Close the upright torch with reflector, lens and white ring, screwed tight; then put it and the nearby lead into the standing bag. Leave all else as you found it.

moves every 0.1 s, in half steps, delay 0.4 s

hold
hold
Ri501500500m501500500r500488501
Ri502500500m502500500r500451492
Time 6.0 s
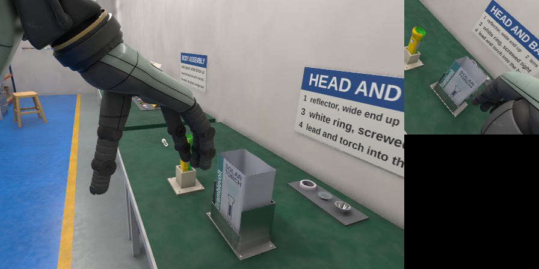C519 R485537329500600500576500565115t519487648i527625649m505626650r484626645e410545307

Ri503500500m502500500r502430465
Rm502500500r503440438
Rr504472444
Rr501494469
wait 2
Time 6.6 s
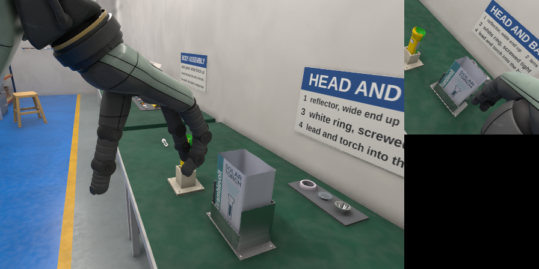C519 R485537329500600500576500565115t519487648i529625649m507626650r483577636e410545307

R500494500
R500480500e500482500
R500466500e497464500
R500462500e497460500
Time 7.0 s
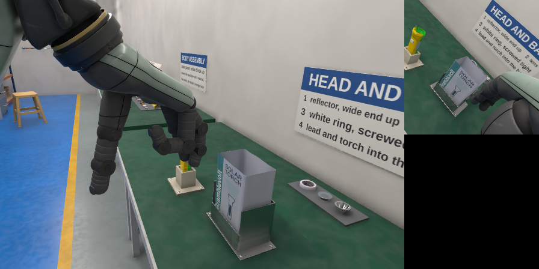C519 R485537329500600500576500565115t519487647i530625649m508626650r487548581e410545307

R500472500e497470500
R500486500
hold
hold
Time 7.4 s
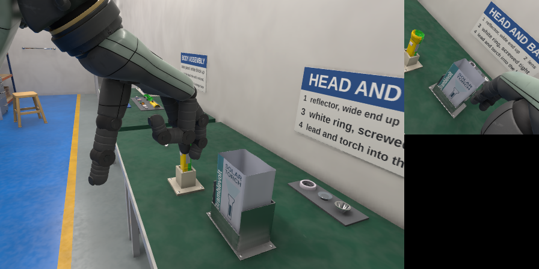C519 R485533329500600500576500565115t519487647i530625649m508626650r486548580e410541307

hold
hold
B502500500
B508500500
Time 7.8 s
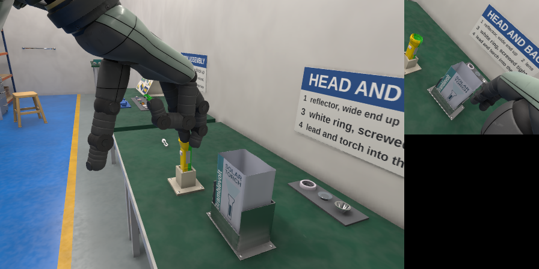C519 R485529329500600500576500565115t519487647i530625649m508626650r486548580e410537307

B517500500
B526500500
B535500500
B542500500
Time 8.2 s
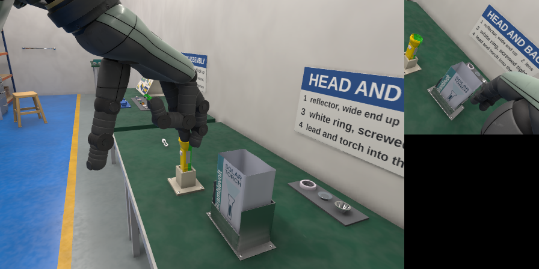C519 R485529329500600500576500565115t519487647i530625649m508626650r486548580e410537307

B548500500
B553500500
B557500500
B560500500
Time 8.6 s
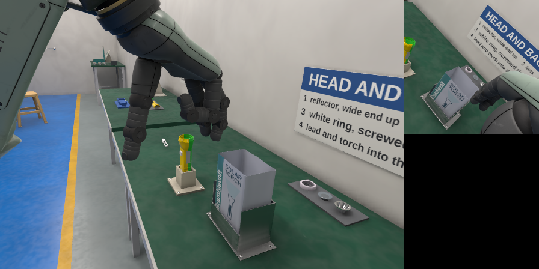C519 R497529339500600500576500565115t519487647i530625649m508626650r486548580e422537317

B560500500
B559500499
B557500499
B553500500
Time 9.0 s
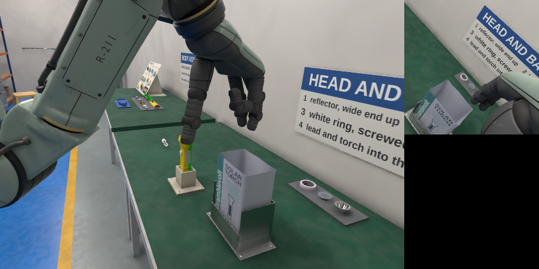C519 R513529353500600500576500565115t519487647i530625649m508626650r486548580e436537329

B547500500
B541500500
B534500500
B525500500
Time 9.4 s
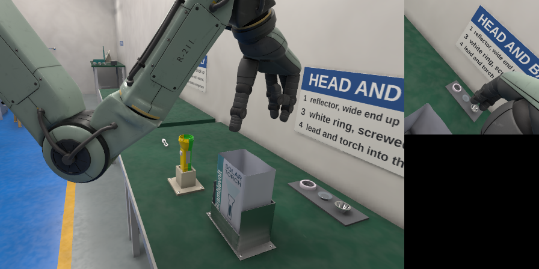C519 R533529369500600500576500565115t519487647i530625649m508626650r486548580e456537346

B515500500
B507500500
hold
hold
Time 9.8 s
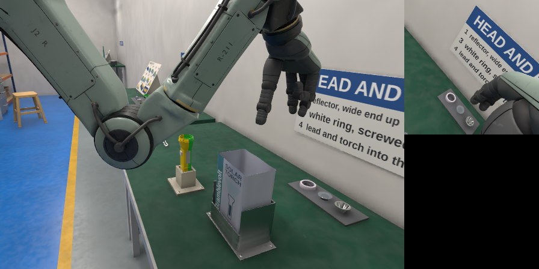C519 R546529381500600500576500565115t519487647i530625649m508626650r486548580e470537358

hold
hold
R517516502500502500500t500501501i500496501m500499500
R535534499500504500500t500505501i500493501m500495500
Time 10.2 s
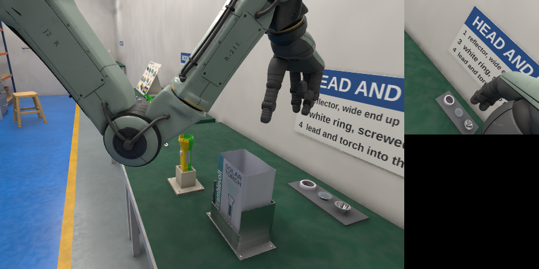C519 R548529382500600500576500565115t519487647i530625649m508626650r486548580e473537361

R554550499500506500500t500508501i500490500m500492500
R568562501501508498500t500510501i500490500m500490500
R574568500500508497500t500510501i500490500m500489500
R577570500500510497500t500507500i500490500m500489500
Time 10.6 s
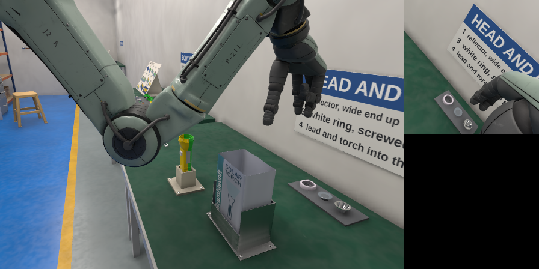C519 R550531382500600500577500564115t519487648i530623650m508625650r486548580e473537361

R577570500501510496500t500505499i500489500m500489500
R577570500501510496500t500503498i500489500m500489500
R577570500501510496500t500506499i500489500m500489500
R577570500501508496500t500509500i500489500m500489500
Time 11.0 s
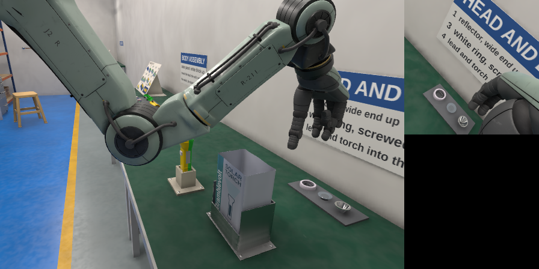C519 R565545382499600500580500560092t519500651i530609650m508613650r486548580e473537362

R577570500501508496500t500510500i500495500m500489500
R574566500500510494500t500511500i500496500m500495500
R562556501498508496500t500511500m500496500
R550544501500506497500t500503500i500497500m500498500r500500499
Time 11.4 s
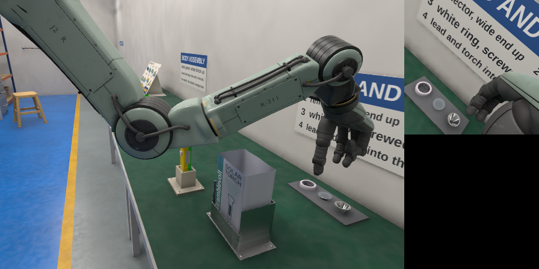C519 R584563382500600501585499553069t520507649i530594650m508597650r486548580e480532362

R527522499t501514499i500491499m500491498r500500497
R508506499t500501500i501500500m501500500r500500499
Rt500501500i500502500m500501500r500500501
Rt499497500i500505500m500504501
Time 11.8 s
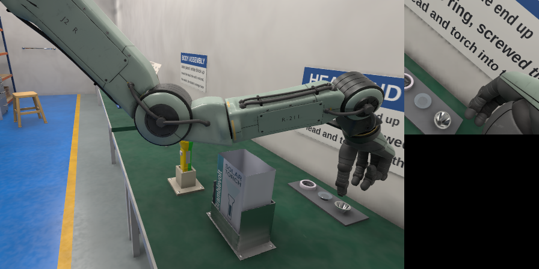C519 R597574382500600501587499549052t520519649i530590650m508591650r486548580e486527363

R500502503i500502500r500500501
R504518520
R509536539
R511546552
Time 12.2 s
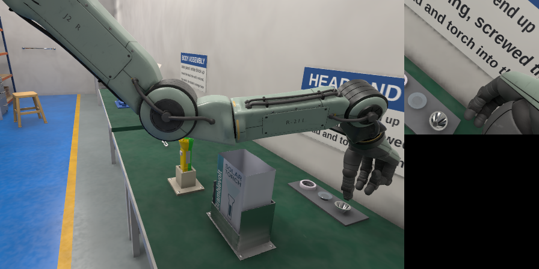C519 R599576382502600501588498548047t520522649i531588650m508589650r486548579e488525363

R511550554
R507550541
R504544522
R504538511
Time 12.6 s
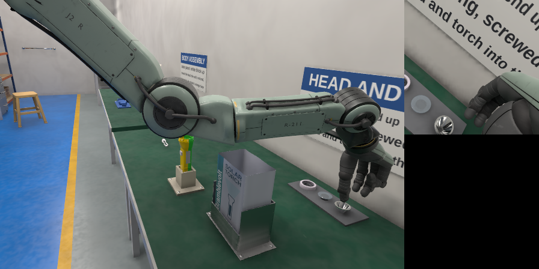C519 R601583389501600501588498548048t519522648i531590650m508589650r486548580e490523366

R502532504
R500520500
hold
hold
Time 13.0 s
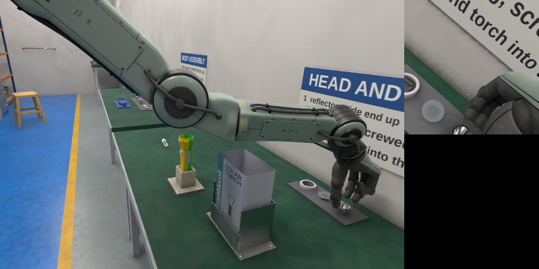C519 R602592395501600501588498548048t519522648i531590650m508589650r486548580e492521369

hold
Rt500504500i500497500m500497500
Rt500507500i500493500m500493500
Rt500510500i500490500m500490500
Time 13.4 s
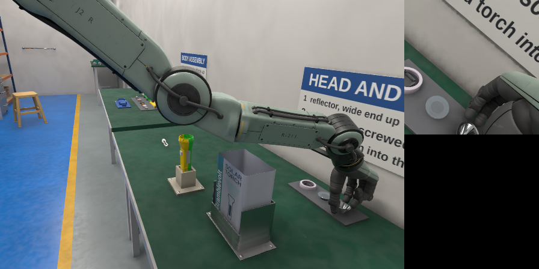C519 R602596395502600501588498548048t519522648i531590650m508589650r486548580e493519369

Rt500504500i500495500m500495500
Rt500498500i500495500m500496500
Rt500501500i500500499m500500499r500500499
Rr500500497
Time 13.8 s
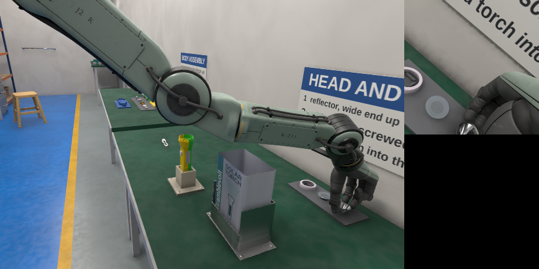C519 R602596395502600501588498548039t519527648i531585650m508585650r486548580e493520369

Rt501505500i499500500m500499500
Ri500499500r500501497
hold
Rt500502499
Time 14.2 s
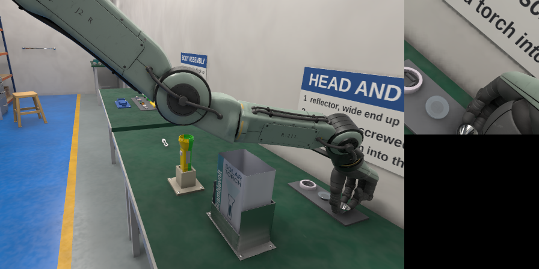C519 R602596395502600501588498548035t519527649i531581650m508581650r486548579e493520369

R500488500
R499464502
R486450504
R467454508500498500500
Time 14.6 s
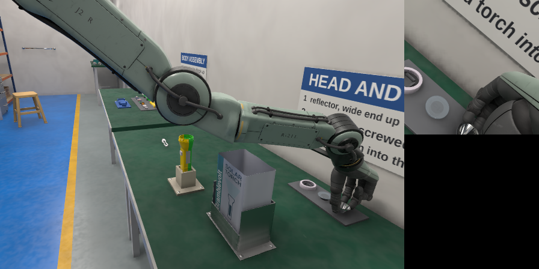C519 R602596395502600501588498548034t520528649i531582650m508582650r486549576e493520369

R451462511
R443462511500498500500
R434460512500496500500
R429458515
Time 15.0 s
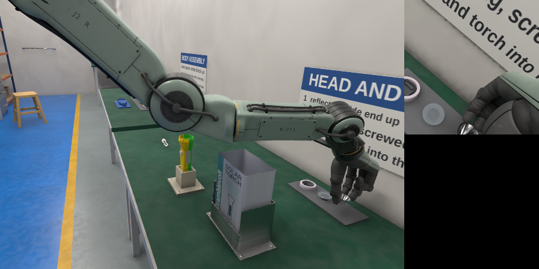C519 R600588396502600501588497548035t519528648i531582650m508581650r486549576e490523369

R421456519500496503500
R414454520500494503500
R409452519500494503500
R406452520500494503500
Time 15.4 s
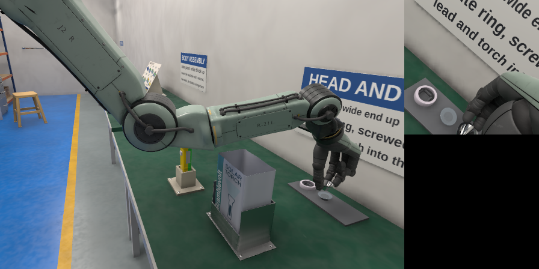C519 R587579399504600501586496550034t519528648i531582650m508581650r486549576e478533369

R405454521500494503500
R404458523500494503500
R401460523500492503500
R401462523500488503500
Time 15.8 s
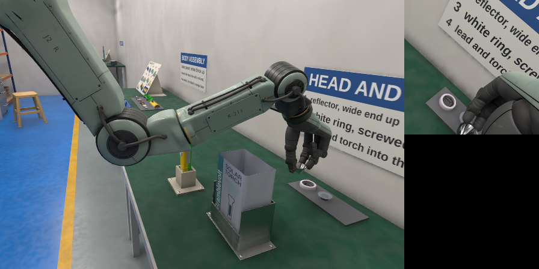C519 R568568403503600502585496553034t519528648i531582650m508581650r486549576e465541370

R401466523499484504500
R399468522499484504500
R398472523500484503500
R398474523500484503500
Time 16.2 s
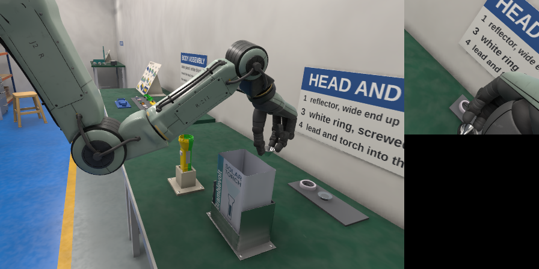C519 R544558408504600502581496558034t519528648i531582650m508581650r486549576e450548370

R398476523500486503500
R398476523500486503500
R411480521500486503500
R430484516500488503500
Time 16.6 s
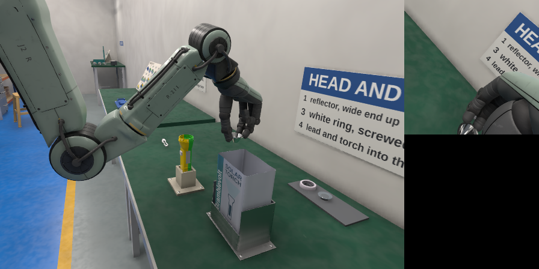C519 R522551413503600502574497568034t519528648i531582650m508581650r486549576e439551369

R458492509
R486498504
R499500502
hold
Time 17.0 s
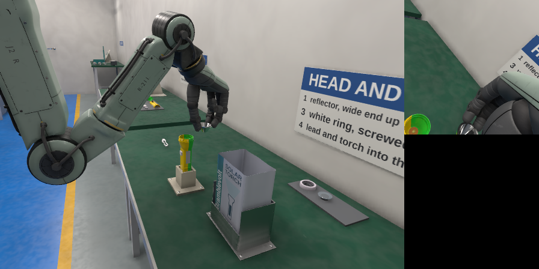C519 R504547417503600502568497573034t519528648i531582650m508581650r486549576e431552368

R499500502
R488510514
R477522530
R469530539
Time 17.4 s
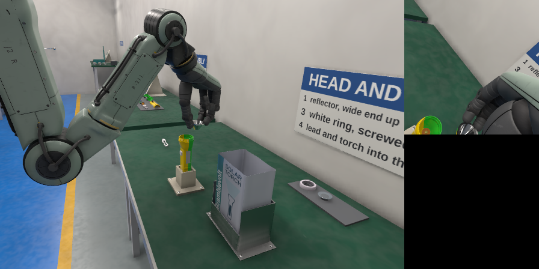C519 R501546418502600502567497575034t519528648i531582650m508581650r486549576e430552368

R469532539
R478532529
R487530515
R495528506
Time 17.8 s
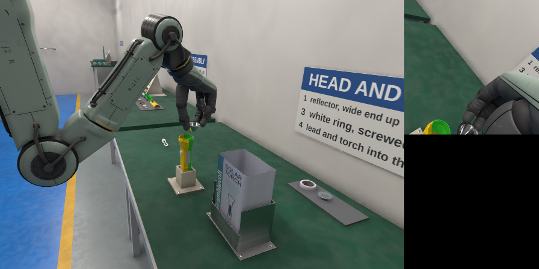C519 R497549422502600502566498575034t519528648i531582650m508581650r486549576e427553368

R499528502
R500518500
hold
hold
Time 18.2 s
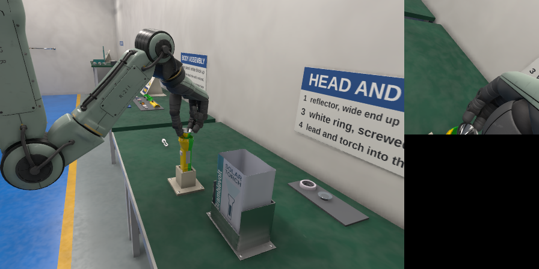C519 R493556427502600502567498575034t519528648i531582650m508581650r486549576e420553365

Rt500502500m500499499
R500502500500498500500t500501500i500499500m500499500
Rt500499500i500501500m500501500
R502500501500500500500
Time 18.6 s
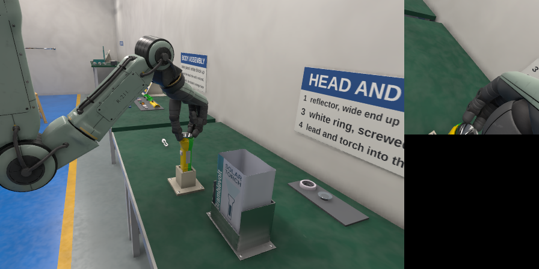C519 R493559427502600502566497575035t519528648i531582650m508581650r486549576e417553363

Rt500499500i500502500m500502500
Rt500499500i500502500m500502500
Rt500495500i500505500m500505500
Rt500492500i500507500m500509500r500500502
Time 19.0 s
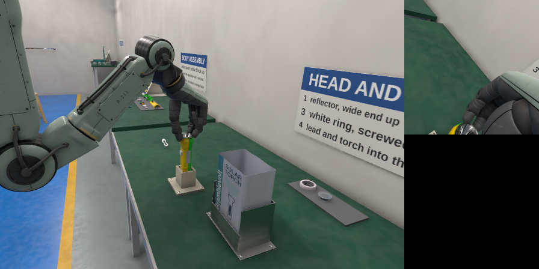C519 R493559427502600502566498575036t519527648i531582650m508582650r486549576e418553363

Rt500494500m500507500r500499503
Rt500498500
R500498500r500499502
R501480498r500500501
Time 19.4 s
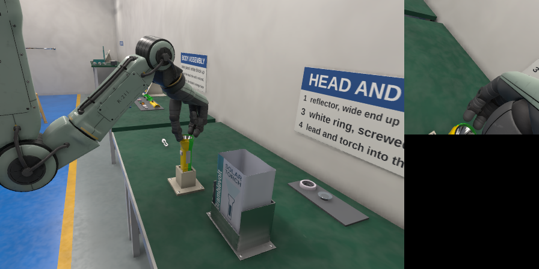C519 R493559428502600502566498575043t519524648i531586650m508586650r486549576e418553363

R510458498500502500500
R539458491
R573474486500504500500
R591498483500506500500
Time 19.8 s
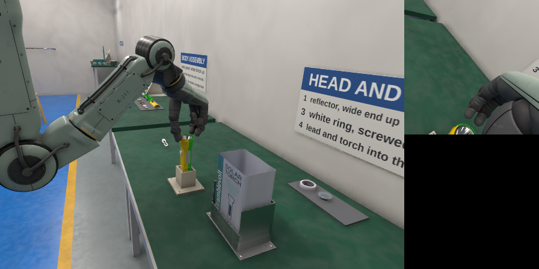C519 R493558427501600502566498575052t519520648i531590650m508591650r486548579e418553363

R598520482500508500500
R601532481500508500500
R599536480498506499500
R599538480498506499500
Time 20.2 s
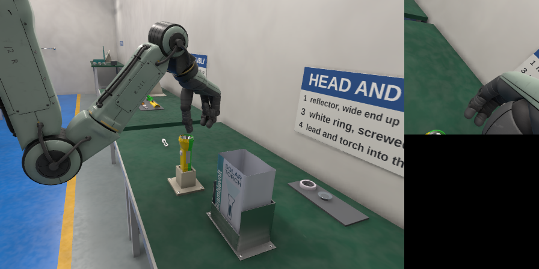C519 R504551425502600502568497573051t519520648i531590650m508591650r486548579e428553369

R599538480500508497500
R598538482500508497500
R598540482500506497500
R598540482500506497500
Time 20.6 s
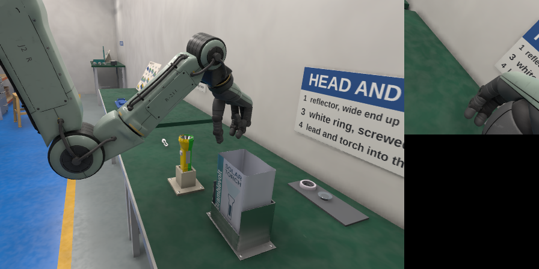C519 R526558421501600502571498570051t519520648i531591650m508591650r486548579e440551371

R598538482500506497500
R599538483500506497500
R599540483500508497500
R598540482500508497500
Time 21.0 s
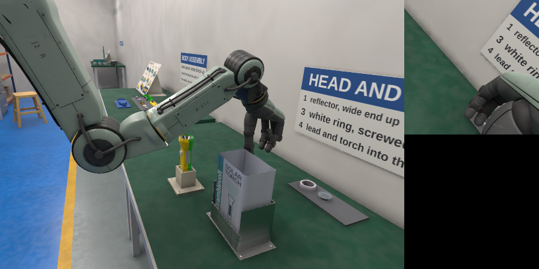C519 R548567417501600501575498566051t519520648i531591650m508591650r486548579e451547372

R595538482500506497500
R588536484500506497500
R581532486501506496500
R574530488501504496500
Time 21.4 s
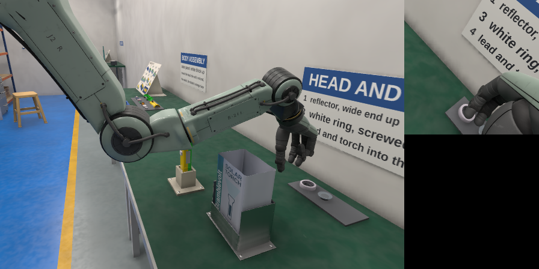C519 R570575412500600501578499563051t519521648i531591650m508591650r486548579e465541373

R566526488500504497500
R549520492500504497500
R523510498
hold
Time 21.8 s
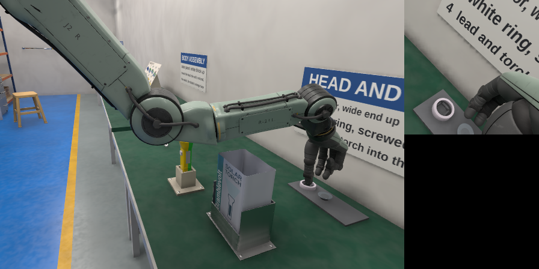C519 R589583409501600502580498559051t519521648i531591650m508591650r486548579e480531373

R497500503
R499500502
R500508506
R501524517
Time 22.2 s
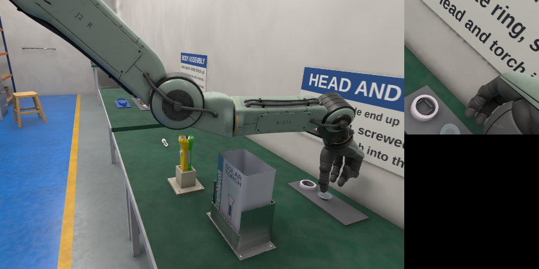C519 R597586407502600502582498558051t519521648i531591650m508591650r486548579e490523373

R502534523
R501536517
R502532510
R500530503
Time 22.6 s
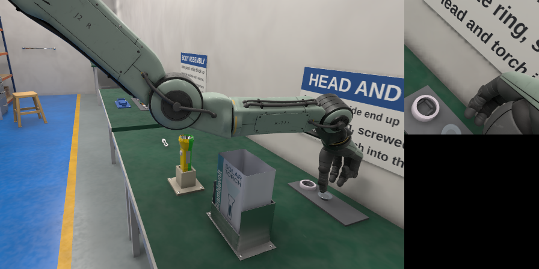C519 R597587408502600502582497558051t519521648i531591650m508591650r486548579e490523373

R500524500
hold
hold
hold
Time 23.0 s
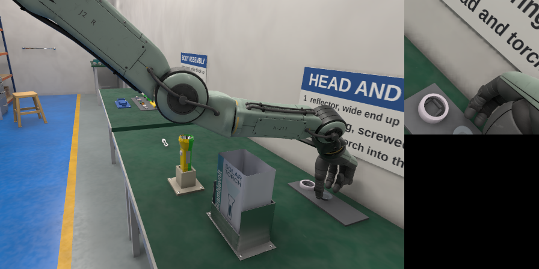C519 R598596411502600502581498558051t519521648i531591650m508591650r486548579e492520375

hold
R500500500t500503500i500497500m500496499
Rt500507500i500494500m500493499
Rt500510500i500491500m500490500
Rt500507500i500497500m500498500
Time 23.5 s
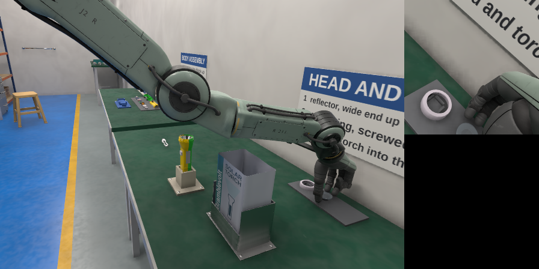C519 R598597411502600502582497558051t519521648i531591650m508591650r486548579e493520375

Rt501501500m500499500r500500499
Rt501500500i499500500r500500498
Rt500501500i499498500m500498500r500500497
hold
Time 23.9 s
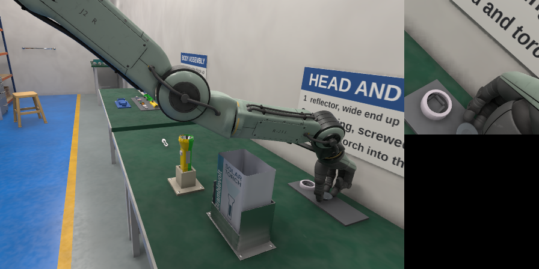C519 R598597411502600502582497558036t519528649i531583650m508583650r486548579e493520375

Rr500500498
Rt500502500m500498500
Ri500498500
R500490500
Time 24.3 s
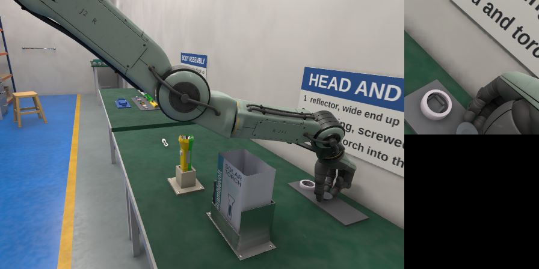C519 R598597411502600502582497558036t520528649i530583650m508584650r486549577e493520375

R499468502t500503500
R487454502
R465458504500498500500t501503499
R448468505499494502500
R441470507499494502500
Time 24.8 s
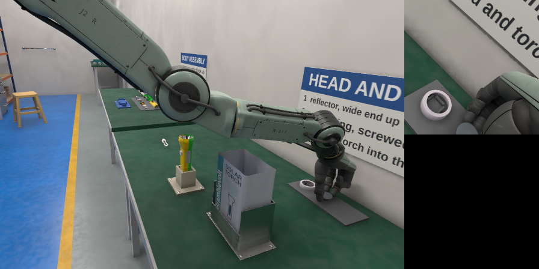C519 R598596411502600502582497558035t519528649i530582650m508583650r486549576e492520375

R431468509500494500500
R423470510502492501500
R414468510500490503500
R404462513500490503500
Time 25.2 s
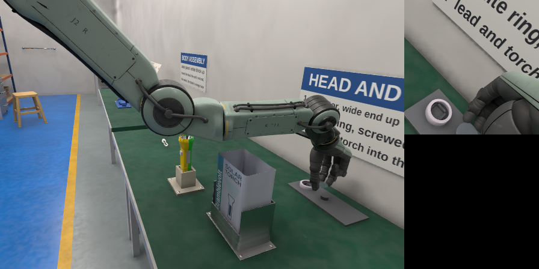C519 R591587412502600502580497559035t520529649i531582650m508583650r486549576e484528375

R402462513500490503500
R400462514499490502500
R402462513500490503500
R402462513500490503500
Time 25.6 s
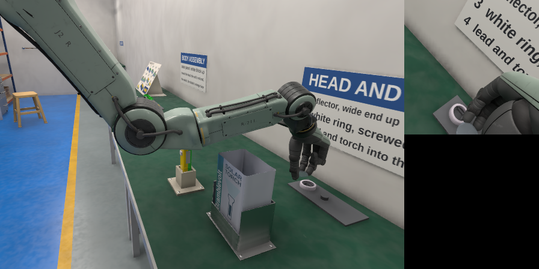C519 R573579414503600502576497564035t520529648i531582650m508583650r486549576e466540373

R402460513499488504500
R402460513499488504500
R400462514500490503500
R400462514500490503500
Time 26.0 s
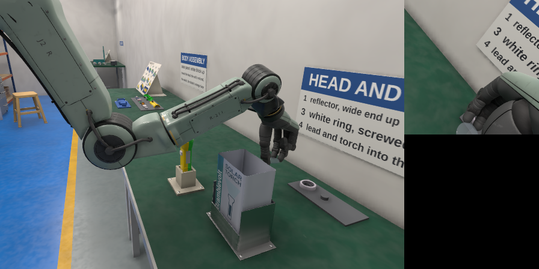C519 R554571417503600502572496569035t520529648i531582650m508583650r486549576e455546372

R402460513500490503500
R402460513500490503500
R402462513500488503500
R403462511500490503500
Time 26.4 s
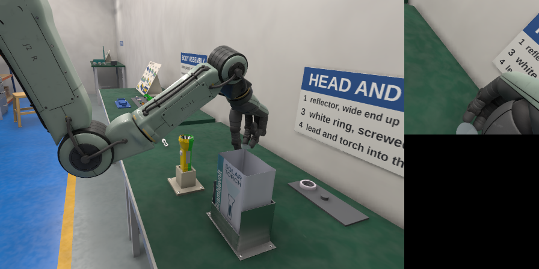C519 R532562420503600502567497574035t520529648i531582650m508583650r486549576e443550371

R417466510500492503500
R433474511499492504500
R459486507
hold
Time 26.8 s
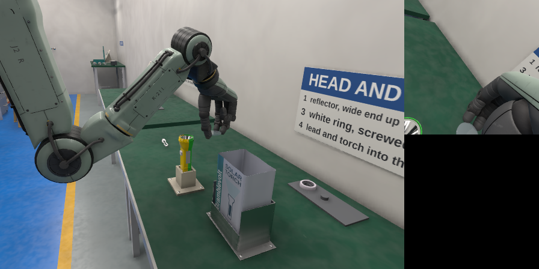C519 R508552423503600502560496580035t520529648i531582650m508583650r486549576e431552369

hold
R500500500
hold
R491516508
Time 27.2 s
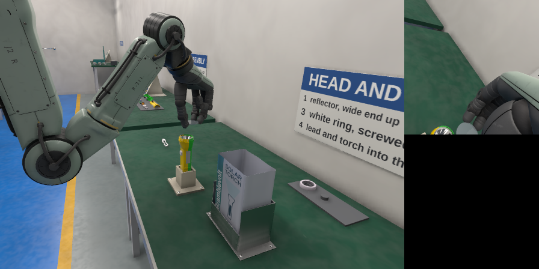C519 R496547424502600502557497582035t520529648i531582650m508583650r486549576e428553368

R483536517
R484540515
R491534508
R496530505
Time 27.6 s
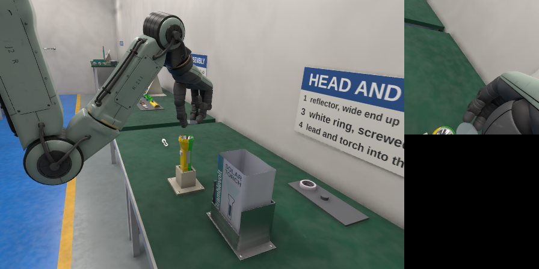C519 R496548424501600502557497582035t520529648i531582650m508583650r486549576e427553368

R499528502
R500518500
hold
R500500500
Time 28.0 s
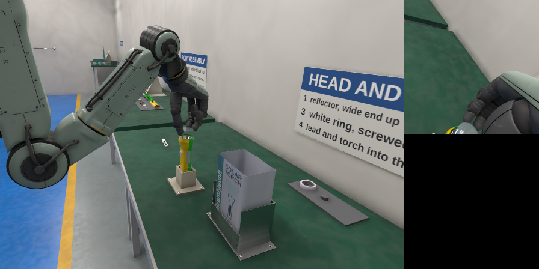C519 R493555427501600502557498582035t520529648i531582650m508583650r486549576e422553365

hold
Rt499502500m500498499
Rt500501500i500499500m500499500
Rt500499500i500501500m500501500
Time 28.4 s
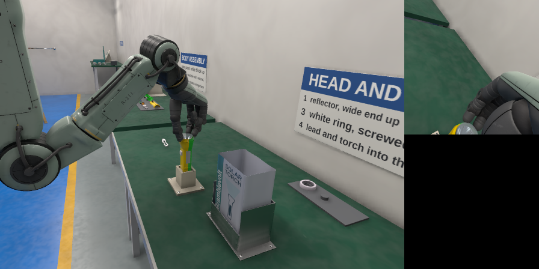C519 R493559427501600502557498582035t520529648i531582650m508583650r486549576e419553364

hold
Rt500499500i500501500m500502500
Rt500499500i500502500
Rt500497500i500503500m500503500
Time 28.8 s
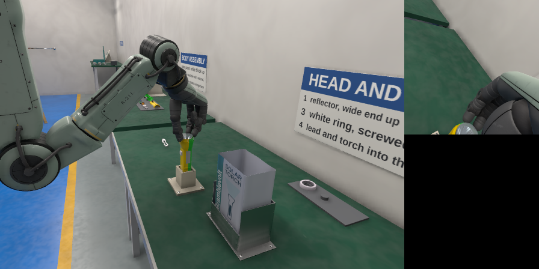C519 R493559427501600502557498582036t520528649i531583650m508583650r486549576e419553364

Rt500494500i500507500m500506500r500500501
Rt500491500i500509500m500509500r500500502
Rt500491500i500509500m500509500r500500503
Rt500495500r500500503
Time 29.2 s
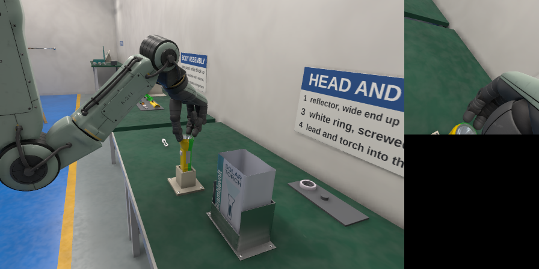C519 R493559427501600502557498582039t520527649i531585650m508585650r486549576e419553364

hold
R500496500
R506478500
R517460499
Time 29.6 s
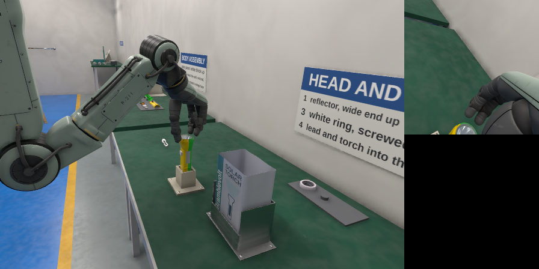C519 R493559427501600502557498582057t519518649i531594650m508594650r486548578e419553364

R548460499
R579468500
R598486497500502500500
R600504497
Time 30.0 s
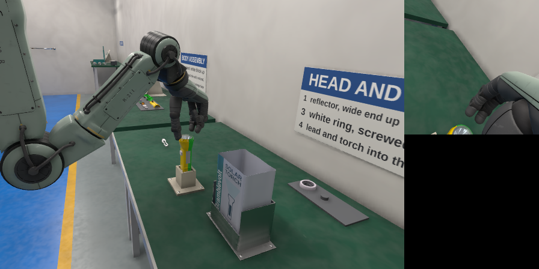C519 R493556427501600502557498582060t519517649i531596650m508596650r486548579e420553365

R597518494498502499500
R596528496498504499500
R595536497
R595540497498502499500
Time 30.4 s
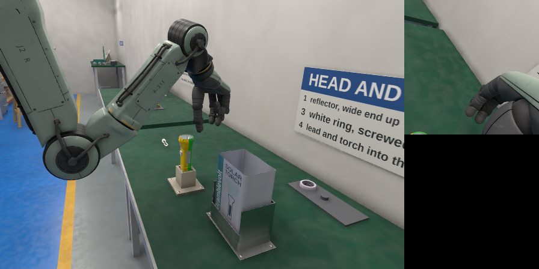C519 R511551427501600502558498582060t519517649i531596650m508596650r486548579e436551372

R593542496498502499500
R592544498
R590546496500504497500
R589546498
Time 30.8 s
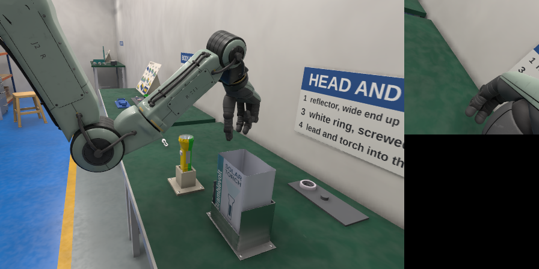C519 R532557426500600501559499581060t519517649i531596650m508596650r486548579e449548374

R591546499
R592546498500502497500
R588546496
R582542497500502497500
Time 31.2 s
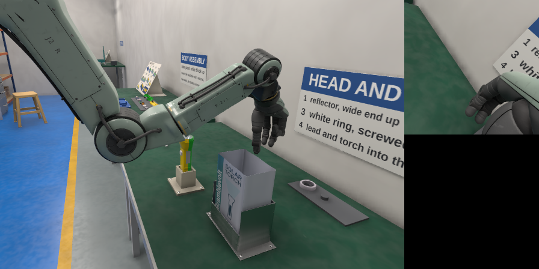C519 R553567425499600501560500580060t519517649i531596650m508596650r486548579e461543376

R575538499500504497500
R567534499
R561532500
R554528499
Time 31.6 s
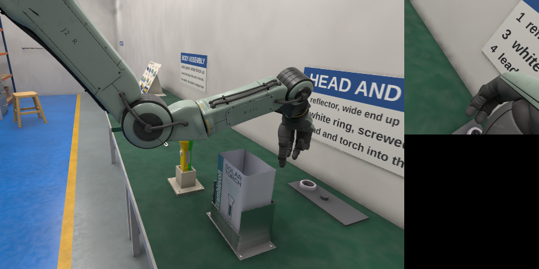C519 R575577424499600500561500579060t519517649i531596650m508596650r486548579e478532377

R548526499498502499500
R531518501
hold
hold
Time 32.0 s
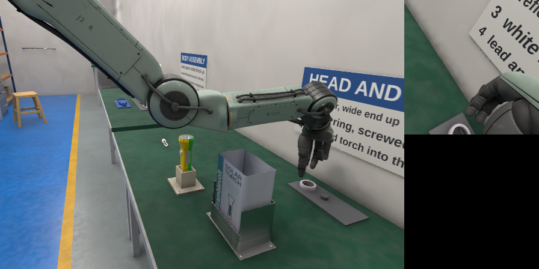C519 R587583424499600500562500578060t519517649i531596650m508596650r486548579e487524378

hold
R498516511
R496534520
R496540520
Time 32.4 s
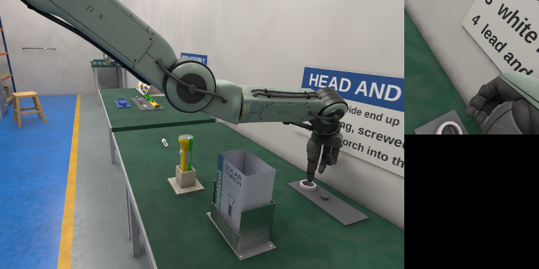C519 R593586424499600500563501578060t519517649i531596650m508596650r486548579e495516379

R497536513
R498530506
R499528502
R500516500
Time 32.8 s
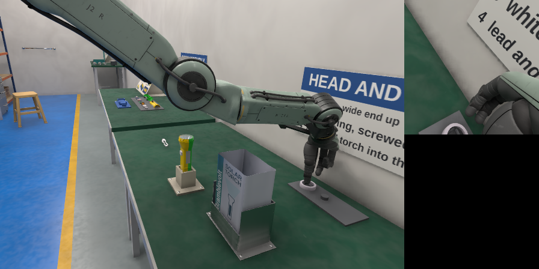C519 R592591426500600500563501578060t519517649i531596650m508596650r486548579e495515381

hold
hold
hold
Rt500504500i500498500m500498500
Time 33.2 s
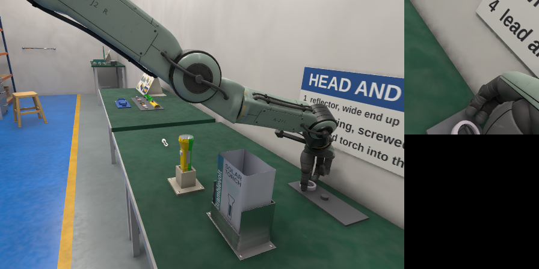C519 R592597428500600500563501578060t519517649i531596650m508596650r486548579e498512382

Rt500507500i500494500m500494500
Rt500510500i500491500m500491500
R500500500t500510500i500490500m500489500
Rt500503500i500494500m500494500
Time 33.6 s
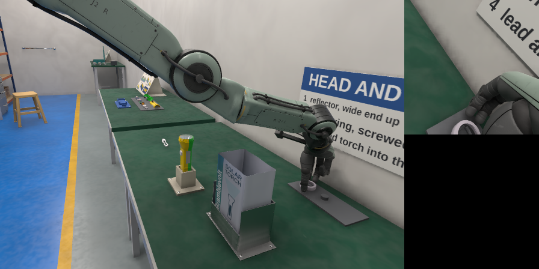C519 R592597428500600500563500578060t519517649i531596650m508596650r486548579e498512382

Rt500500499i500499499m500499499
Rt500505499i500499499m500499499r500500498
Rr500500496
Ri500498500
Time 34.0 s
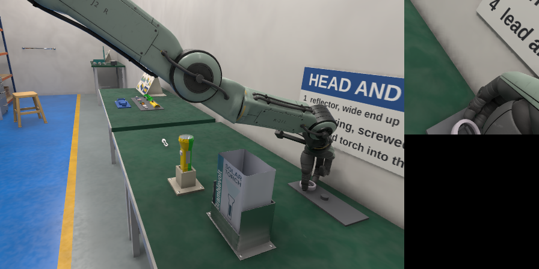C519 R592597428500600500563500578043t520525649i531587650m508587651r486548579e498512382

Rm500498499r500500496
Ri499497500m500497499r500500497
Rt501505499r500501497
hold
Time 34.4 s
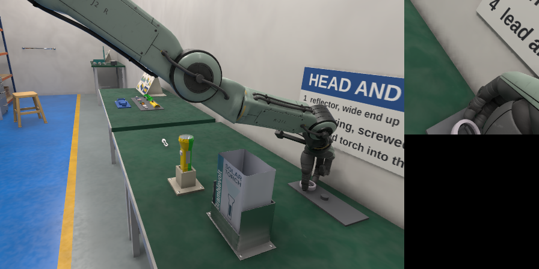C519 R592598428500600500563500578044t519525649i531587650m508587650r486549577e498512382

R500496500
R500478500r500501499
R496460502500498500500
R481462507500486500500
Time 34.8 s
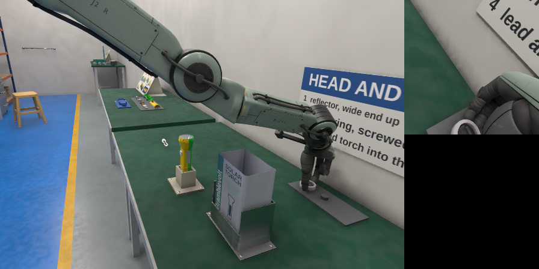C519 R592597428500600500563500578043t520525648i530587650m508587650r486549573e498512382

R464476514500474500500
R456488517500468500500
R453494518502466501500
R452496519502464501500
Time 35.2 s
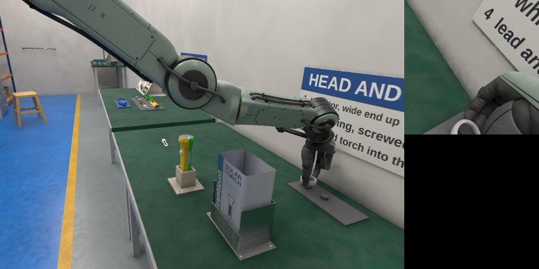C519 R590591428500600500559500581043t520525648i530587650m508587650r486550572e494516381

R452496519500464500500
R452496519499464502500
R452498519500464503500
R452496519500466503500
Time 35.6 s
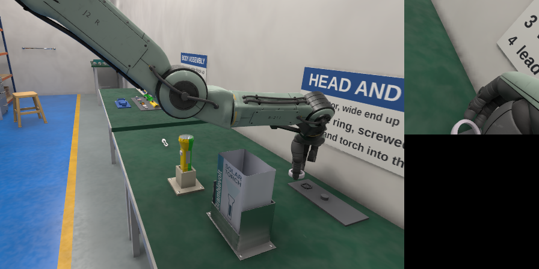C519 R581589432501600500540500592043t520525648i530587650m508587650r486550572e491520381

R450498521500466503500
R452496519500464500500
R453496518500464500500
R452496519500466503500
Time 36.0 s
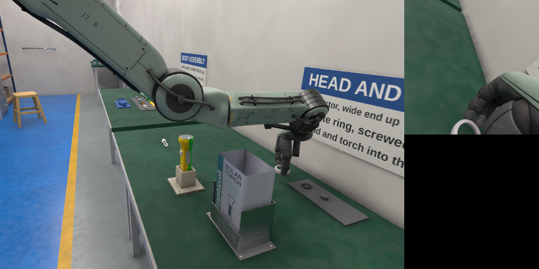C519 R571588436501600500514500599043t520525648i530587650m508587650r486550572e489522382

R450496521500466503500
R448496521499464502500t499505500m500498500
R442496521499464502500
R441496523500466500500
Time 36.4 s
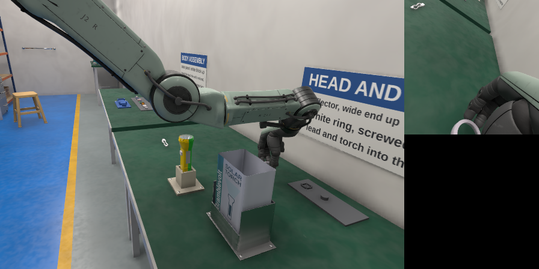C519 R560587440501600500487500599043t520525648i530587650m508587650r486550572e487523384

R444496523502466501500
R452496519500466503500
R459496517499466502500
R460496516499464502500
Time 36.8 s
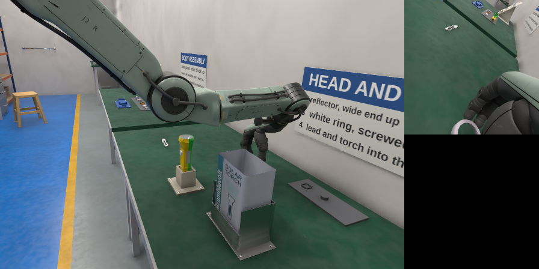C519 R546586446501600500458501591043t519525649i530587650m508587650r486550572e483525389

R459496517499464502500
R456496517500466500500
R455496519502466501500
R456496517500466503500
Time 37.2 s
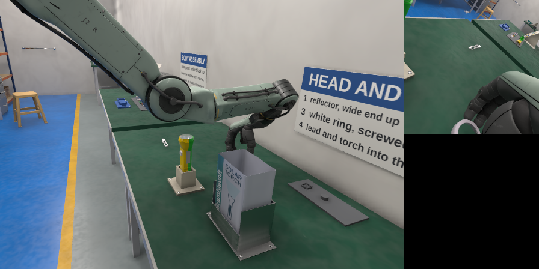C519 R536586450501600500435500576043t519525649i530587650m508587650r486550572e482525393

R460496516499470502500
R474498509499482502500
R492500503500494500500
Rt501505499i500497499
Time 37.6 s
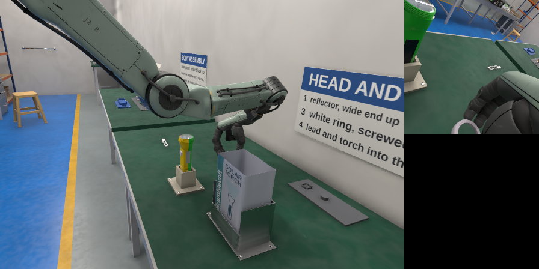C519 R526585454500600500417500556043t519525649i530587650m508587650r486550572e480524398

hold
R500498500
R500492500e502492501
R500482500e502480501
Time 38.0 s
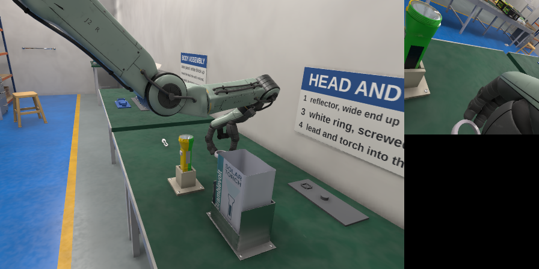C519 R523585455500600500413500549043t519525649i530587650m508587650r486550572e479524400

R500468500e502468501
R498458499e500460500
R498450499e500456500
R500448500e500456500
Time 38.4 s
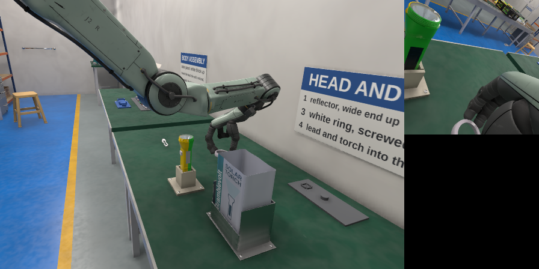C519 R523583455500600500413500549043t519525649i531587650m508587650r486550572e479524400

R500450500e502456501
R500456500e502456501
R500458500e502456501
R500458500e502456501
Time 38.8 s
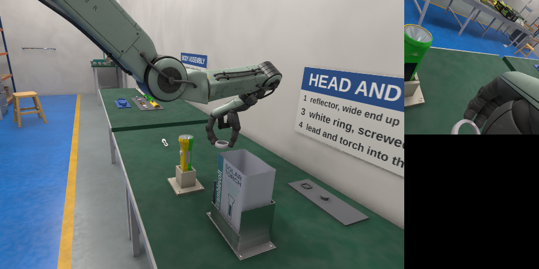C519 R523572455500600500413500549043t519525649i531587650m508587650r486550572e479513400

R500456500e502456501
R500456500e502456501
R500458500e502456501
R500458500e502456501
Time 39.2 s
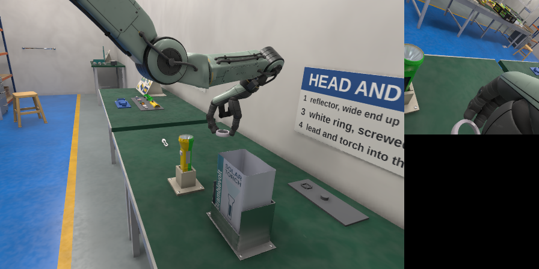C519 R523562455500600500413500549043t519525649i531587650m508587650r486550572e479503400

R500458500e502456501
R500464500e502456501
R500476500e502462501
R500488500
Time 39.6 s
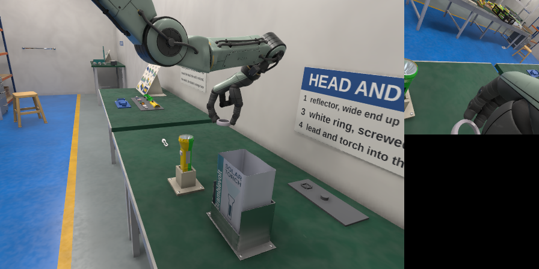C519 R523554455500600500413500549043t519525649i531587650m508587650r486550572e479496400

hold
hold
Rt502505499i500498500
hold
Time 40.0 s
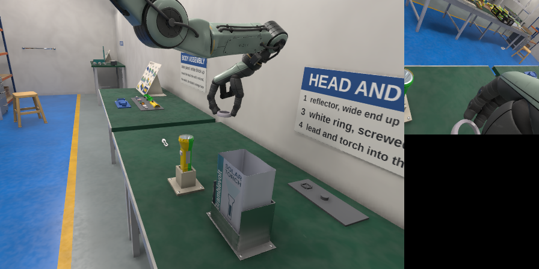C519 R523547455500600500413500549043t519525649i531587650m508587650r486550572e479487400

hold
B494500500
B482500500
B469500500
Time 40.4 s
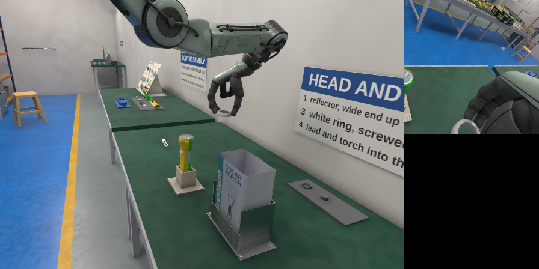C519 R523547455500600500413500549043t520525649i531588650m508587650r486550572e479487400

R491494495 B459500500
B452500500
B450500500
B454500500
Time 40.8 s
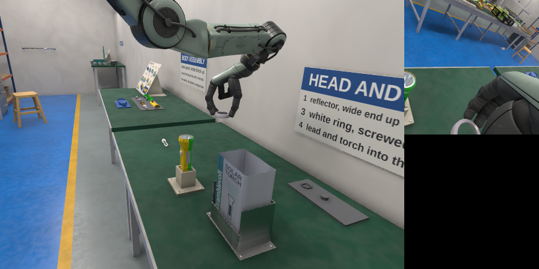C519 R519548451500600500413500549043t521525648i531588650m508587650r486550572e474486395

Rt499504500i500497500m500497499 B463500500
B474500500
B488500500
hold
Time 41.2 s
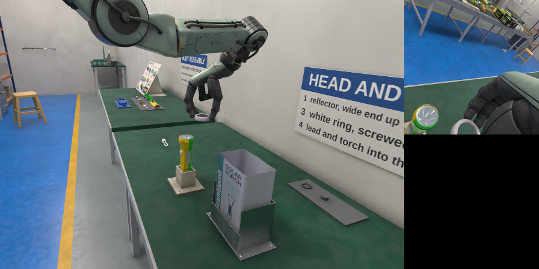C519 R503547438500600500413500549043t521525648i531588650m508587650r486550572e461487385

hold
hold
hold
hold
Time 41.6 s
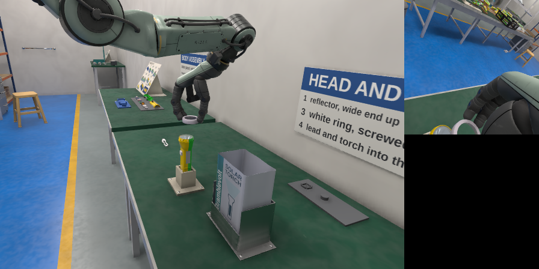C519 R496546431501600501413500549044t520524649i531587650m508587650r486550572e452487377

hold
hold
hold
R492518491500496500500
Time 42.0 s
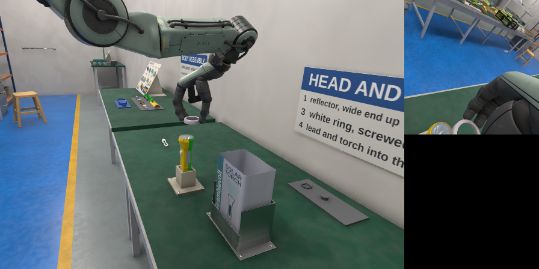C519 R496547432500600500413500549044t520524649i531587650m508587650r486550572e452487377

R483532477500490500500
R481534476500488500500
R486528483500486500500
R494518492499478502500
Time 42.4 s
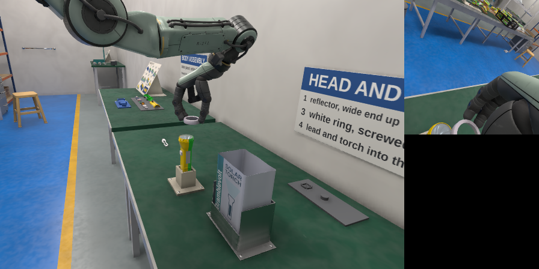C519 R497547432500600500413500549044t520524649i531587650m508587650r486550572e452487377

R497510497499470502500
R500508500500466500500
R498508499500466500500
R498506499500468500500
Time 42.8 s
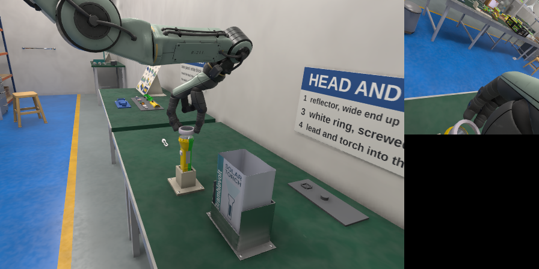C519 R493554427500600500408500540044t520524649i531587650m508587650r486550572e450489376

R500506500498468499500
R500508500498466499500
R502508501500466500500
R499508502500468500500
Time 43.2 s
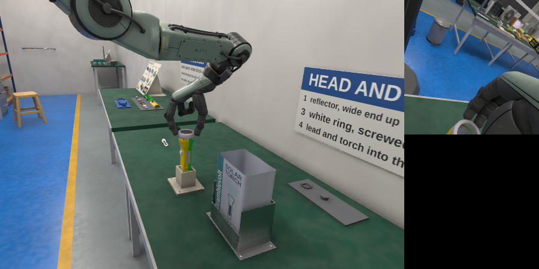C519 R493556427499600500401499512044t520524649i531587650m508587650r486550572e454482382

R499506502500470500500
R500504500500482500500
hold
hold
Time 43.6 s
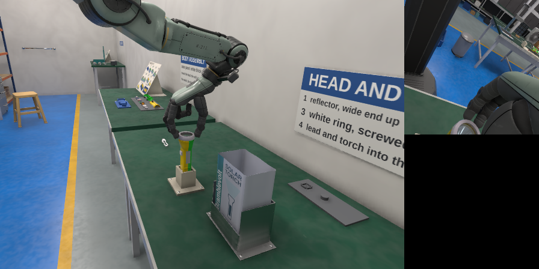C519 R493558427500600500401500486043t520524649i531587650m508587650r486550572e457476388

R500504500498528499500t500507499r500500499
R500504500498556499500t500508498i499496499r500500498
R500504497500572500500r500501497
R500502497502582501500
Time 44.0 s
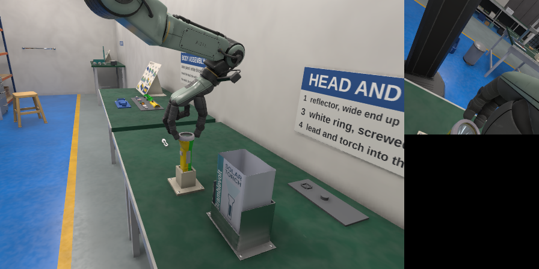C519 R493559427500600500402500478043t520525649i531587650m508587650r486550572e457473390

R498502499502586501500t501508499r500501498
R500504500501586498500
R500502500501586498500
R498502499502590501500
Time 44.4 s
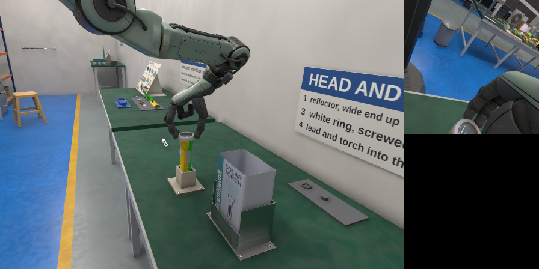C519 R493559427500600499404500528043t519525648i531587650m508587650r486551569e453485379

R498504499502592501500
R500502500503588500500
R497502500501584498500
R497502500500582500500
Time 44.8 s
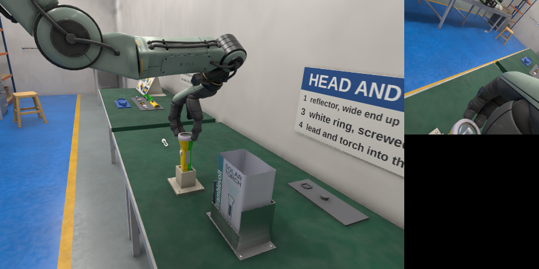C519 R493559427500600499434501575043t519525648i531587650m508587650r486552568e443496369

R499502502502576501500
R499502502503570500500
R500502500501568498500
R499502502501564498500
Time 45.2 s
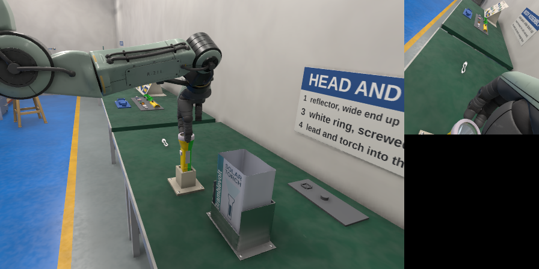C519 R493559427500600499493501600043t519525648i531587650m508587650r486552568e426508359

R499502502501562498500
R500502500500560500500
R500502500500560500500t502507499
R499502502501560498500
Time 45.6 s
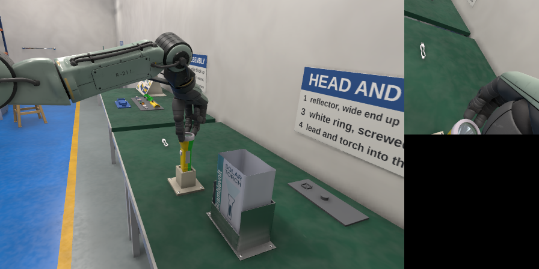C519 R493559427500600500544500590043t519525648i531587650m508587650r486552568e413512354

R499502502501558498500
R499502502500558500500
R500502500500560500500
R500502500500564500500
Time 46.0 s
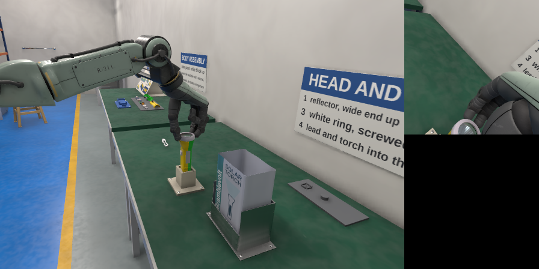C519 R493559427500600500579500562043t519525648i531587650m508587650r486552568e406514352

R500502500500566500500
R499502502500566500500
R499502502500572500500
R502502501500578500500
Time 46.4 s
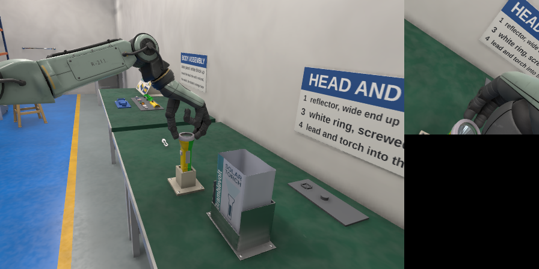C519 R493559427500600500598500522043t520525648i531587650m508587650r486552568e405514354

R502504501500580500500
R502502501499584502500
R500502500499586502500
R500502500500584500500
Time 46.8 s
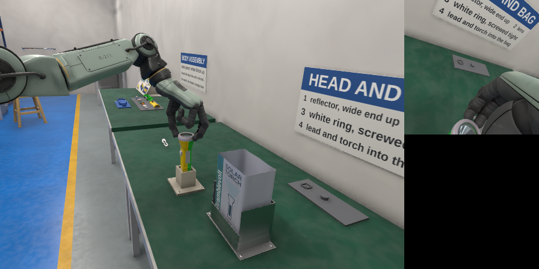C519 R493559427500600500596500470043t520525648i531587650m508587650r486552568e409512363

R500502500500578500500
R500502500499554502500
R500502500499524502500
hold
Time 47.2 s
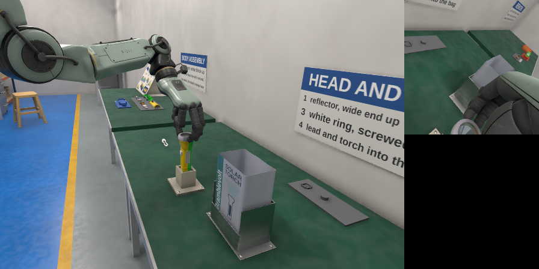C519 R493559427501600501554500416043t519525648i531587650m508587650r486552568e421502381

hold
Rt502506500i500497500m500498500
R502502501500500500500t500502500i500499500m500499500
R502502501500494500500t500499500i500501500m500501500
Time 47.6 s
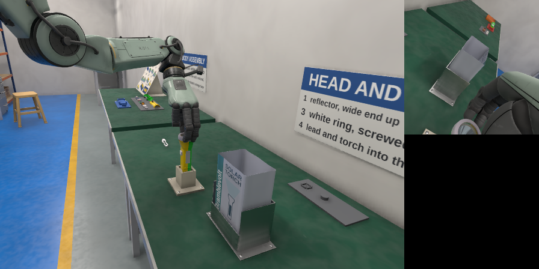C519 R493559427500600500532500405043t520525648i531587650m508587650r486552568e426497387

R500502500500484500500
R500504500500458500500t500499500i500501500m500501500
R498502499503434500500t500499500i500501500m500501500
R500500497501422498500t500497500i500503500m500503500
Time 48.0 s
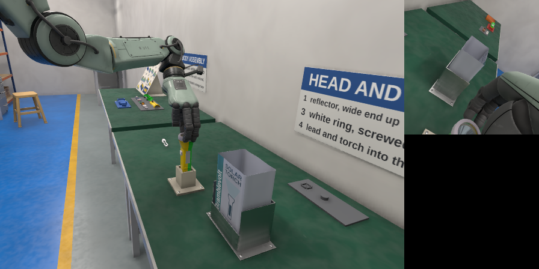C519 R493559427500600499533499406044t520525649i531588650m508587650r486552568e426497387

R500500497501418498500
R498500499501418498500r500499501
R501500498501422498500r500498506
R501500498501424498500r500497508
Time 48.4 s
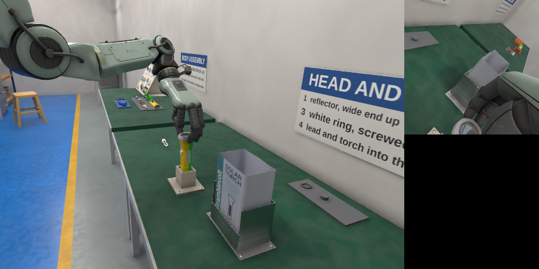C519 R493560428499600500565500424047t519523649i531589650m508589650r486552568e420503380

R500500500501430498500r500498508
R500500500503436500500r500499506
R500500500503438500500
R500500500503440500500r500500502
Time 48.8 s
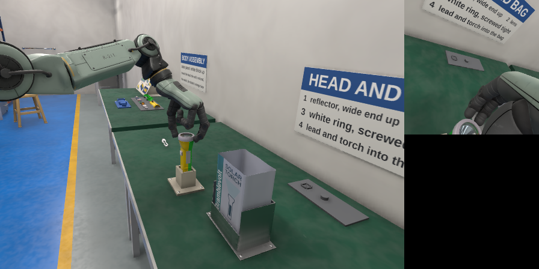C519 R493560427500600499597500476052t519521649i531591650m508591650r486550571e410511365

R501500498503442500500r500500501
R501500498500442500500
R500500500500444500500
R500498500503444500500
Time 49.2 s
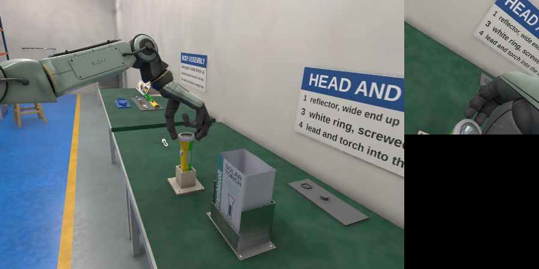C519 R493560427500600499597500525052t519521649i531591650m508591650r486548579e405513355

R501500498502442501500
R501500498500442500500
R500500500500442500500
R500500500502440501500
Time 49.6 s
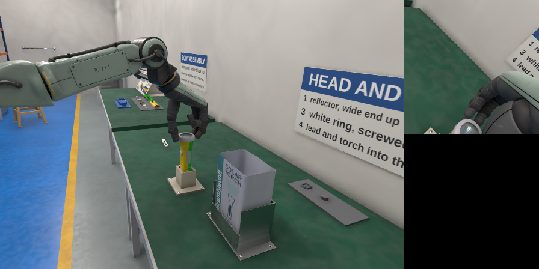C519 R493560427500600499577500564052t519521649i531591650m508591650r486548579e405514352

R501502498500434503500
R501500498499432502500
R502500501500428500500
R500502500500422500500
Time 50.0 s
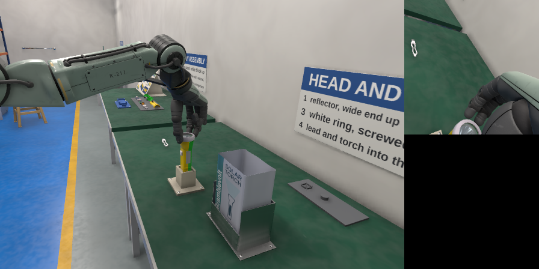C519 R493560427501600500541500591052t519521649i531591650m508591650r486548579e411513353

R500500500499418502500
R501500498499416502500
R501500498499414502500
R500500500499414502500
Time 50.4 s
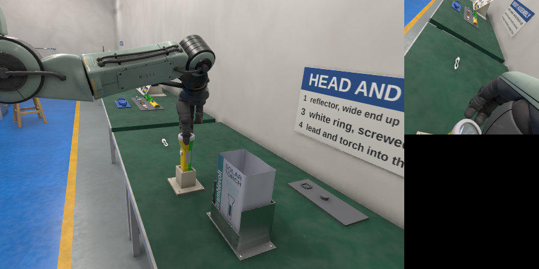C519 R493560427501600501489500599052t519521649i531591650m508591650r486548579e423509357

R500500500497416500500
R500500500497416500500
R499498502497418500500
R499498502497420500500
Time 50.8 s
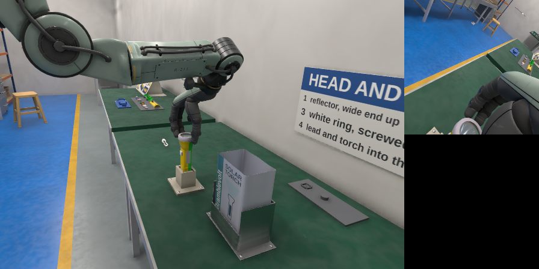C519 R493560427500600501425499567052t519521649i531591650m508591650r486548579e444496369

R500500500497422500500
R498498499498428499500
R498498499498452499500
hold
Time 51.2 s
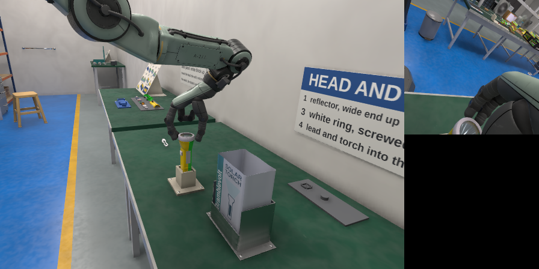C519 R493560427500600501402500518052t519521649i531591650m508591650r486548579e453485379

hold
hold
Rt500501500i500498500m500499500
Rt500505500i500495500m500495500
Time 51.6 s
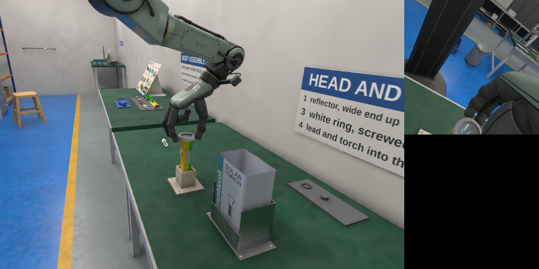C519 R493560427499600501403500475052t519521649i531591650m508591650r486548579e459471391

Ri500494500
Rt500505500m500495500
Rm500498499
Rt501516497i499493498m500493497r500501498
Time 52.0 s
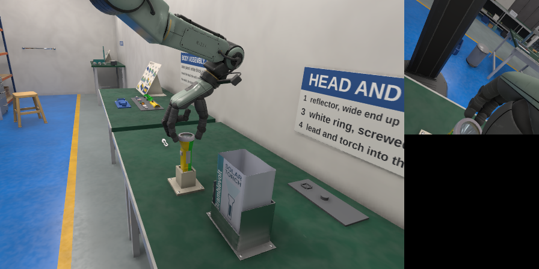C519 R493560427500600500403500475051t519521649i531590650m508591650r486548579e458471391

Rt502527493i498488497m499489496r500500496
R500500500500522500500
R500498500500550500500t502524494i499487497m500488497r500500497
R501498498500568500500t502521495i499488497m500489497r500500497
R501500498500576500500t502520496i499489498r500500497
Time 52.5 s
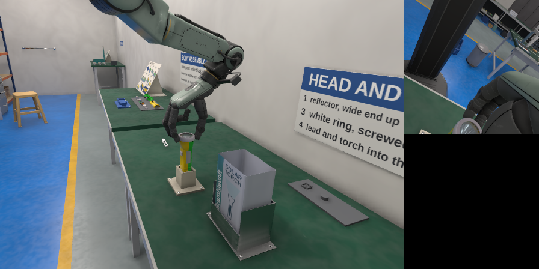C519 R493560427500600500403500475042t519525649i531586650m508586649r486549578e458471392

R498500499500580500500t502518496i498490498m500491497r500501497
R498500499501582498500t502516497i499491499m500491498r500501497
R500500500501582498500t502514497i499492498m500492498r500501497
R500500500503584500500t502513498i499492499m500493499r500501497
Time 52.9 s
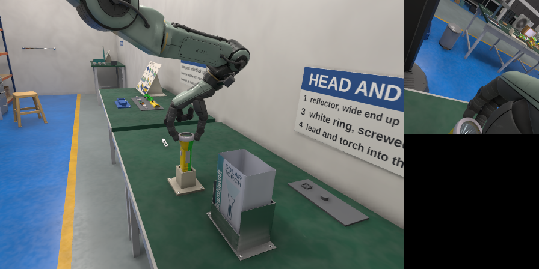C519 R493560427500600499401500514041t519526648i531586650m508586649r486549574e456479384

R500500500503588500500t502511498i499493499m500494499r500501497
R501500498501588498500i499494499r500501498
R500502500501584498500t501511498m500495498r500501499
R500502500501582498500t501509499i499495499m500495499
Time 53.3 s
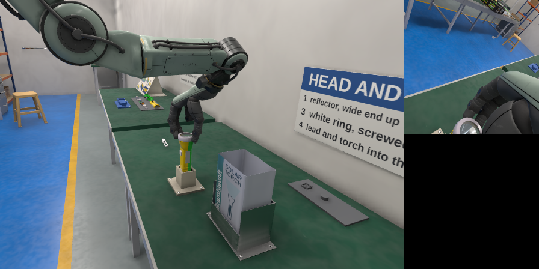C519 R493560427500600499434500575041t519526648i531586650m508586650r486550570e442498367

R500500500500578500500t501508499m500496499
R500500500500572500500
R500500500500566497500t501509498
R500500500500564497500
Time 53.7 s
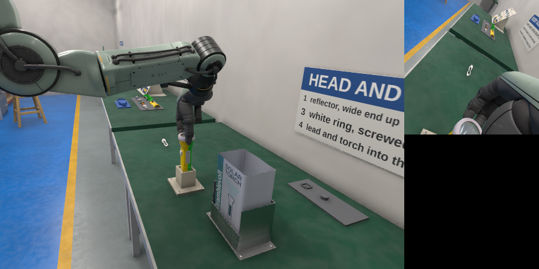C519 R493560427499600500485500599042t519525649i531586650m508586650r486551568e429507360

R500500500500560497500
R500500500498558499500t501512498m500495498
R500500500500558500500t502514498i499493499m500494498
R502500501500556500500t502516497m500493498
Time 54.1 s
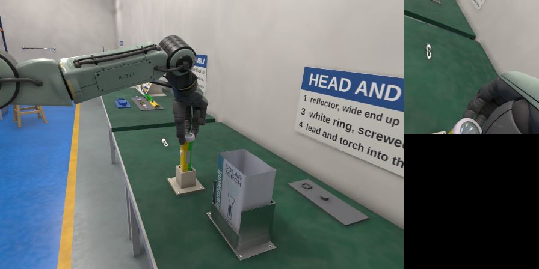C519 R493560427499600500538500592042t519525649i531586650m508586650r486551568e414512354

R500500500500556500500i499492498
R499500502498556499500t502515497
R499500502498556499500t502514498
R502500501500558500500i499493499
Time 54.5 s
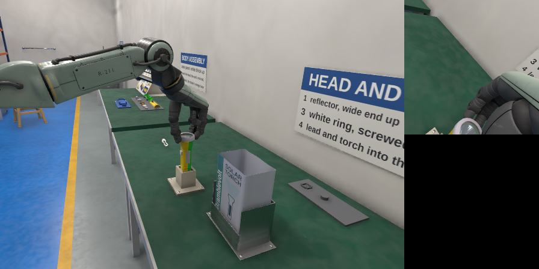C519 R493561427499600500578500563042t519525648i531586650m508586650r486551568e405514352

R502500501500562500500
R500500500500564500500
R500500500500564500500t502513498m499494499
R500500500499570502500t502512498i499494499m499495499
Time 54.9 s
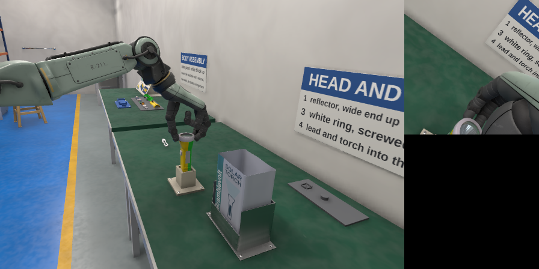C519 R493561427500600500596500529042t519525649i531585650m508586650r486551568e404514353

R502500501499574502500t502511498i499495499
R500500503499578502500t501509499m500496499
R500500500499582502500i499496499
R500500500499586502500
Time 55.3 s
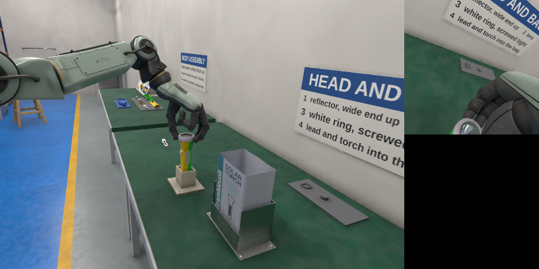C519 R493561427500600501598500481042t519525649i531585650m508586650r486551568e407512360

R500500500499582502500t501509499m500497499
R500500500497572503500
R500498500499548504500
Rt502510498m500496499
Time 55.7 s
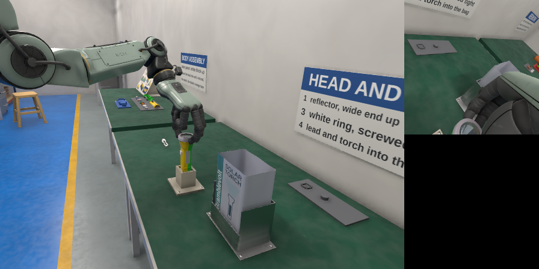C519 R493561427501600501570500428042t519524649i531586650m508586650r486551568e416507374

R500500497
hold
R500498500500500500500t502511498i499494499m500495499
Rt501507499i500496499m500497499
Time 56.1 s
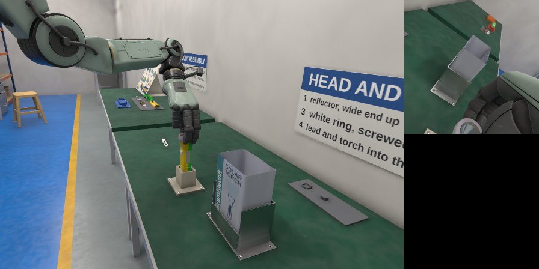C519 R493561427501600500532500405042t519525649i531586650m508586650r486551568e426498387

R500500500t500501500i500499500m500499500
R500500500500496500500t500499500i500501500m500501500
R500500500500490500500
R500500500500476500500t500499500i500501500m500501500
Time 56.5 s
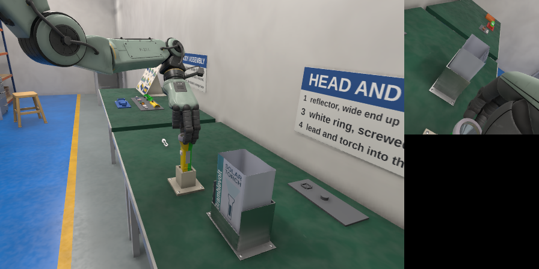C519 R493561427500600500532500405042t519525649i531586650m508586650r486551568e427497387

R498500499500450500500i500501500m500501500
R498500499500430500500t500496500i500504500m500504500
R498500499500420500500m500504500
R498500499501416498500i500503500r500499501
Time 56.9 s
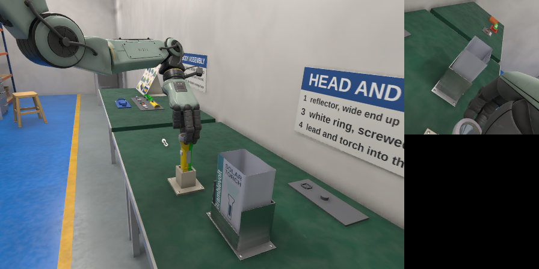C519 R493561427500600500537500407045t519523649i531587650m508588650r486551568e426498386

R500500497501418498500t501500500r500498506
R501500498501422498500t500501500r500497508
R500502500501426498500r500498508
R500502500501430498500r500500506
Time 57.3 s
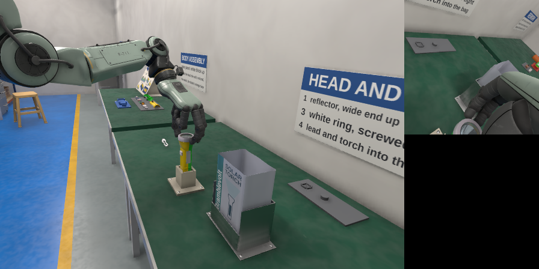C519 R493561427500600500584500446053t519519649i531591650m508592650r486551568e414508371

R500500500503434500500r500500504
R500500500502438501500
R501500498500442500500
R501500498501444498500
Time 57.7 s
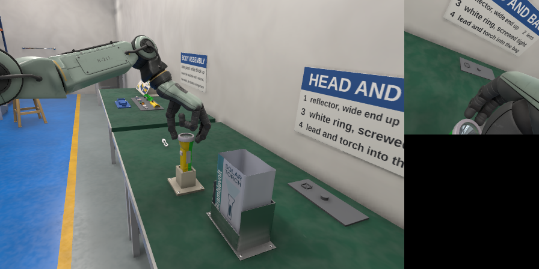C519 R493561427500600499600500494052t519520649i531591650m508592650r486548576e408512361

R500502500503444500500
R500500500502444501500
R501500498502444501500
R501500498500442500500
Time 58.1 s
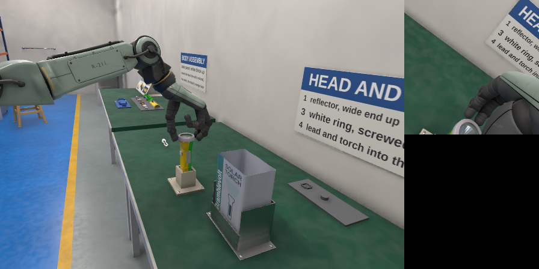C519 R493560427500600499592500540052t519520649i531591650m508592650r486548579e405514354

R500500500500442500500
R500500500500440500500
R500500500502438501500
R501500498500434503500
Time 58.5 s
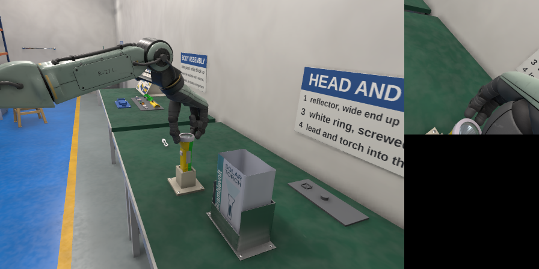C519 R493561427500600500567500575052t519520649i531591650m508592650r486548579e406514352

R501500498499430502500
R502500501500426500500
R500500500499422502500
R500500500499418502500
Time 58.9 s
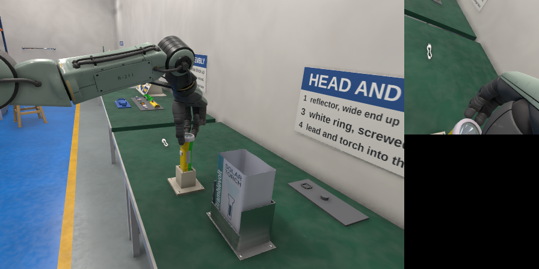C519 R493561427500600500519500598052t519520649i531591650m508592650r486548579e417511355

R500500500499420502500
R500500500499426502500
R500498500499450502500
R500498500499480502500
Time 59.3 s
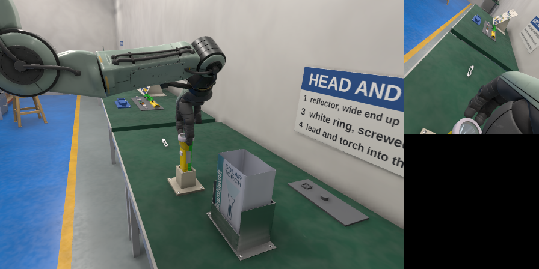C519 R493561427501600500469500595052t519520649i531591650m508592650r486548579e428507360

hold
hold
Rt500501500i500499500m500499500
Rt500504500i500495500m500495500
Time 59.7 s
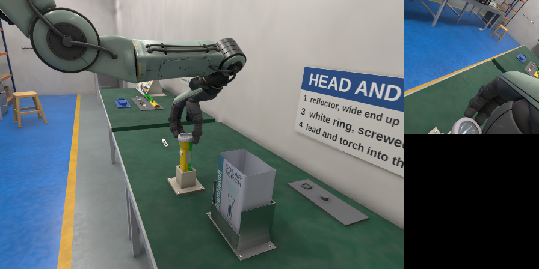C519 R493561427500600501430499572052t519520649i531591650m508592650r486548579e442498368

Rt500505500i500494500m500494500
Rt500505500m500495500
Rt500502500i500498500m500499500
Rt501514497i499493498m500494497r500500498
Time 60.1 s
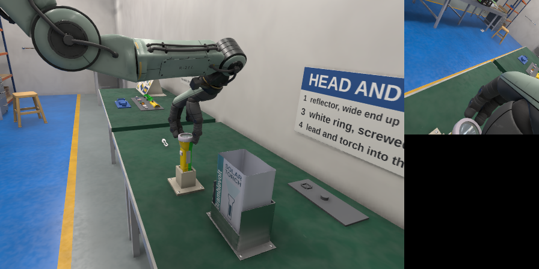C519 R493560427499600500430499571052t519521649i531591650m508592650r486548579e443497368

Rt502525494i498487497m500489496r500500496
R500500500500520500500t502525494m500489496
R500500500498546499500i499487497m500489497r500500496
R498500499498566499500t502521495r500500497
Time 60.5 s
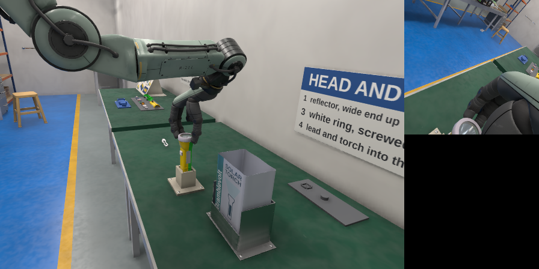C519 R493561427499600500430499572043t519525649i531587650m508586650r486548579e443497368

R497500497501578498500t502519496i499488498m500490498r500500497
R498500499501582498500t502518496i498490498m500492498r500501497
R500500500501578498500t502516497i498491499m500493498r500501497
R500500500500576500500t502513497i499492498m500494498r500501497
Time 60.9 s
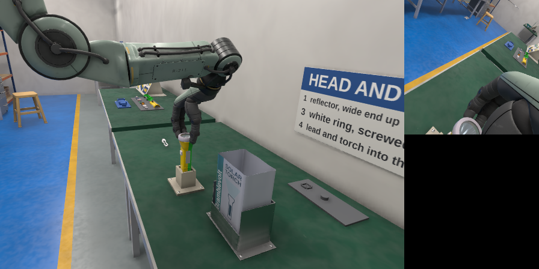C519 R493561427500600499449500586041t519526648i531586650m508586649r486548574e439500365

R500500500500572500500t502512498i499493499r500501497
R500500500501564498500t501511498i499494499m500495499r500501498
R499500502500560497500t501511498m500496499r500502498
R499500502498560499500
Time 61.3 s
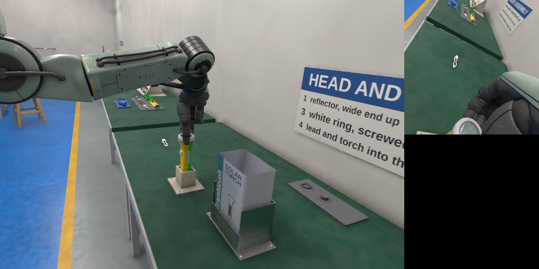C519 R493561427499600500514500599041t519526648i531586650m508586650r486549570e419511356

R500500500498558499500
R500500500501558498500
R499500502501558498500
R499500502500556500500
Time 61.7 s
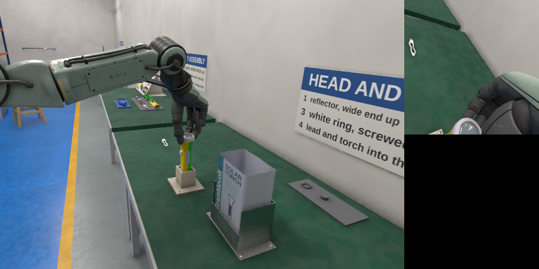C519 R493561427499600500553500585042t519525648i531586650m508586650r486551568e411513353

R500500500500556500500
R502500501498558499500
R500500503497560500500
R499500502499562502500
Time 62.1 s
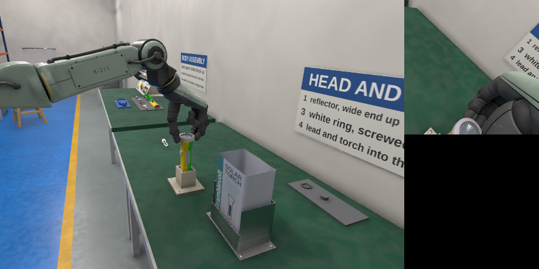C519 R493561427500600501584500553042t519525648i531586650m508586650r486552567e405514351

R500500500500566500500
R500500500500570500500t502512499i499493499m500495499
R500500503499574502500
R500500503499578502500
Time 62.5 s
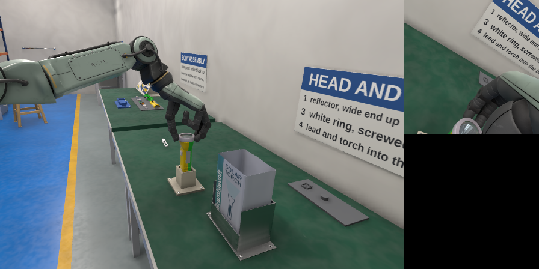C519 R493561427500600500599500511042t519525648i531586650m508586650r486552567e405514355

R502500501499582502500t503510498i499495499m500496499
R500502500499584502500t503507499i499496499m500497499
R500502500499582502500t502505499i500497499m500498499r500500501
R500500500500576503500r500499502
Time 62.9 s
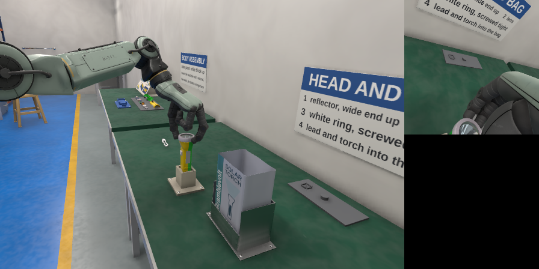C519 R493561427501600501591500458042t519525649i531586650m508586650r486552567e410511365

R501500498499558504500t501508498i500496499
R501500498497530503500t502512498i499494499m500496499r500500501
Rt502515498i499492499m500494499r500501499
Rt503518497i498491498m500492498
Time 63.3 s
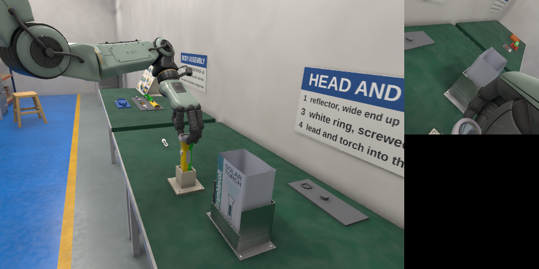C519 R493561427502600501550500413043t520524649i531586650m508586650r486552568e420503381

hold
Rt502515497i499492498m500494498r500500499
R500500500t501511498i499494499m500496499
Rt501504500i500498500m500498500
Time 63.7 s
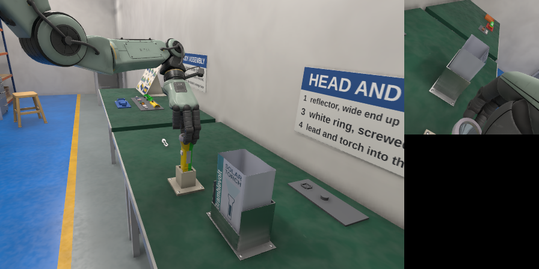C519 R493561427501600499532499405041t520525649i531586650m508586650r486551569e427497387

R500500500502498501500t500499500i500501500m500501500r500500501
R500500500500492500500
R500500500500484500500i500501500m500501500
R500500500500462500500t500499500i500501500m500501500
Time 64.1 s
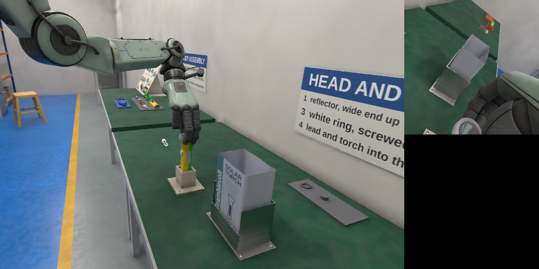C519 R493561427500600499532499405042t520525649i531586650m508586650r486552567e427497387

R498502499500436500500t500498500i500503500m500503500
R498500499500422500500t500496500i500504500m500505500
R498500499501420498500t500496500
R498500499501420498500t500498500m500502500r500498504
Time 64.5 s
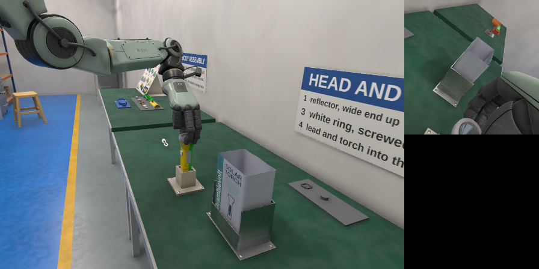C519 R493561427500600500541500409045t520523649i531588650m508587650r486552568e425498386

R501500498501418498500t500501500r500499506
R501500498501422498500t500501500r500499506
R500500500501428498500r500499506
R500500500501432498500r500498505
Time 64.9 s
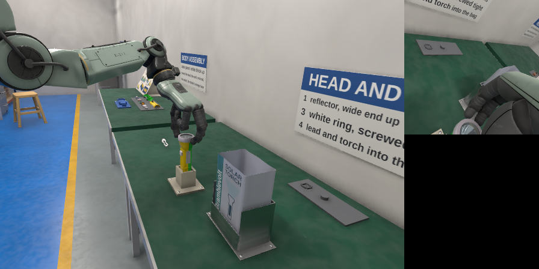C519 R493561427499600500588500453054t520519649i531591650m508592650r486551569e413509369

R500500500503436500500r500499504
R500500500503448500500
R501500498501472498500r500500501
hold
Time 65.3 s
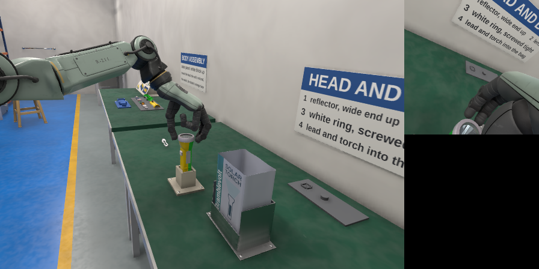C519 R493561427500600499600500508053t520520649i531592650m508592650r487549577e406513357

hold
hold
Rt500503500i499497500m500497500
Rt500506500i499494500m500495500
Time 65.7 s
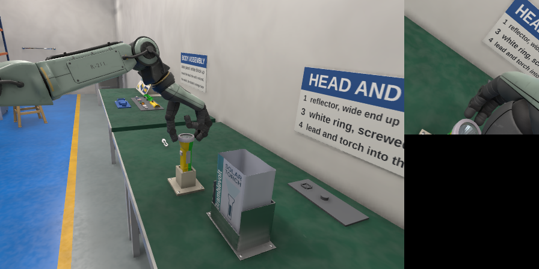C519 R493561427501600500595499532053t520520649i531592650m508592650r486549579e404514353

Rm500495500
Rt499505500i500495500m500495500
Rt499499500i500499500m500495500
Rt500504499i500497499m500498499
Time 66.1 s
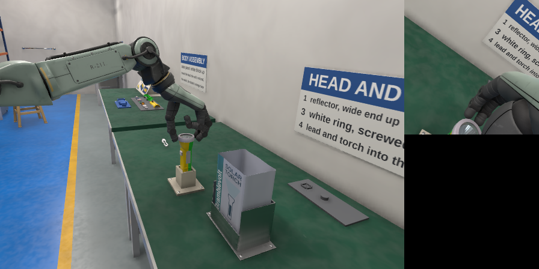C519 R493561427501600500595499532050t520521649i531590650m508590650r487549579e404514353

Rt502520496i499490498m500492497r500500498
Rt503536490i499484496m499486495r500500496
R500500500502510501500t504542486i498480495m499482493
R500500500502534501500t504540486r500500496
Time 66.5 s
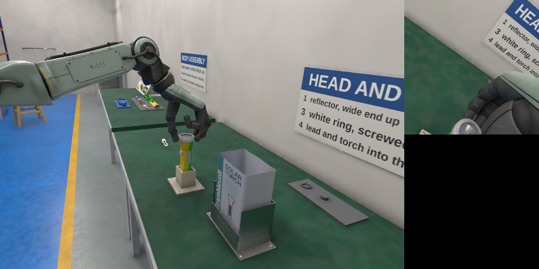C519 R493561427501600500595499532044t519523649i531586650m508585650r487549579e404514353

R499500502500554500500i497478494m500480493r500500497
R500500503497564500500r500500497
R502500501499566502500r500501497
R502500501500564500500
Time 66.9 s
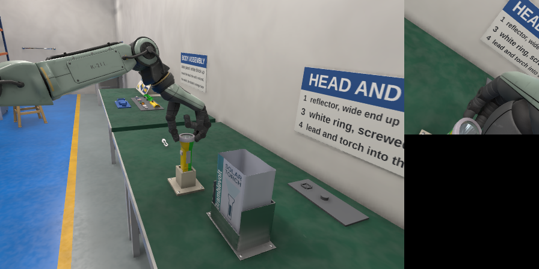C519 R493561427500600501597500525040t520527648i531586650m507585649r487549576e404514354

R502500501498562499500t506540486i497479494r500501497
R500500500497556500500
R500500500499548502500t509541486r500501497
R501500498499542502500
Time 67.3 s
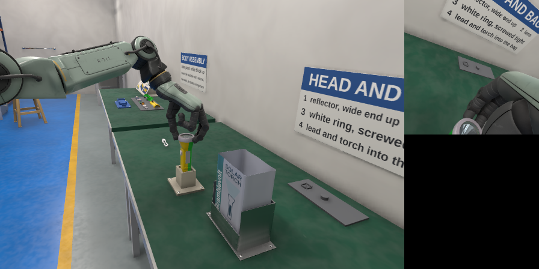C519 R493561427500600501598500478040t518526648i531585650m508585649r487549572e408512361

R500498497499536502500
R500500497499532502500t514541486r500501499
R498500499502530501500
R498498499502526501500t515541486
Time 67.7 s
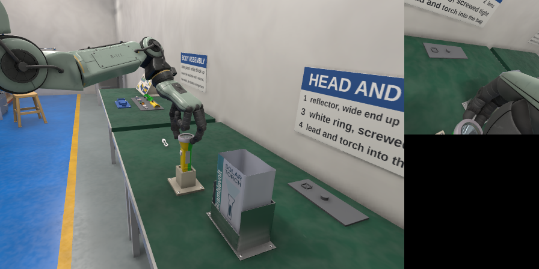C519 R493561427501600500582499443040t513526648i531584650m509586650r486550569e413508371

R498498499499520502500
Rt519541486m498478492
R500498500
hold
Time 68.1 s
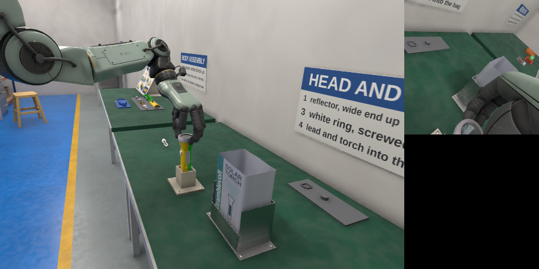C519 R493561427501600500568500426039t512527648i532584650m509586650r486551567e418505377

Rt519541485m499481492
R502498501500506500500
R503498503501510498500
R503498503501514498500t519542485i496479494m499482493
R504498501500518500500
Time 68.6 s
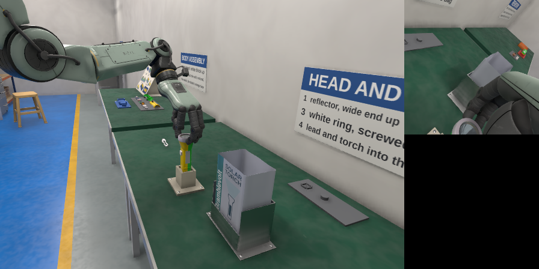C519 R493561427500600499564499423039t513526648i532584650m508584650r486551567e419504379

R506498502500516500500
R506498502500512500500t520542485i496478494m500483494
hold
hold
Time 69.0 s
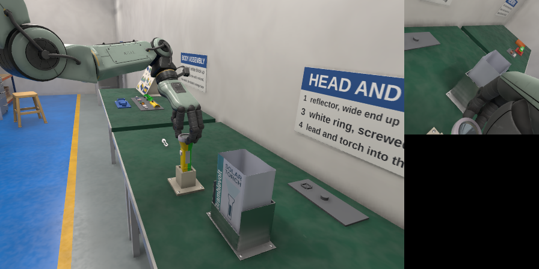C519 R492561427501600500560499420039t514527648i532585650m507583649r486551567e419503379

R506500502503488500500t521539486i496479494m500484494
R506500502503470500500t521534489i496481495m500486495
R505498504500464500500t519531491i497483496m500489496
R506496505500468500500t515528492i497484496m500491497
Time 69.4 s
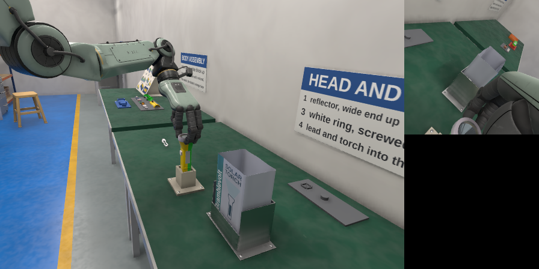C519 R492561427500600499555499417039t515526648i532585650m507583649r486551567e421502381

R508478507501480498500t510526493i497485496m500493497
R506456505t507525494m500494498
R505430504t506523494m500495498
R502416501t506523495i498485497
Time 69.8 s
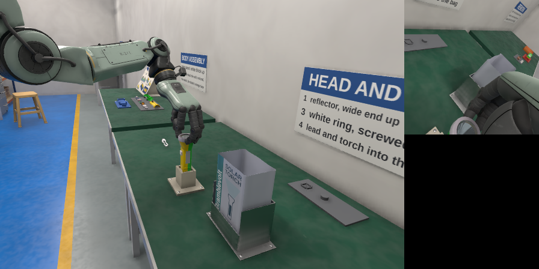C519 R492561426500600499570500429039t522525649i530586650m507582649r486551567e417506376

R502410501500496500500t505522495i499485497m500496499
R503412500500488500500t503521495
R507418492500478500500t498520495m501497499
R510422485499468502500
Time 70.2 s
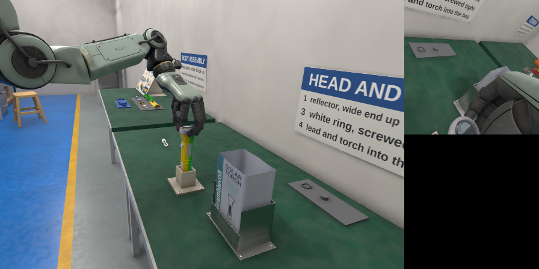C519 R493553427500600500577500436040t524525649i529587650m507581649r486551567e416507374

R514422478499464502500t497520496
R518420473500464500500
R530424460500472500500
R541434443500482500500
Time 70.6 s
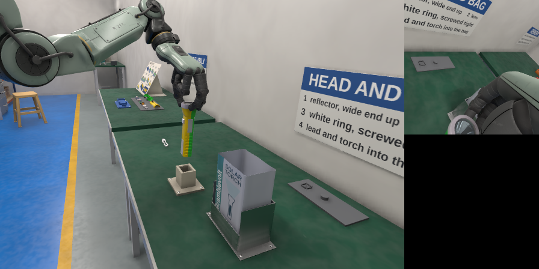C519 R494534427501600500582500443039t528526649i530588650m507581649r486551567e417506375

R553450427t499520496
R559466416500504500500
R563480412498516499500t498520495
R564490410498524499500
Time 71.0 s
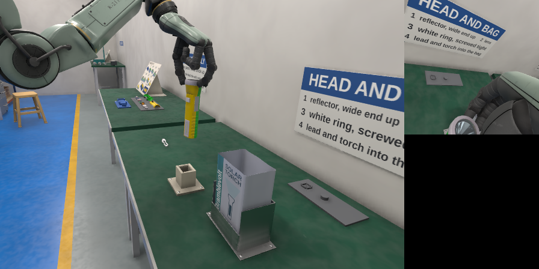C519 R498517420500600500594500466040t524526649i530588650m507582649r486551567e420506372

R565496413498530499500
R563502415498534499500
R558520421498534499500
R548542433498534499500
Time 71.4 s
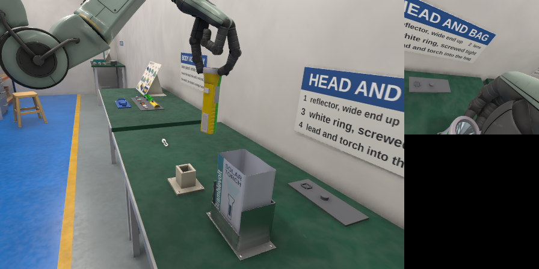C519 R510509402500600500593500465040t522526649i530587650m507582649r486551567e427505368

R526570461498536499500
R508590488500536497500
R499600502500534497500
R497600503498534499500
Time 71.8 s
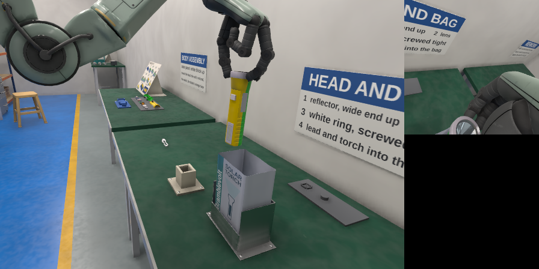C519 R524510384500600500583500444040t521526649i530587650m508583649r486551567e435503364

R499598502500536500500
R502596501500534500500
R500584500500526500500
R499568502500518500500
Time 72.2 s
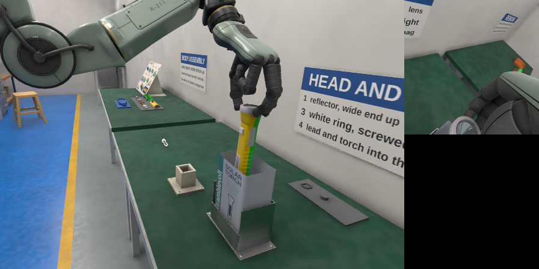C519 R528528378500600500565500424040t521526649i530587650m508583649r486551567e434504362

R499552502501510498500
R500542500t500519496m501495499
R498536499
R498530499
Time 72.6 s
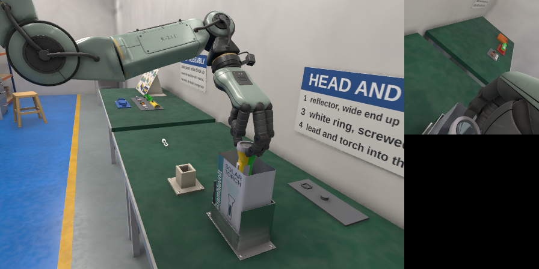C519 R528549378500600500544500410040t521526649i530587650m508583649r486551567e435503364

R500518500
hold
hold
Rt502521495i499487497m500491497
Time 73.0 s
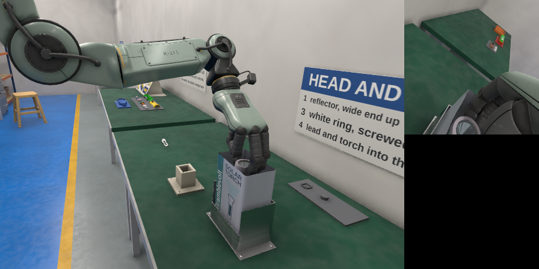C519 R528561378500600500540500408040t519526649i530587650m508583650r486551567e435502364

Rt502520495
Rt501515497i499491498m500495498r500499503
Rt501504499i499498499m500503500r500499506
Rt500497500i500503500m500508501r500497511
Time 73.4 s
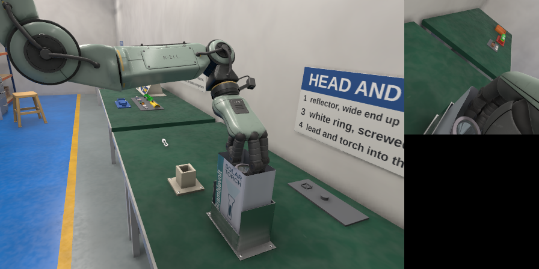C519 R528562378500600500540500408040t519526649i531587650m508583649r486551567e435502364

Rt500495500i500503500m500508501r500498509
Ri500503500r500499506
R500498500m500502500
R500484500i500501500r500500501
R500468500
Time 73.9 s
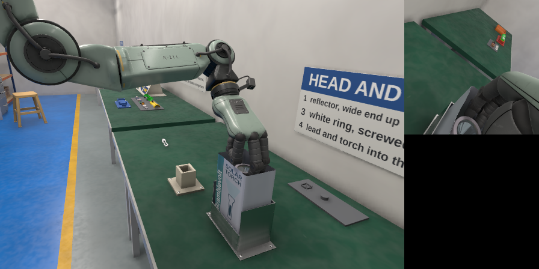C519 R528562378500600500540500408045t519524648i531589650m508588650r487549576e435502364

R500448500t500501500i500499500
R500434500
R500432500
R500442500
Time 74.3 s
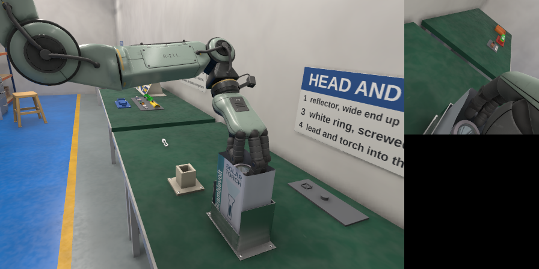C519 R528559378500600500540500408051t519521649i531591650m508591650r487549580e435502364

R500466500
hold
R500500500
hold
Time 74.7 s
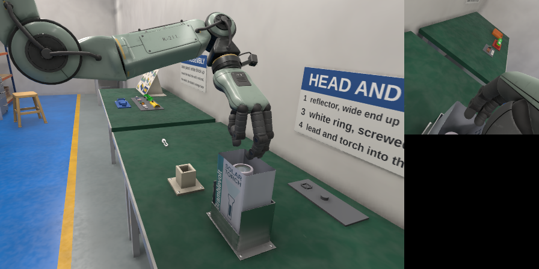C519 R528545378500600501540500408050t519522649i531590650m508591650r487548580e436502365

hold
Rt500496501i499505501m500494498
Rt500486502i496517502m499477485
Rt500474501i493525501m499467465
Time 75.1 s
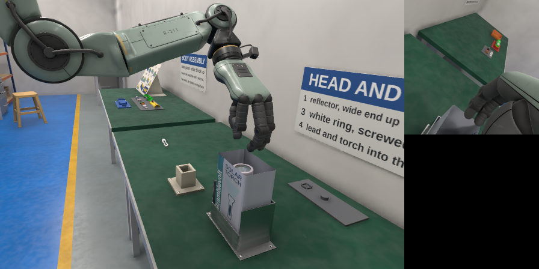C519 R528543378500600500540500408050t519522649i531590650m508591650r487548580e437502365

Rt501471498i492524498m500470448
Rt501479497i493518496m501484461
hold
Rt500496499m500498492
Rm500500494
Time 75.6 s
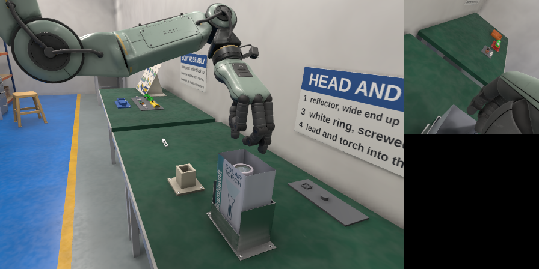C519 R528543378500600500540500408066t519502651i526612652m506562624r487548580e437502365

R497500503t499506501i499498500
R489502519501494498500t500510501i499495501
R479506540501486496500t500511501i500492502
R466508563502478494500t500510500i500491501
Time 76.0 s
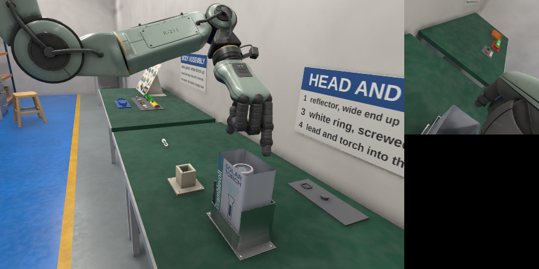C519 R528543378500600500540500408082t520487648i520625648m508552594r487548580e437502365

R456510581505472494500t500510500i500489501
R451512587507468492500t500511500i500490500
R451514587507468492500t500510498i500490500
R451514587507468492500t500510491i500490496
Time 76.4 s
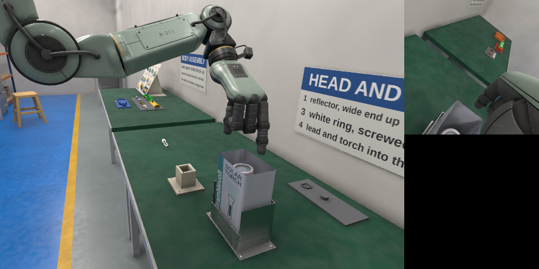C519 R525544383502600501545500411071t520496649i519620649m508552589r487548580e434503365

R453512589508468494500t501511484i500489491
R454512587508468494500t502510482i501490486
R454512587508468494500i502491484
R452514586510470495500t501506495i502491489
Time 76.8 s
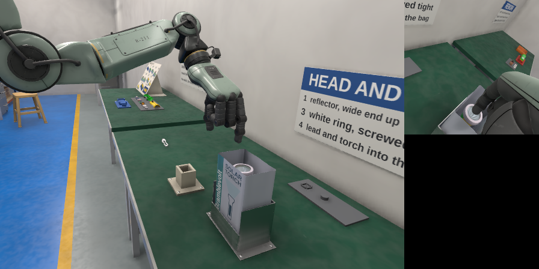C519 R515547402506600505564500423051t520509648i520607650m508552589r487548580e423507366

R454512587511472496500t500502499i500500501
R453512589510470498500t501508498i500497502m500500499r500500499
R453514589510470498500t500498499i501498498m500500501r500500501
R453514589510470498500t501500500i501498495m500500501r500500501
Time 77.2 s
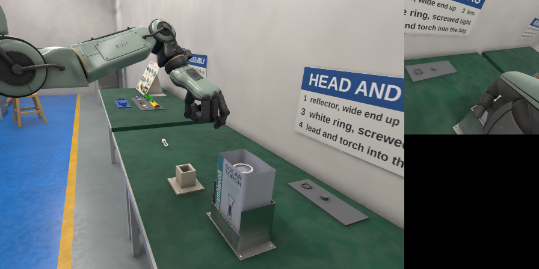C519 R505549421509599512581499441030t522522630i521592636m508552589r487548580e415509367

R454514587508470497500t500501501i500500497r500500501
R454512587511470496500i500498500
R455512586511470499500t500506498i501491497m500500498r500500498
R457512587511468499500t499500500i500499500m500500499r500500499
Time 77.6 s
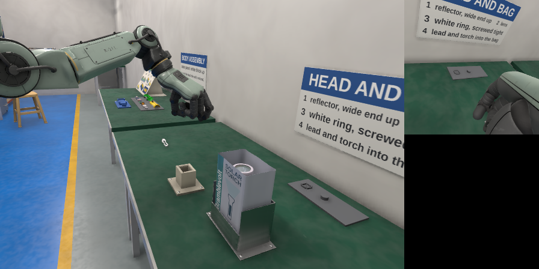C519 R495552441508598521592500461023t522528628i522587633m508552589r487548579e411510368

R457512587511468499500t500502499i500498499
R457512587511468502500t500498501i500503502m500500501
R457512590511466502500i500501501
R457512590513468500500
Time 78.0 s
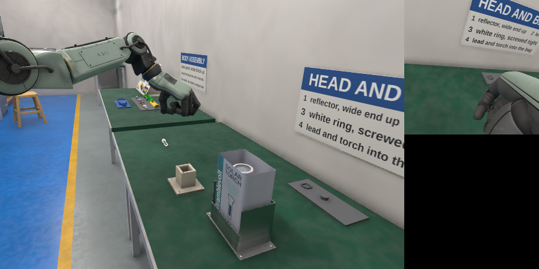C519 R483555464504596529599500486018t522530628i523582629m508552589r487549579e408509372

R458512585513470500500
R464510572510474501500
R474506554507480501500
R488504529
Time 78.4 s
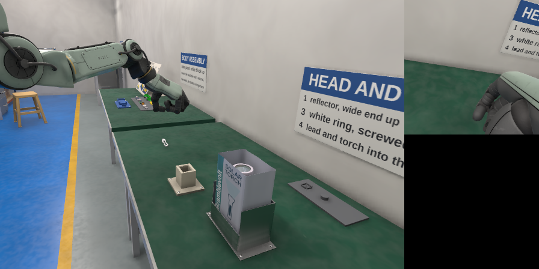C519 R474558481497593535600501508020t522529628i523584630m508552589r487548579e408507377

R498500509502496501500
hold
hold
hold
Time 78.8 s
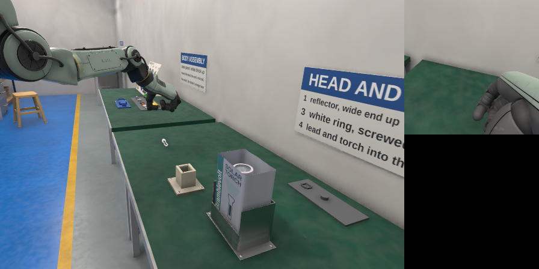C519 R465560497489591540596500527021t522529629i523584630m508552590r487548579e409504383

hold
R501504498
R501514498e500514500
R500528500e500530500
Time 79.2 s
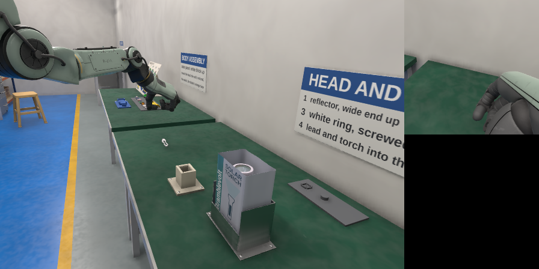C519 R465560498488591540596500529021t522529629i523584630m508552590r487548579e410504384

R500542500e500540500
R500550500e500540500
R500550500e500540500
R500542500e500540500
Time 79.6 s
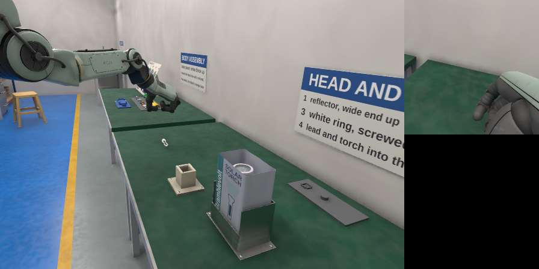C519 R465562498488591541596500529021t522529629i523584630m508552590r487548579e410505384

R500536500e500540500
R500536500e500540500
R500540500e500540500
R500540500e500540500
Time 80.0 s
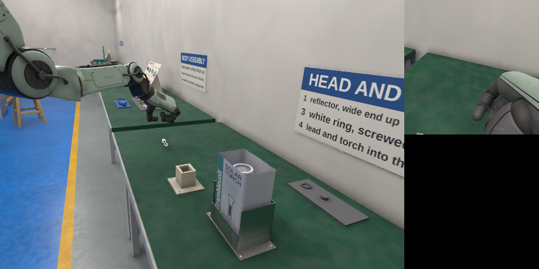C519 R465574498488591540596500529021t522529629i523584630m508552590r487548579e410516384

R500540500e500540500
R500538500e500540500
R500532500e500540500
R500520500e498536499
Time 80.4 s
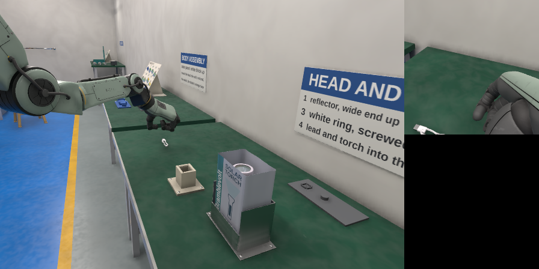C519 R465582498488591540596500529021t522529629i523584630m508552590r487548579e410523384

hold
hold
hold
hold
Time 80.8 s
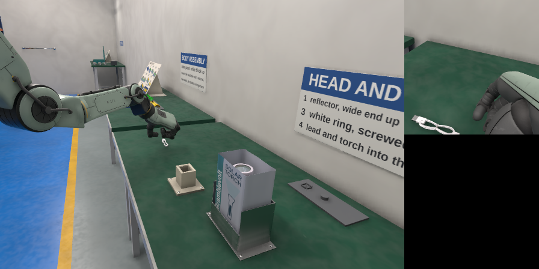C519 R465589498488591541596500529021t522529629i523584630m508552590r487548579e410532384

hold
R503516521
R504530541
R505534549
R505536549500498500500
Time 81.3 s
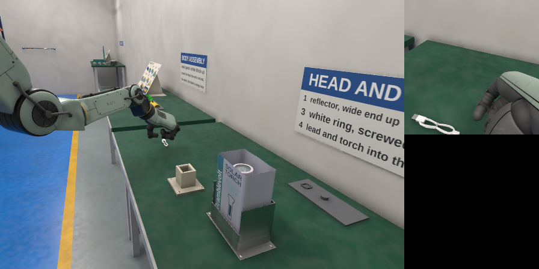C519 R465590498488591541596500529021t522529629i523584630m508552590r487548579e410534384

R504534538
R502530523
R499528510
R500528503
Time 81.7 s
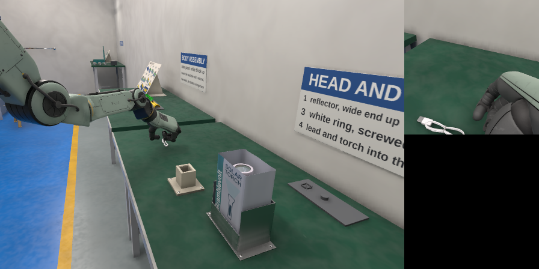C519 R466595505488591540596500529021t522529629i523584630m508552590r487548579e412529392

R502520501
R500508500
hold
hold
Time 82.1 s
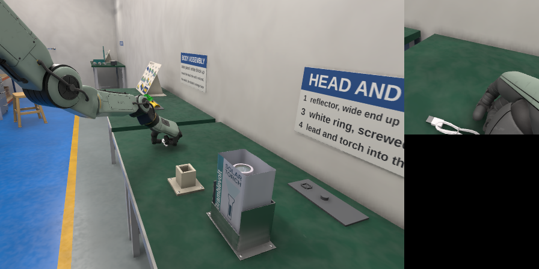C519 R466602511487591540595500530021t522529629i523584630m508552590r487548579e415522401

hold
Rt500504500i500496500
Rt500507500i501493500
Rt500510500i501490500
Rt499510500i501490500
R503502500i500495500
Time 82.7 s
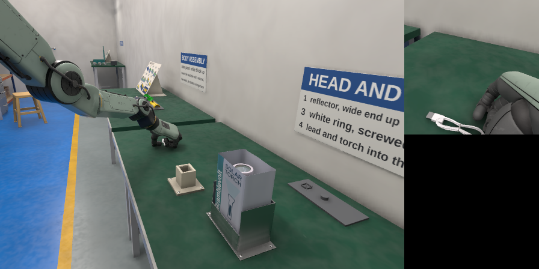C519 R466604512487591541596500530021t522528629i523584630m508552590r487548579e416521402

Rt500495499i500500499
Rt500497498i501498498m500500497r500500498
Ri501497498m500500496r500500496
Rt499501499i500497499
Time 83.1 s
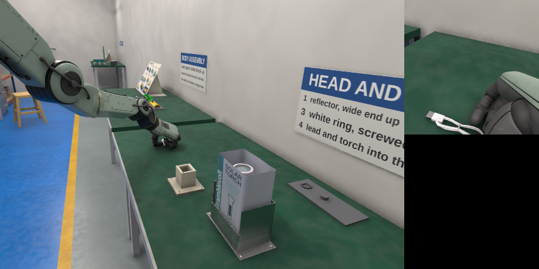C519 R466604512487591540596500530008t523536629i524575631m508552590r487548579e416521402

Rt500502500m500500496r500500497
Rt500503500i500498500m500500496r500500497
Rt499501500r500500497
Rm500501497r500501498
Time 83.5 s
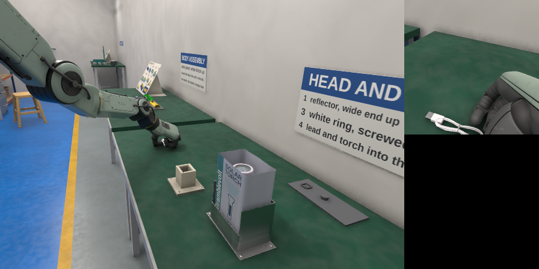C519 R466605512487591540596500529011t523533628i524574630m508552587r487549577e416521402

R500498500
R500496500m501500500
R500490500
R500482500
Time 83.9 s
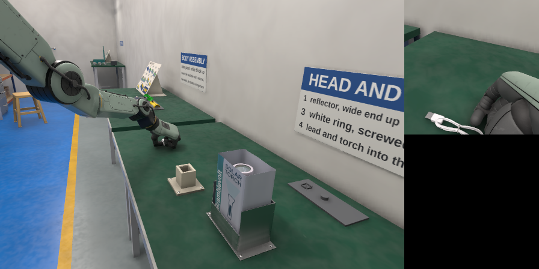C519 R466605511487591540596500530009t523535628i524574630m508552582r487549573e416521402

R500470500
R501456498
R510448479494498498500
R522448450487498494500
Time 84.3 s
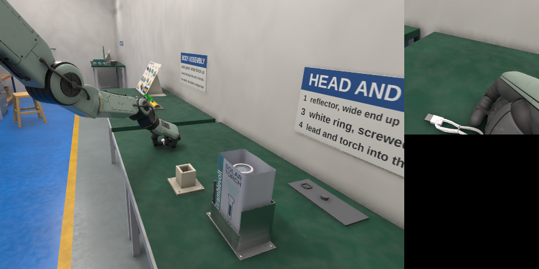C519 R466604511487591540596500530010t522534628i524574630m508553581r487549572e416521401

R533452428482498493500
R539454418480498493500t501502500i500497499
R540454413477498493500m499500499
R542456412475498492500t501503499i501496499m499500498r500501499
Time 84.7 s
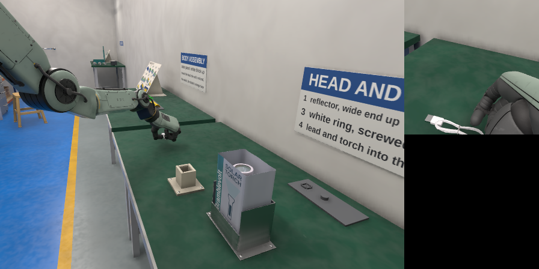C519 R467595510488591539595500530010t522534628i524574630m509553582r487549572e414525397

R542456412475500492500r500501498
R542456412475500492500m500501498
R542456412475498492500i501495498r500500498
R543456410475498492500m500501498
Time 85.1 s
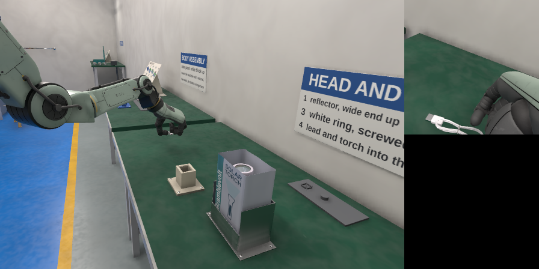C519 R475584492493597525595499531009t523535629i524574631m508553582r487549572e414532387

R542456412475498492500
R542456412475498492500
R543456410475500492500
R542458412475500492500
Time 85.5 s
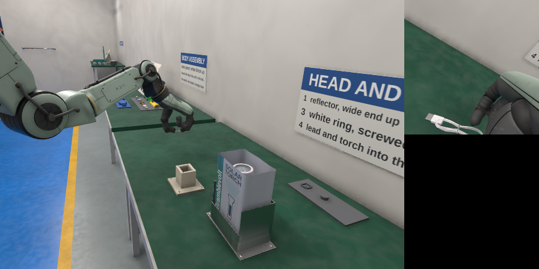C519 R486573469500600506595498533009t523536628i524574631m508554579r487550570e415535379

R542456412475498492500
R543456410475498492500
R545456412477500490500
R543456413477500490500
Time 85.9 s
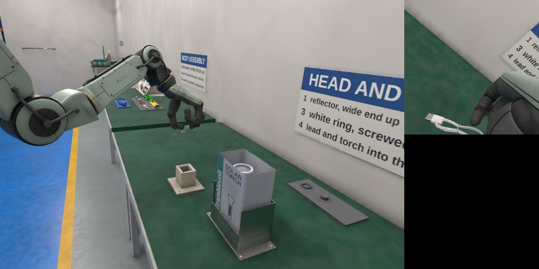C519 R494565451505599491594498534009t523536629i524574631m508554578r487550569e416536376

R542458412475498492500
R543458410475498492500
R543456410475500492500
R542456412475500492500
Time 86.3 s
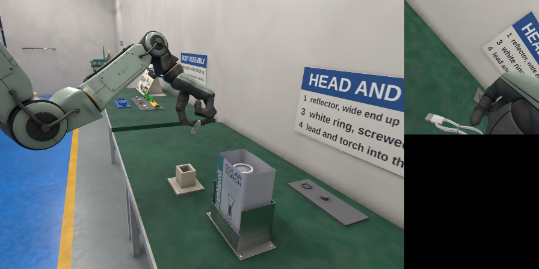C519 R503555431512596475594498535009t523536629i524574631m508554578r487550569e419536372

R542458412477498490500
R542458412475498489500
R542460412474500491500
R542462412474500491500
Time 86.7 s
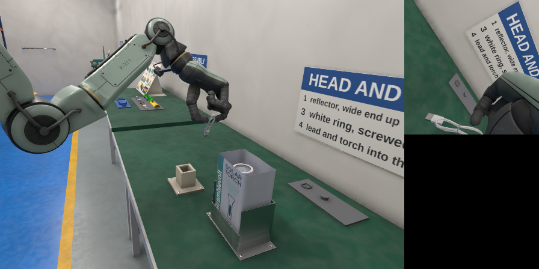C519 R514544408518588457593499537009t523536629i524574631m508554578r487550569e423536368

R542470409472498489500
R541480406469498487500
R538494414469498487500
R530510431472498489500
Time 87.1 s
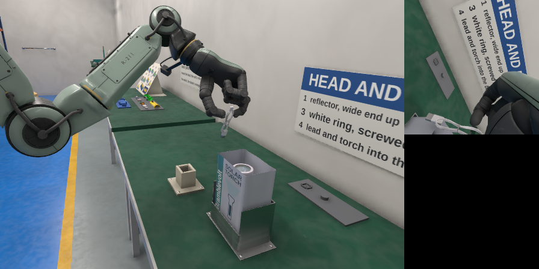C519 R523534388525578442593499538009t523536629i524574631m508554578r487550569e426536365

R521518455478498492500
R509512481
R503504497497500497500t499501500r500501500
Rt499500500i500496498m500499501r500500501
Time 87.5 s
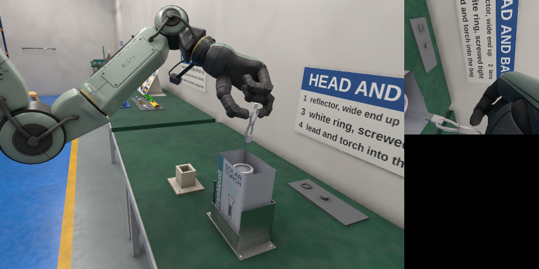C519 R532530368531561427592500540009t523536629i524574631m508554578r487550569e424538359

Rm500499503r500500502
Rt500501499
R500502500m500500503r500499502
R497520503
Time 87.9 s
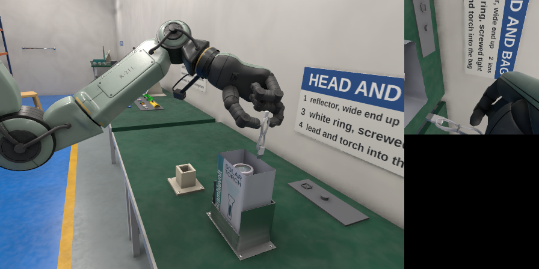C519 R534532363533555423592500540009t523535629i524574631m508554578r487551569e423539357

R498540506
R498550506
R498552506
R496554507
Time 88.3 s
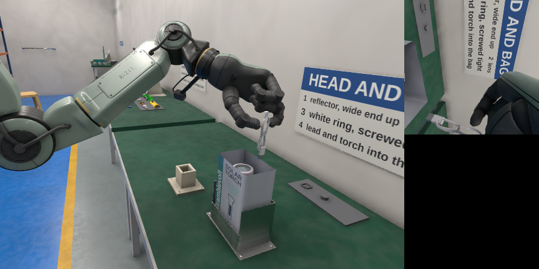C519 R534533364534555423592500540009t523535629i524573631m508553581r487550572e422539357

R496554507
R496548507
R498538506
R497524503
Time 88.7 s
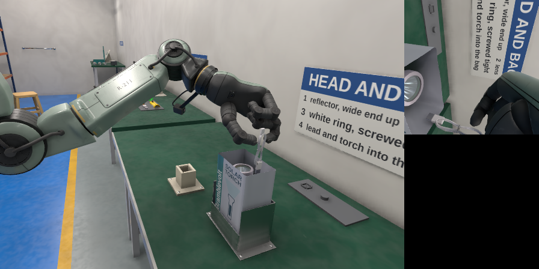C519 R534542365533555423592500540009t523535629i524573631m508553582r487549572e419540356

hold
hold
hold
Rt500501499i500498499
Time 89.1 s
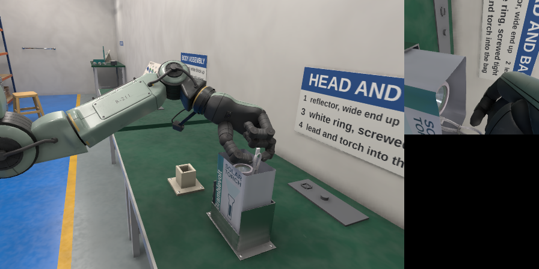C519 R533553366533554423592500540009t523535629i524573631m508553582r487549572e416541355

Rt500501500i500499500
Rt500499500i500501500
hold
Rt500497500i500505500m500500502r500500502
R500498500t499494501i499508500m500500505r500499504
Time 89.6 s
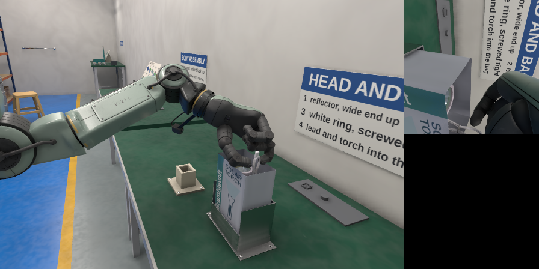C519 R533554366534555423592500540009t523535629i524574631m508553582r487549572e415542354

R500484500t499492500i498510500m500500506r500499505
R499466504t499490502i499510500m500500505r500499505
R494444513t496490506i498510503
R490430521t496489512i498511509r500500502
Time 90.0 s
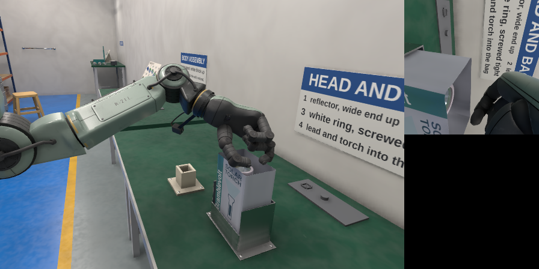C519 R533554366534555423592500540015t523532629i524578631m508553584r487549574e415542354

R491424526t497495508m500500501
R489428528t499498503i499504505
R490442523
R493460515t500500499
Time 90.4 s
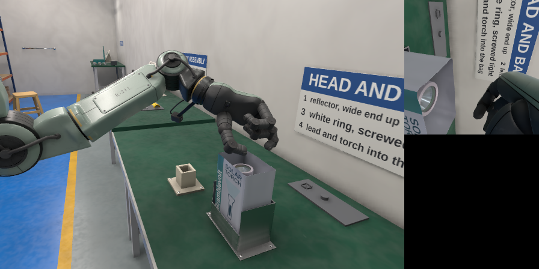C519 R532545368534555423592500540031t520521634i522590633m508553589r487548579e417541356

R496478507t501500499
hold
hold
hold
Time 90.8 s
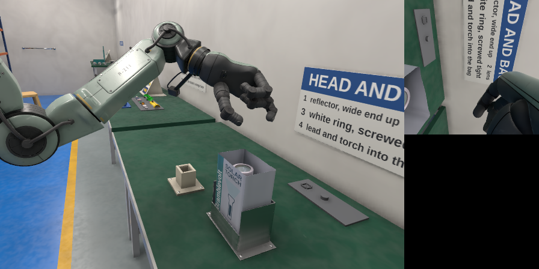C519 R530530374534555423592500540038t519517639i520596640m508553589r487548579e422538362

hold
hold
hold
hold
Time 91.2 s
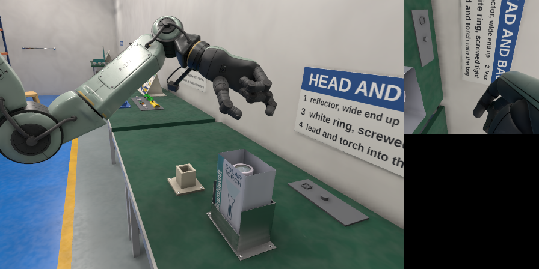C519 R530529374534555423592500540038t519517638i520596640m508553589r487548579e423538362

hold
hold
hold
hold
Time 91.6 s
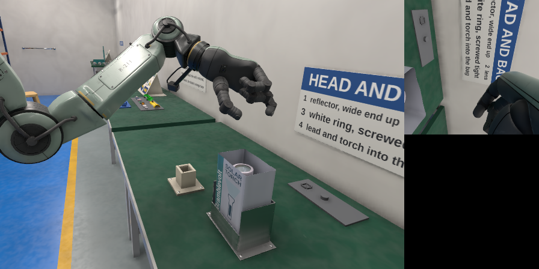C519 R530529374534555423592500540038t519517638i520596640m508553589r487548579e423538362

hold
hold
hold
hold
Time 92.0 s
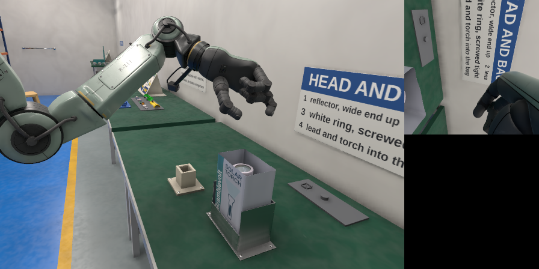C519 R530529374534555423592500540038t519517638i520596640m508553589r487548579e423538362

done
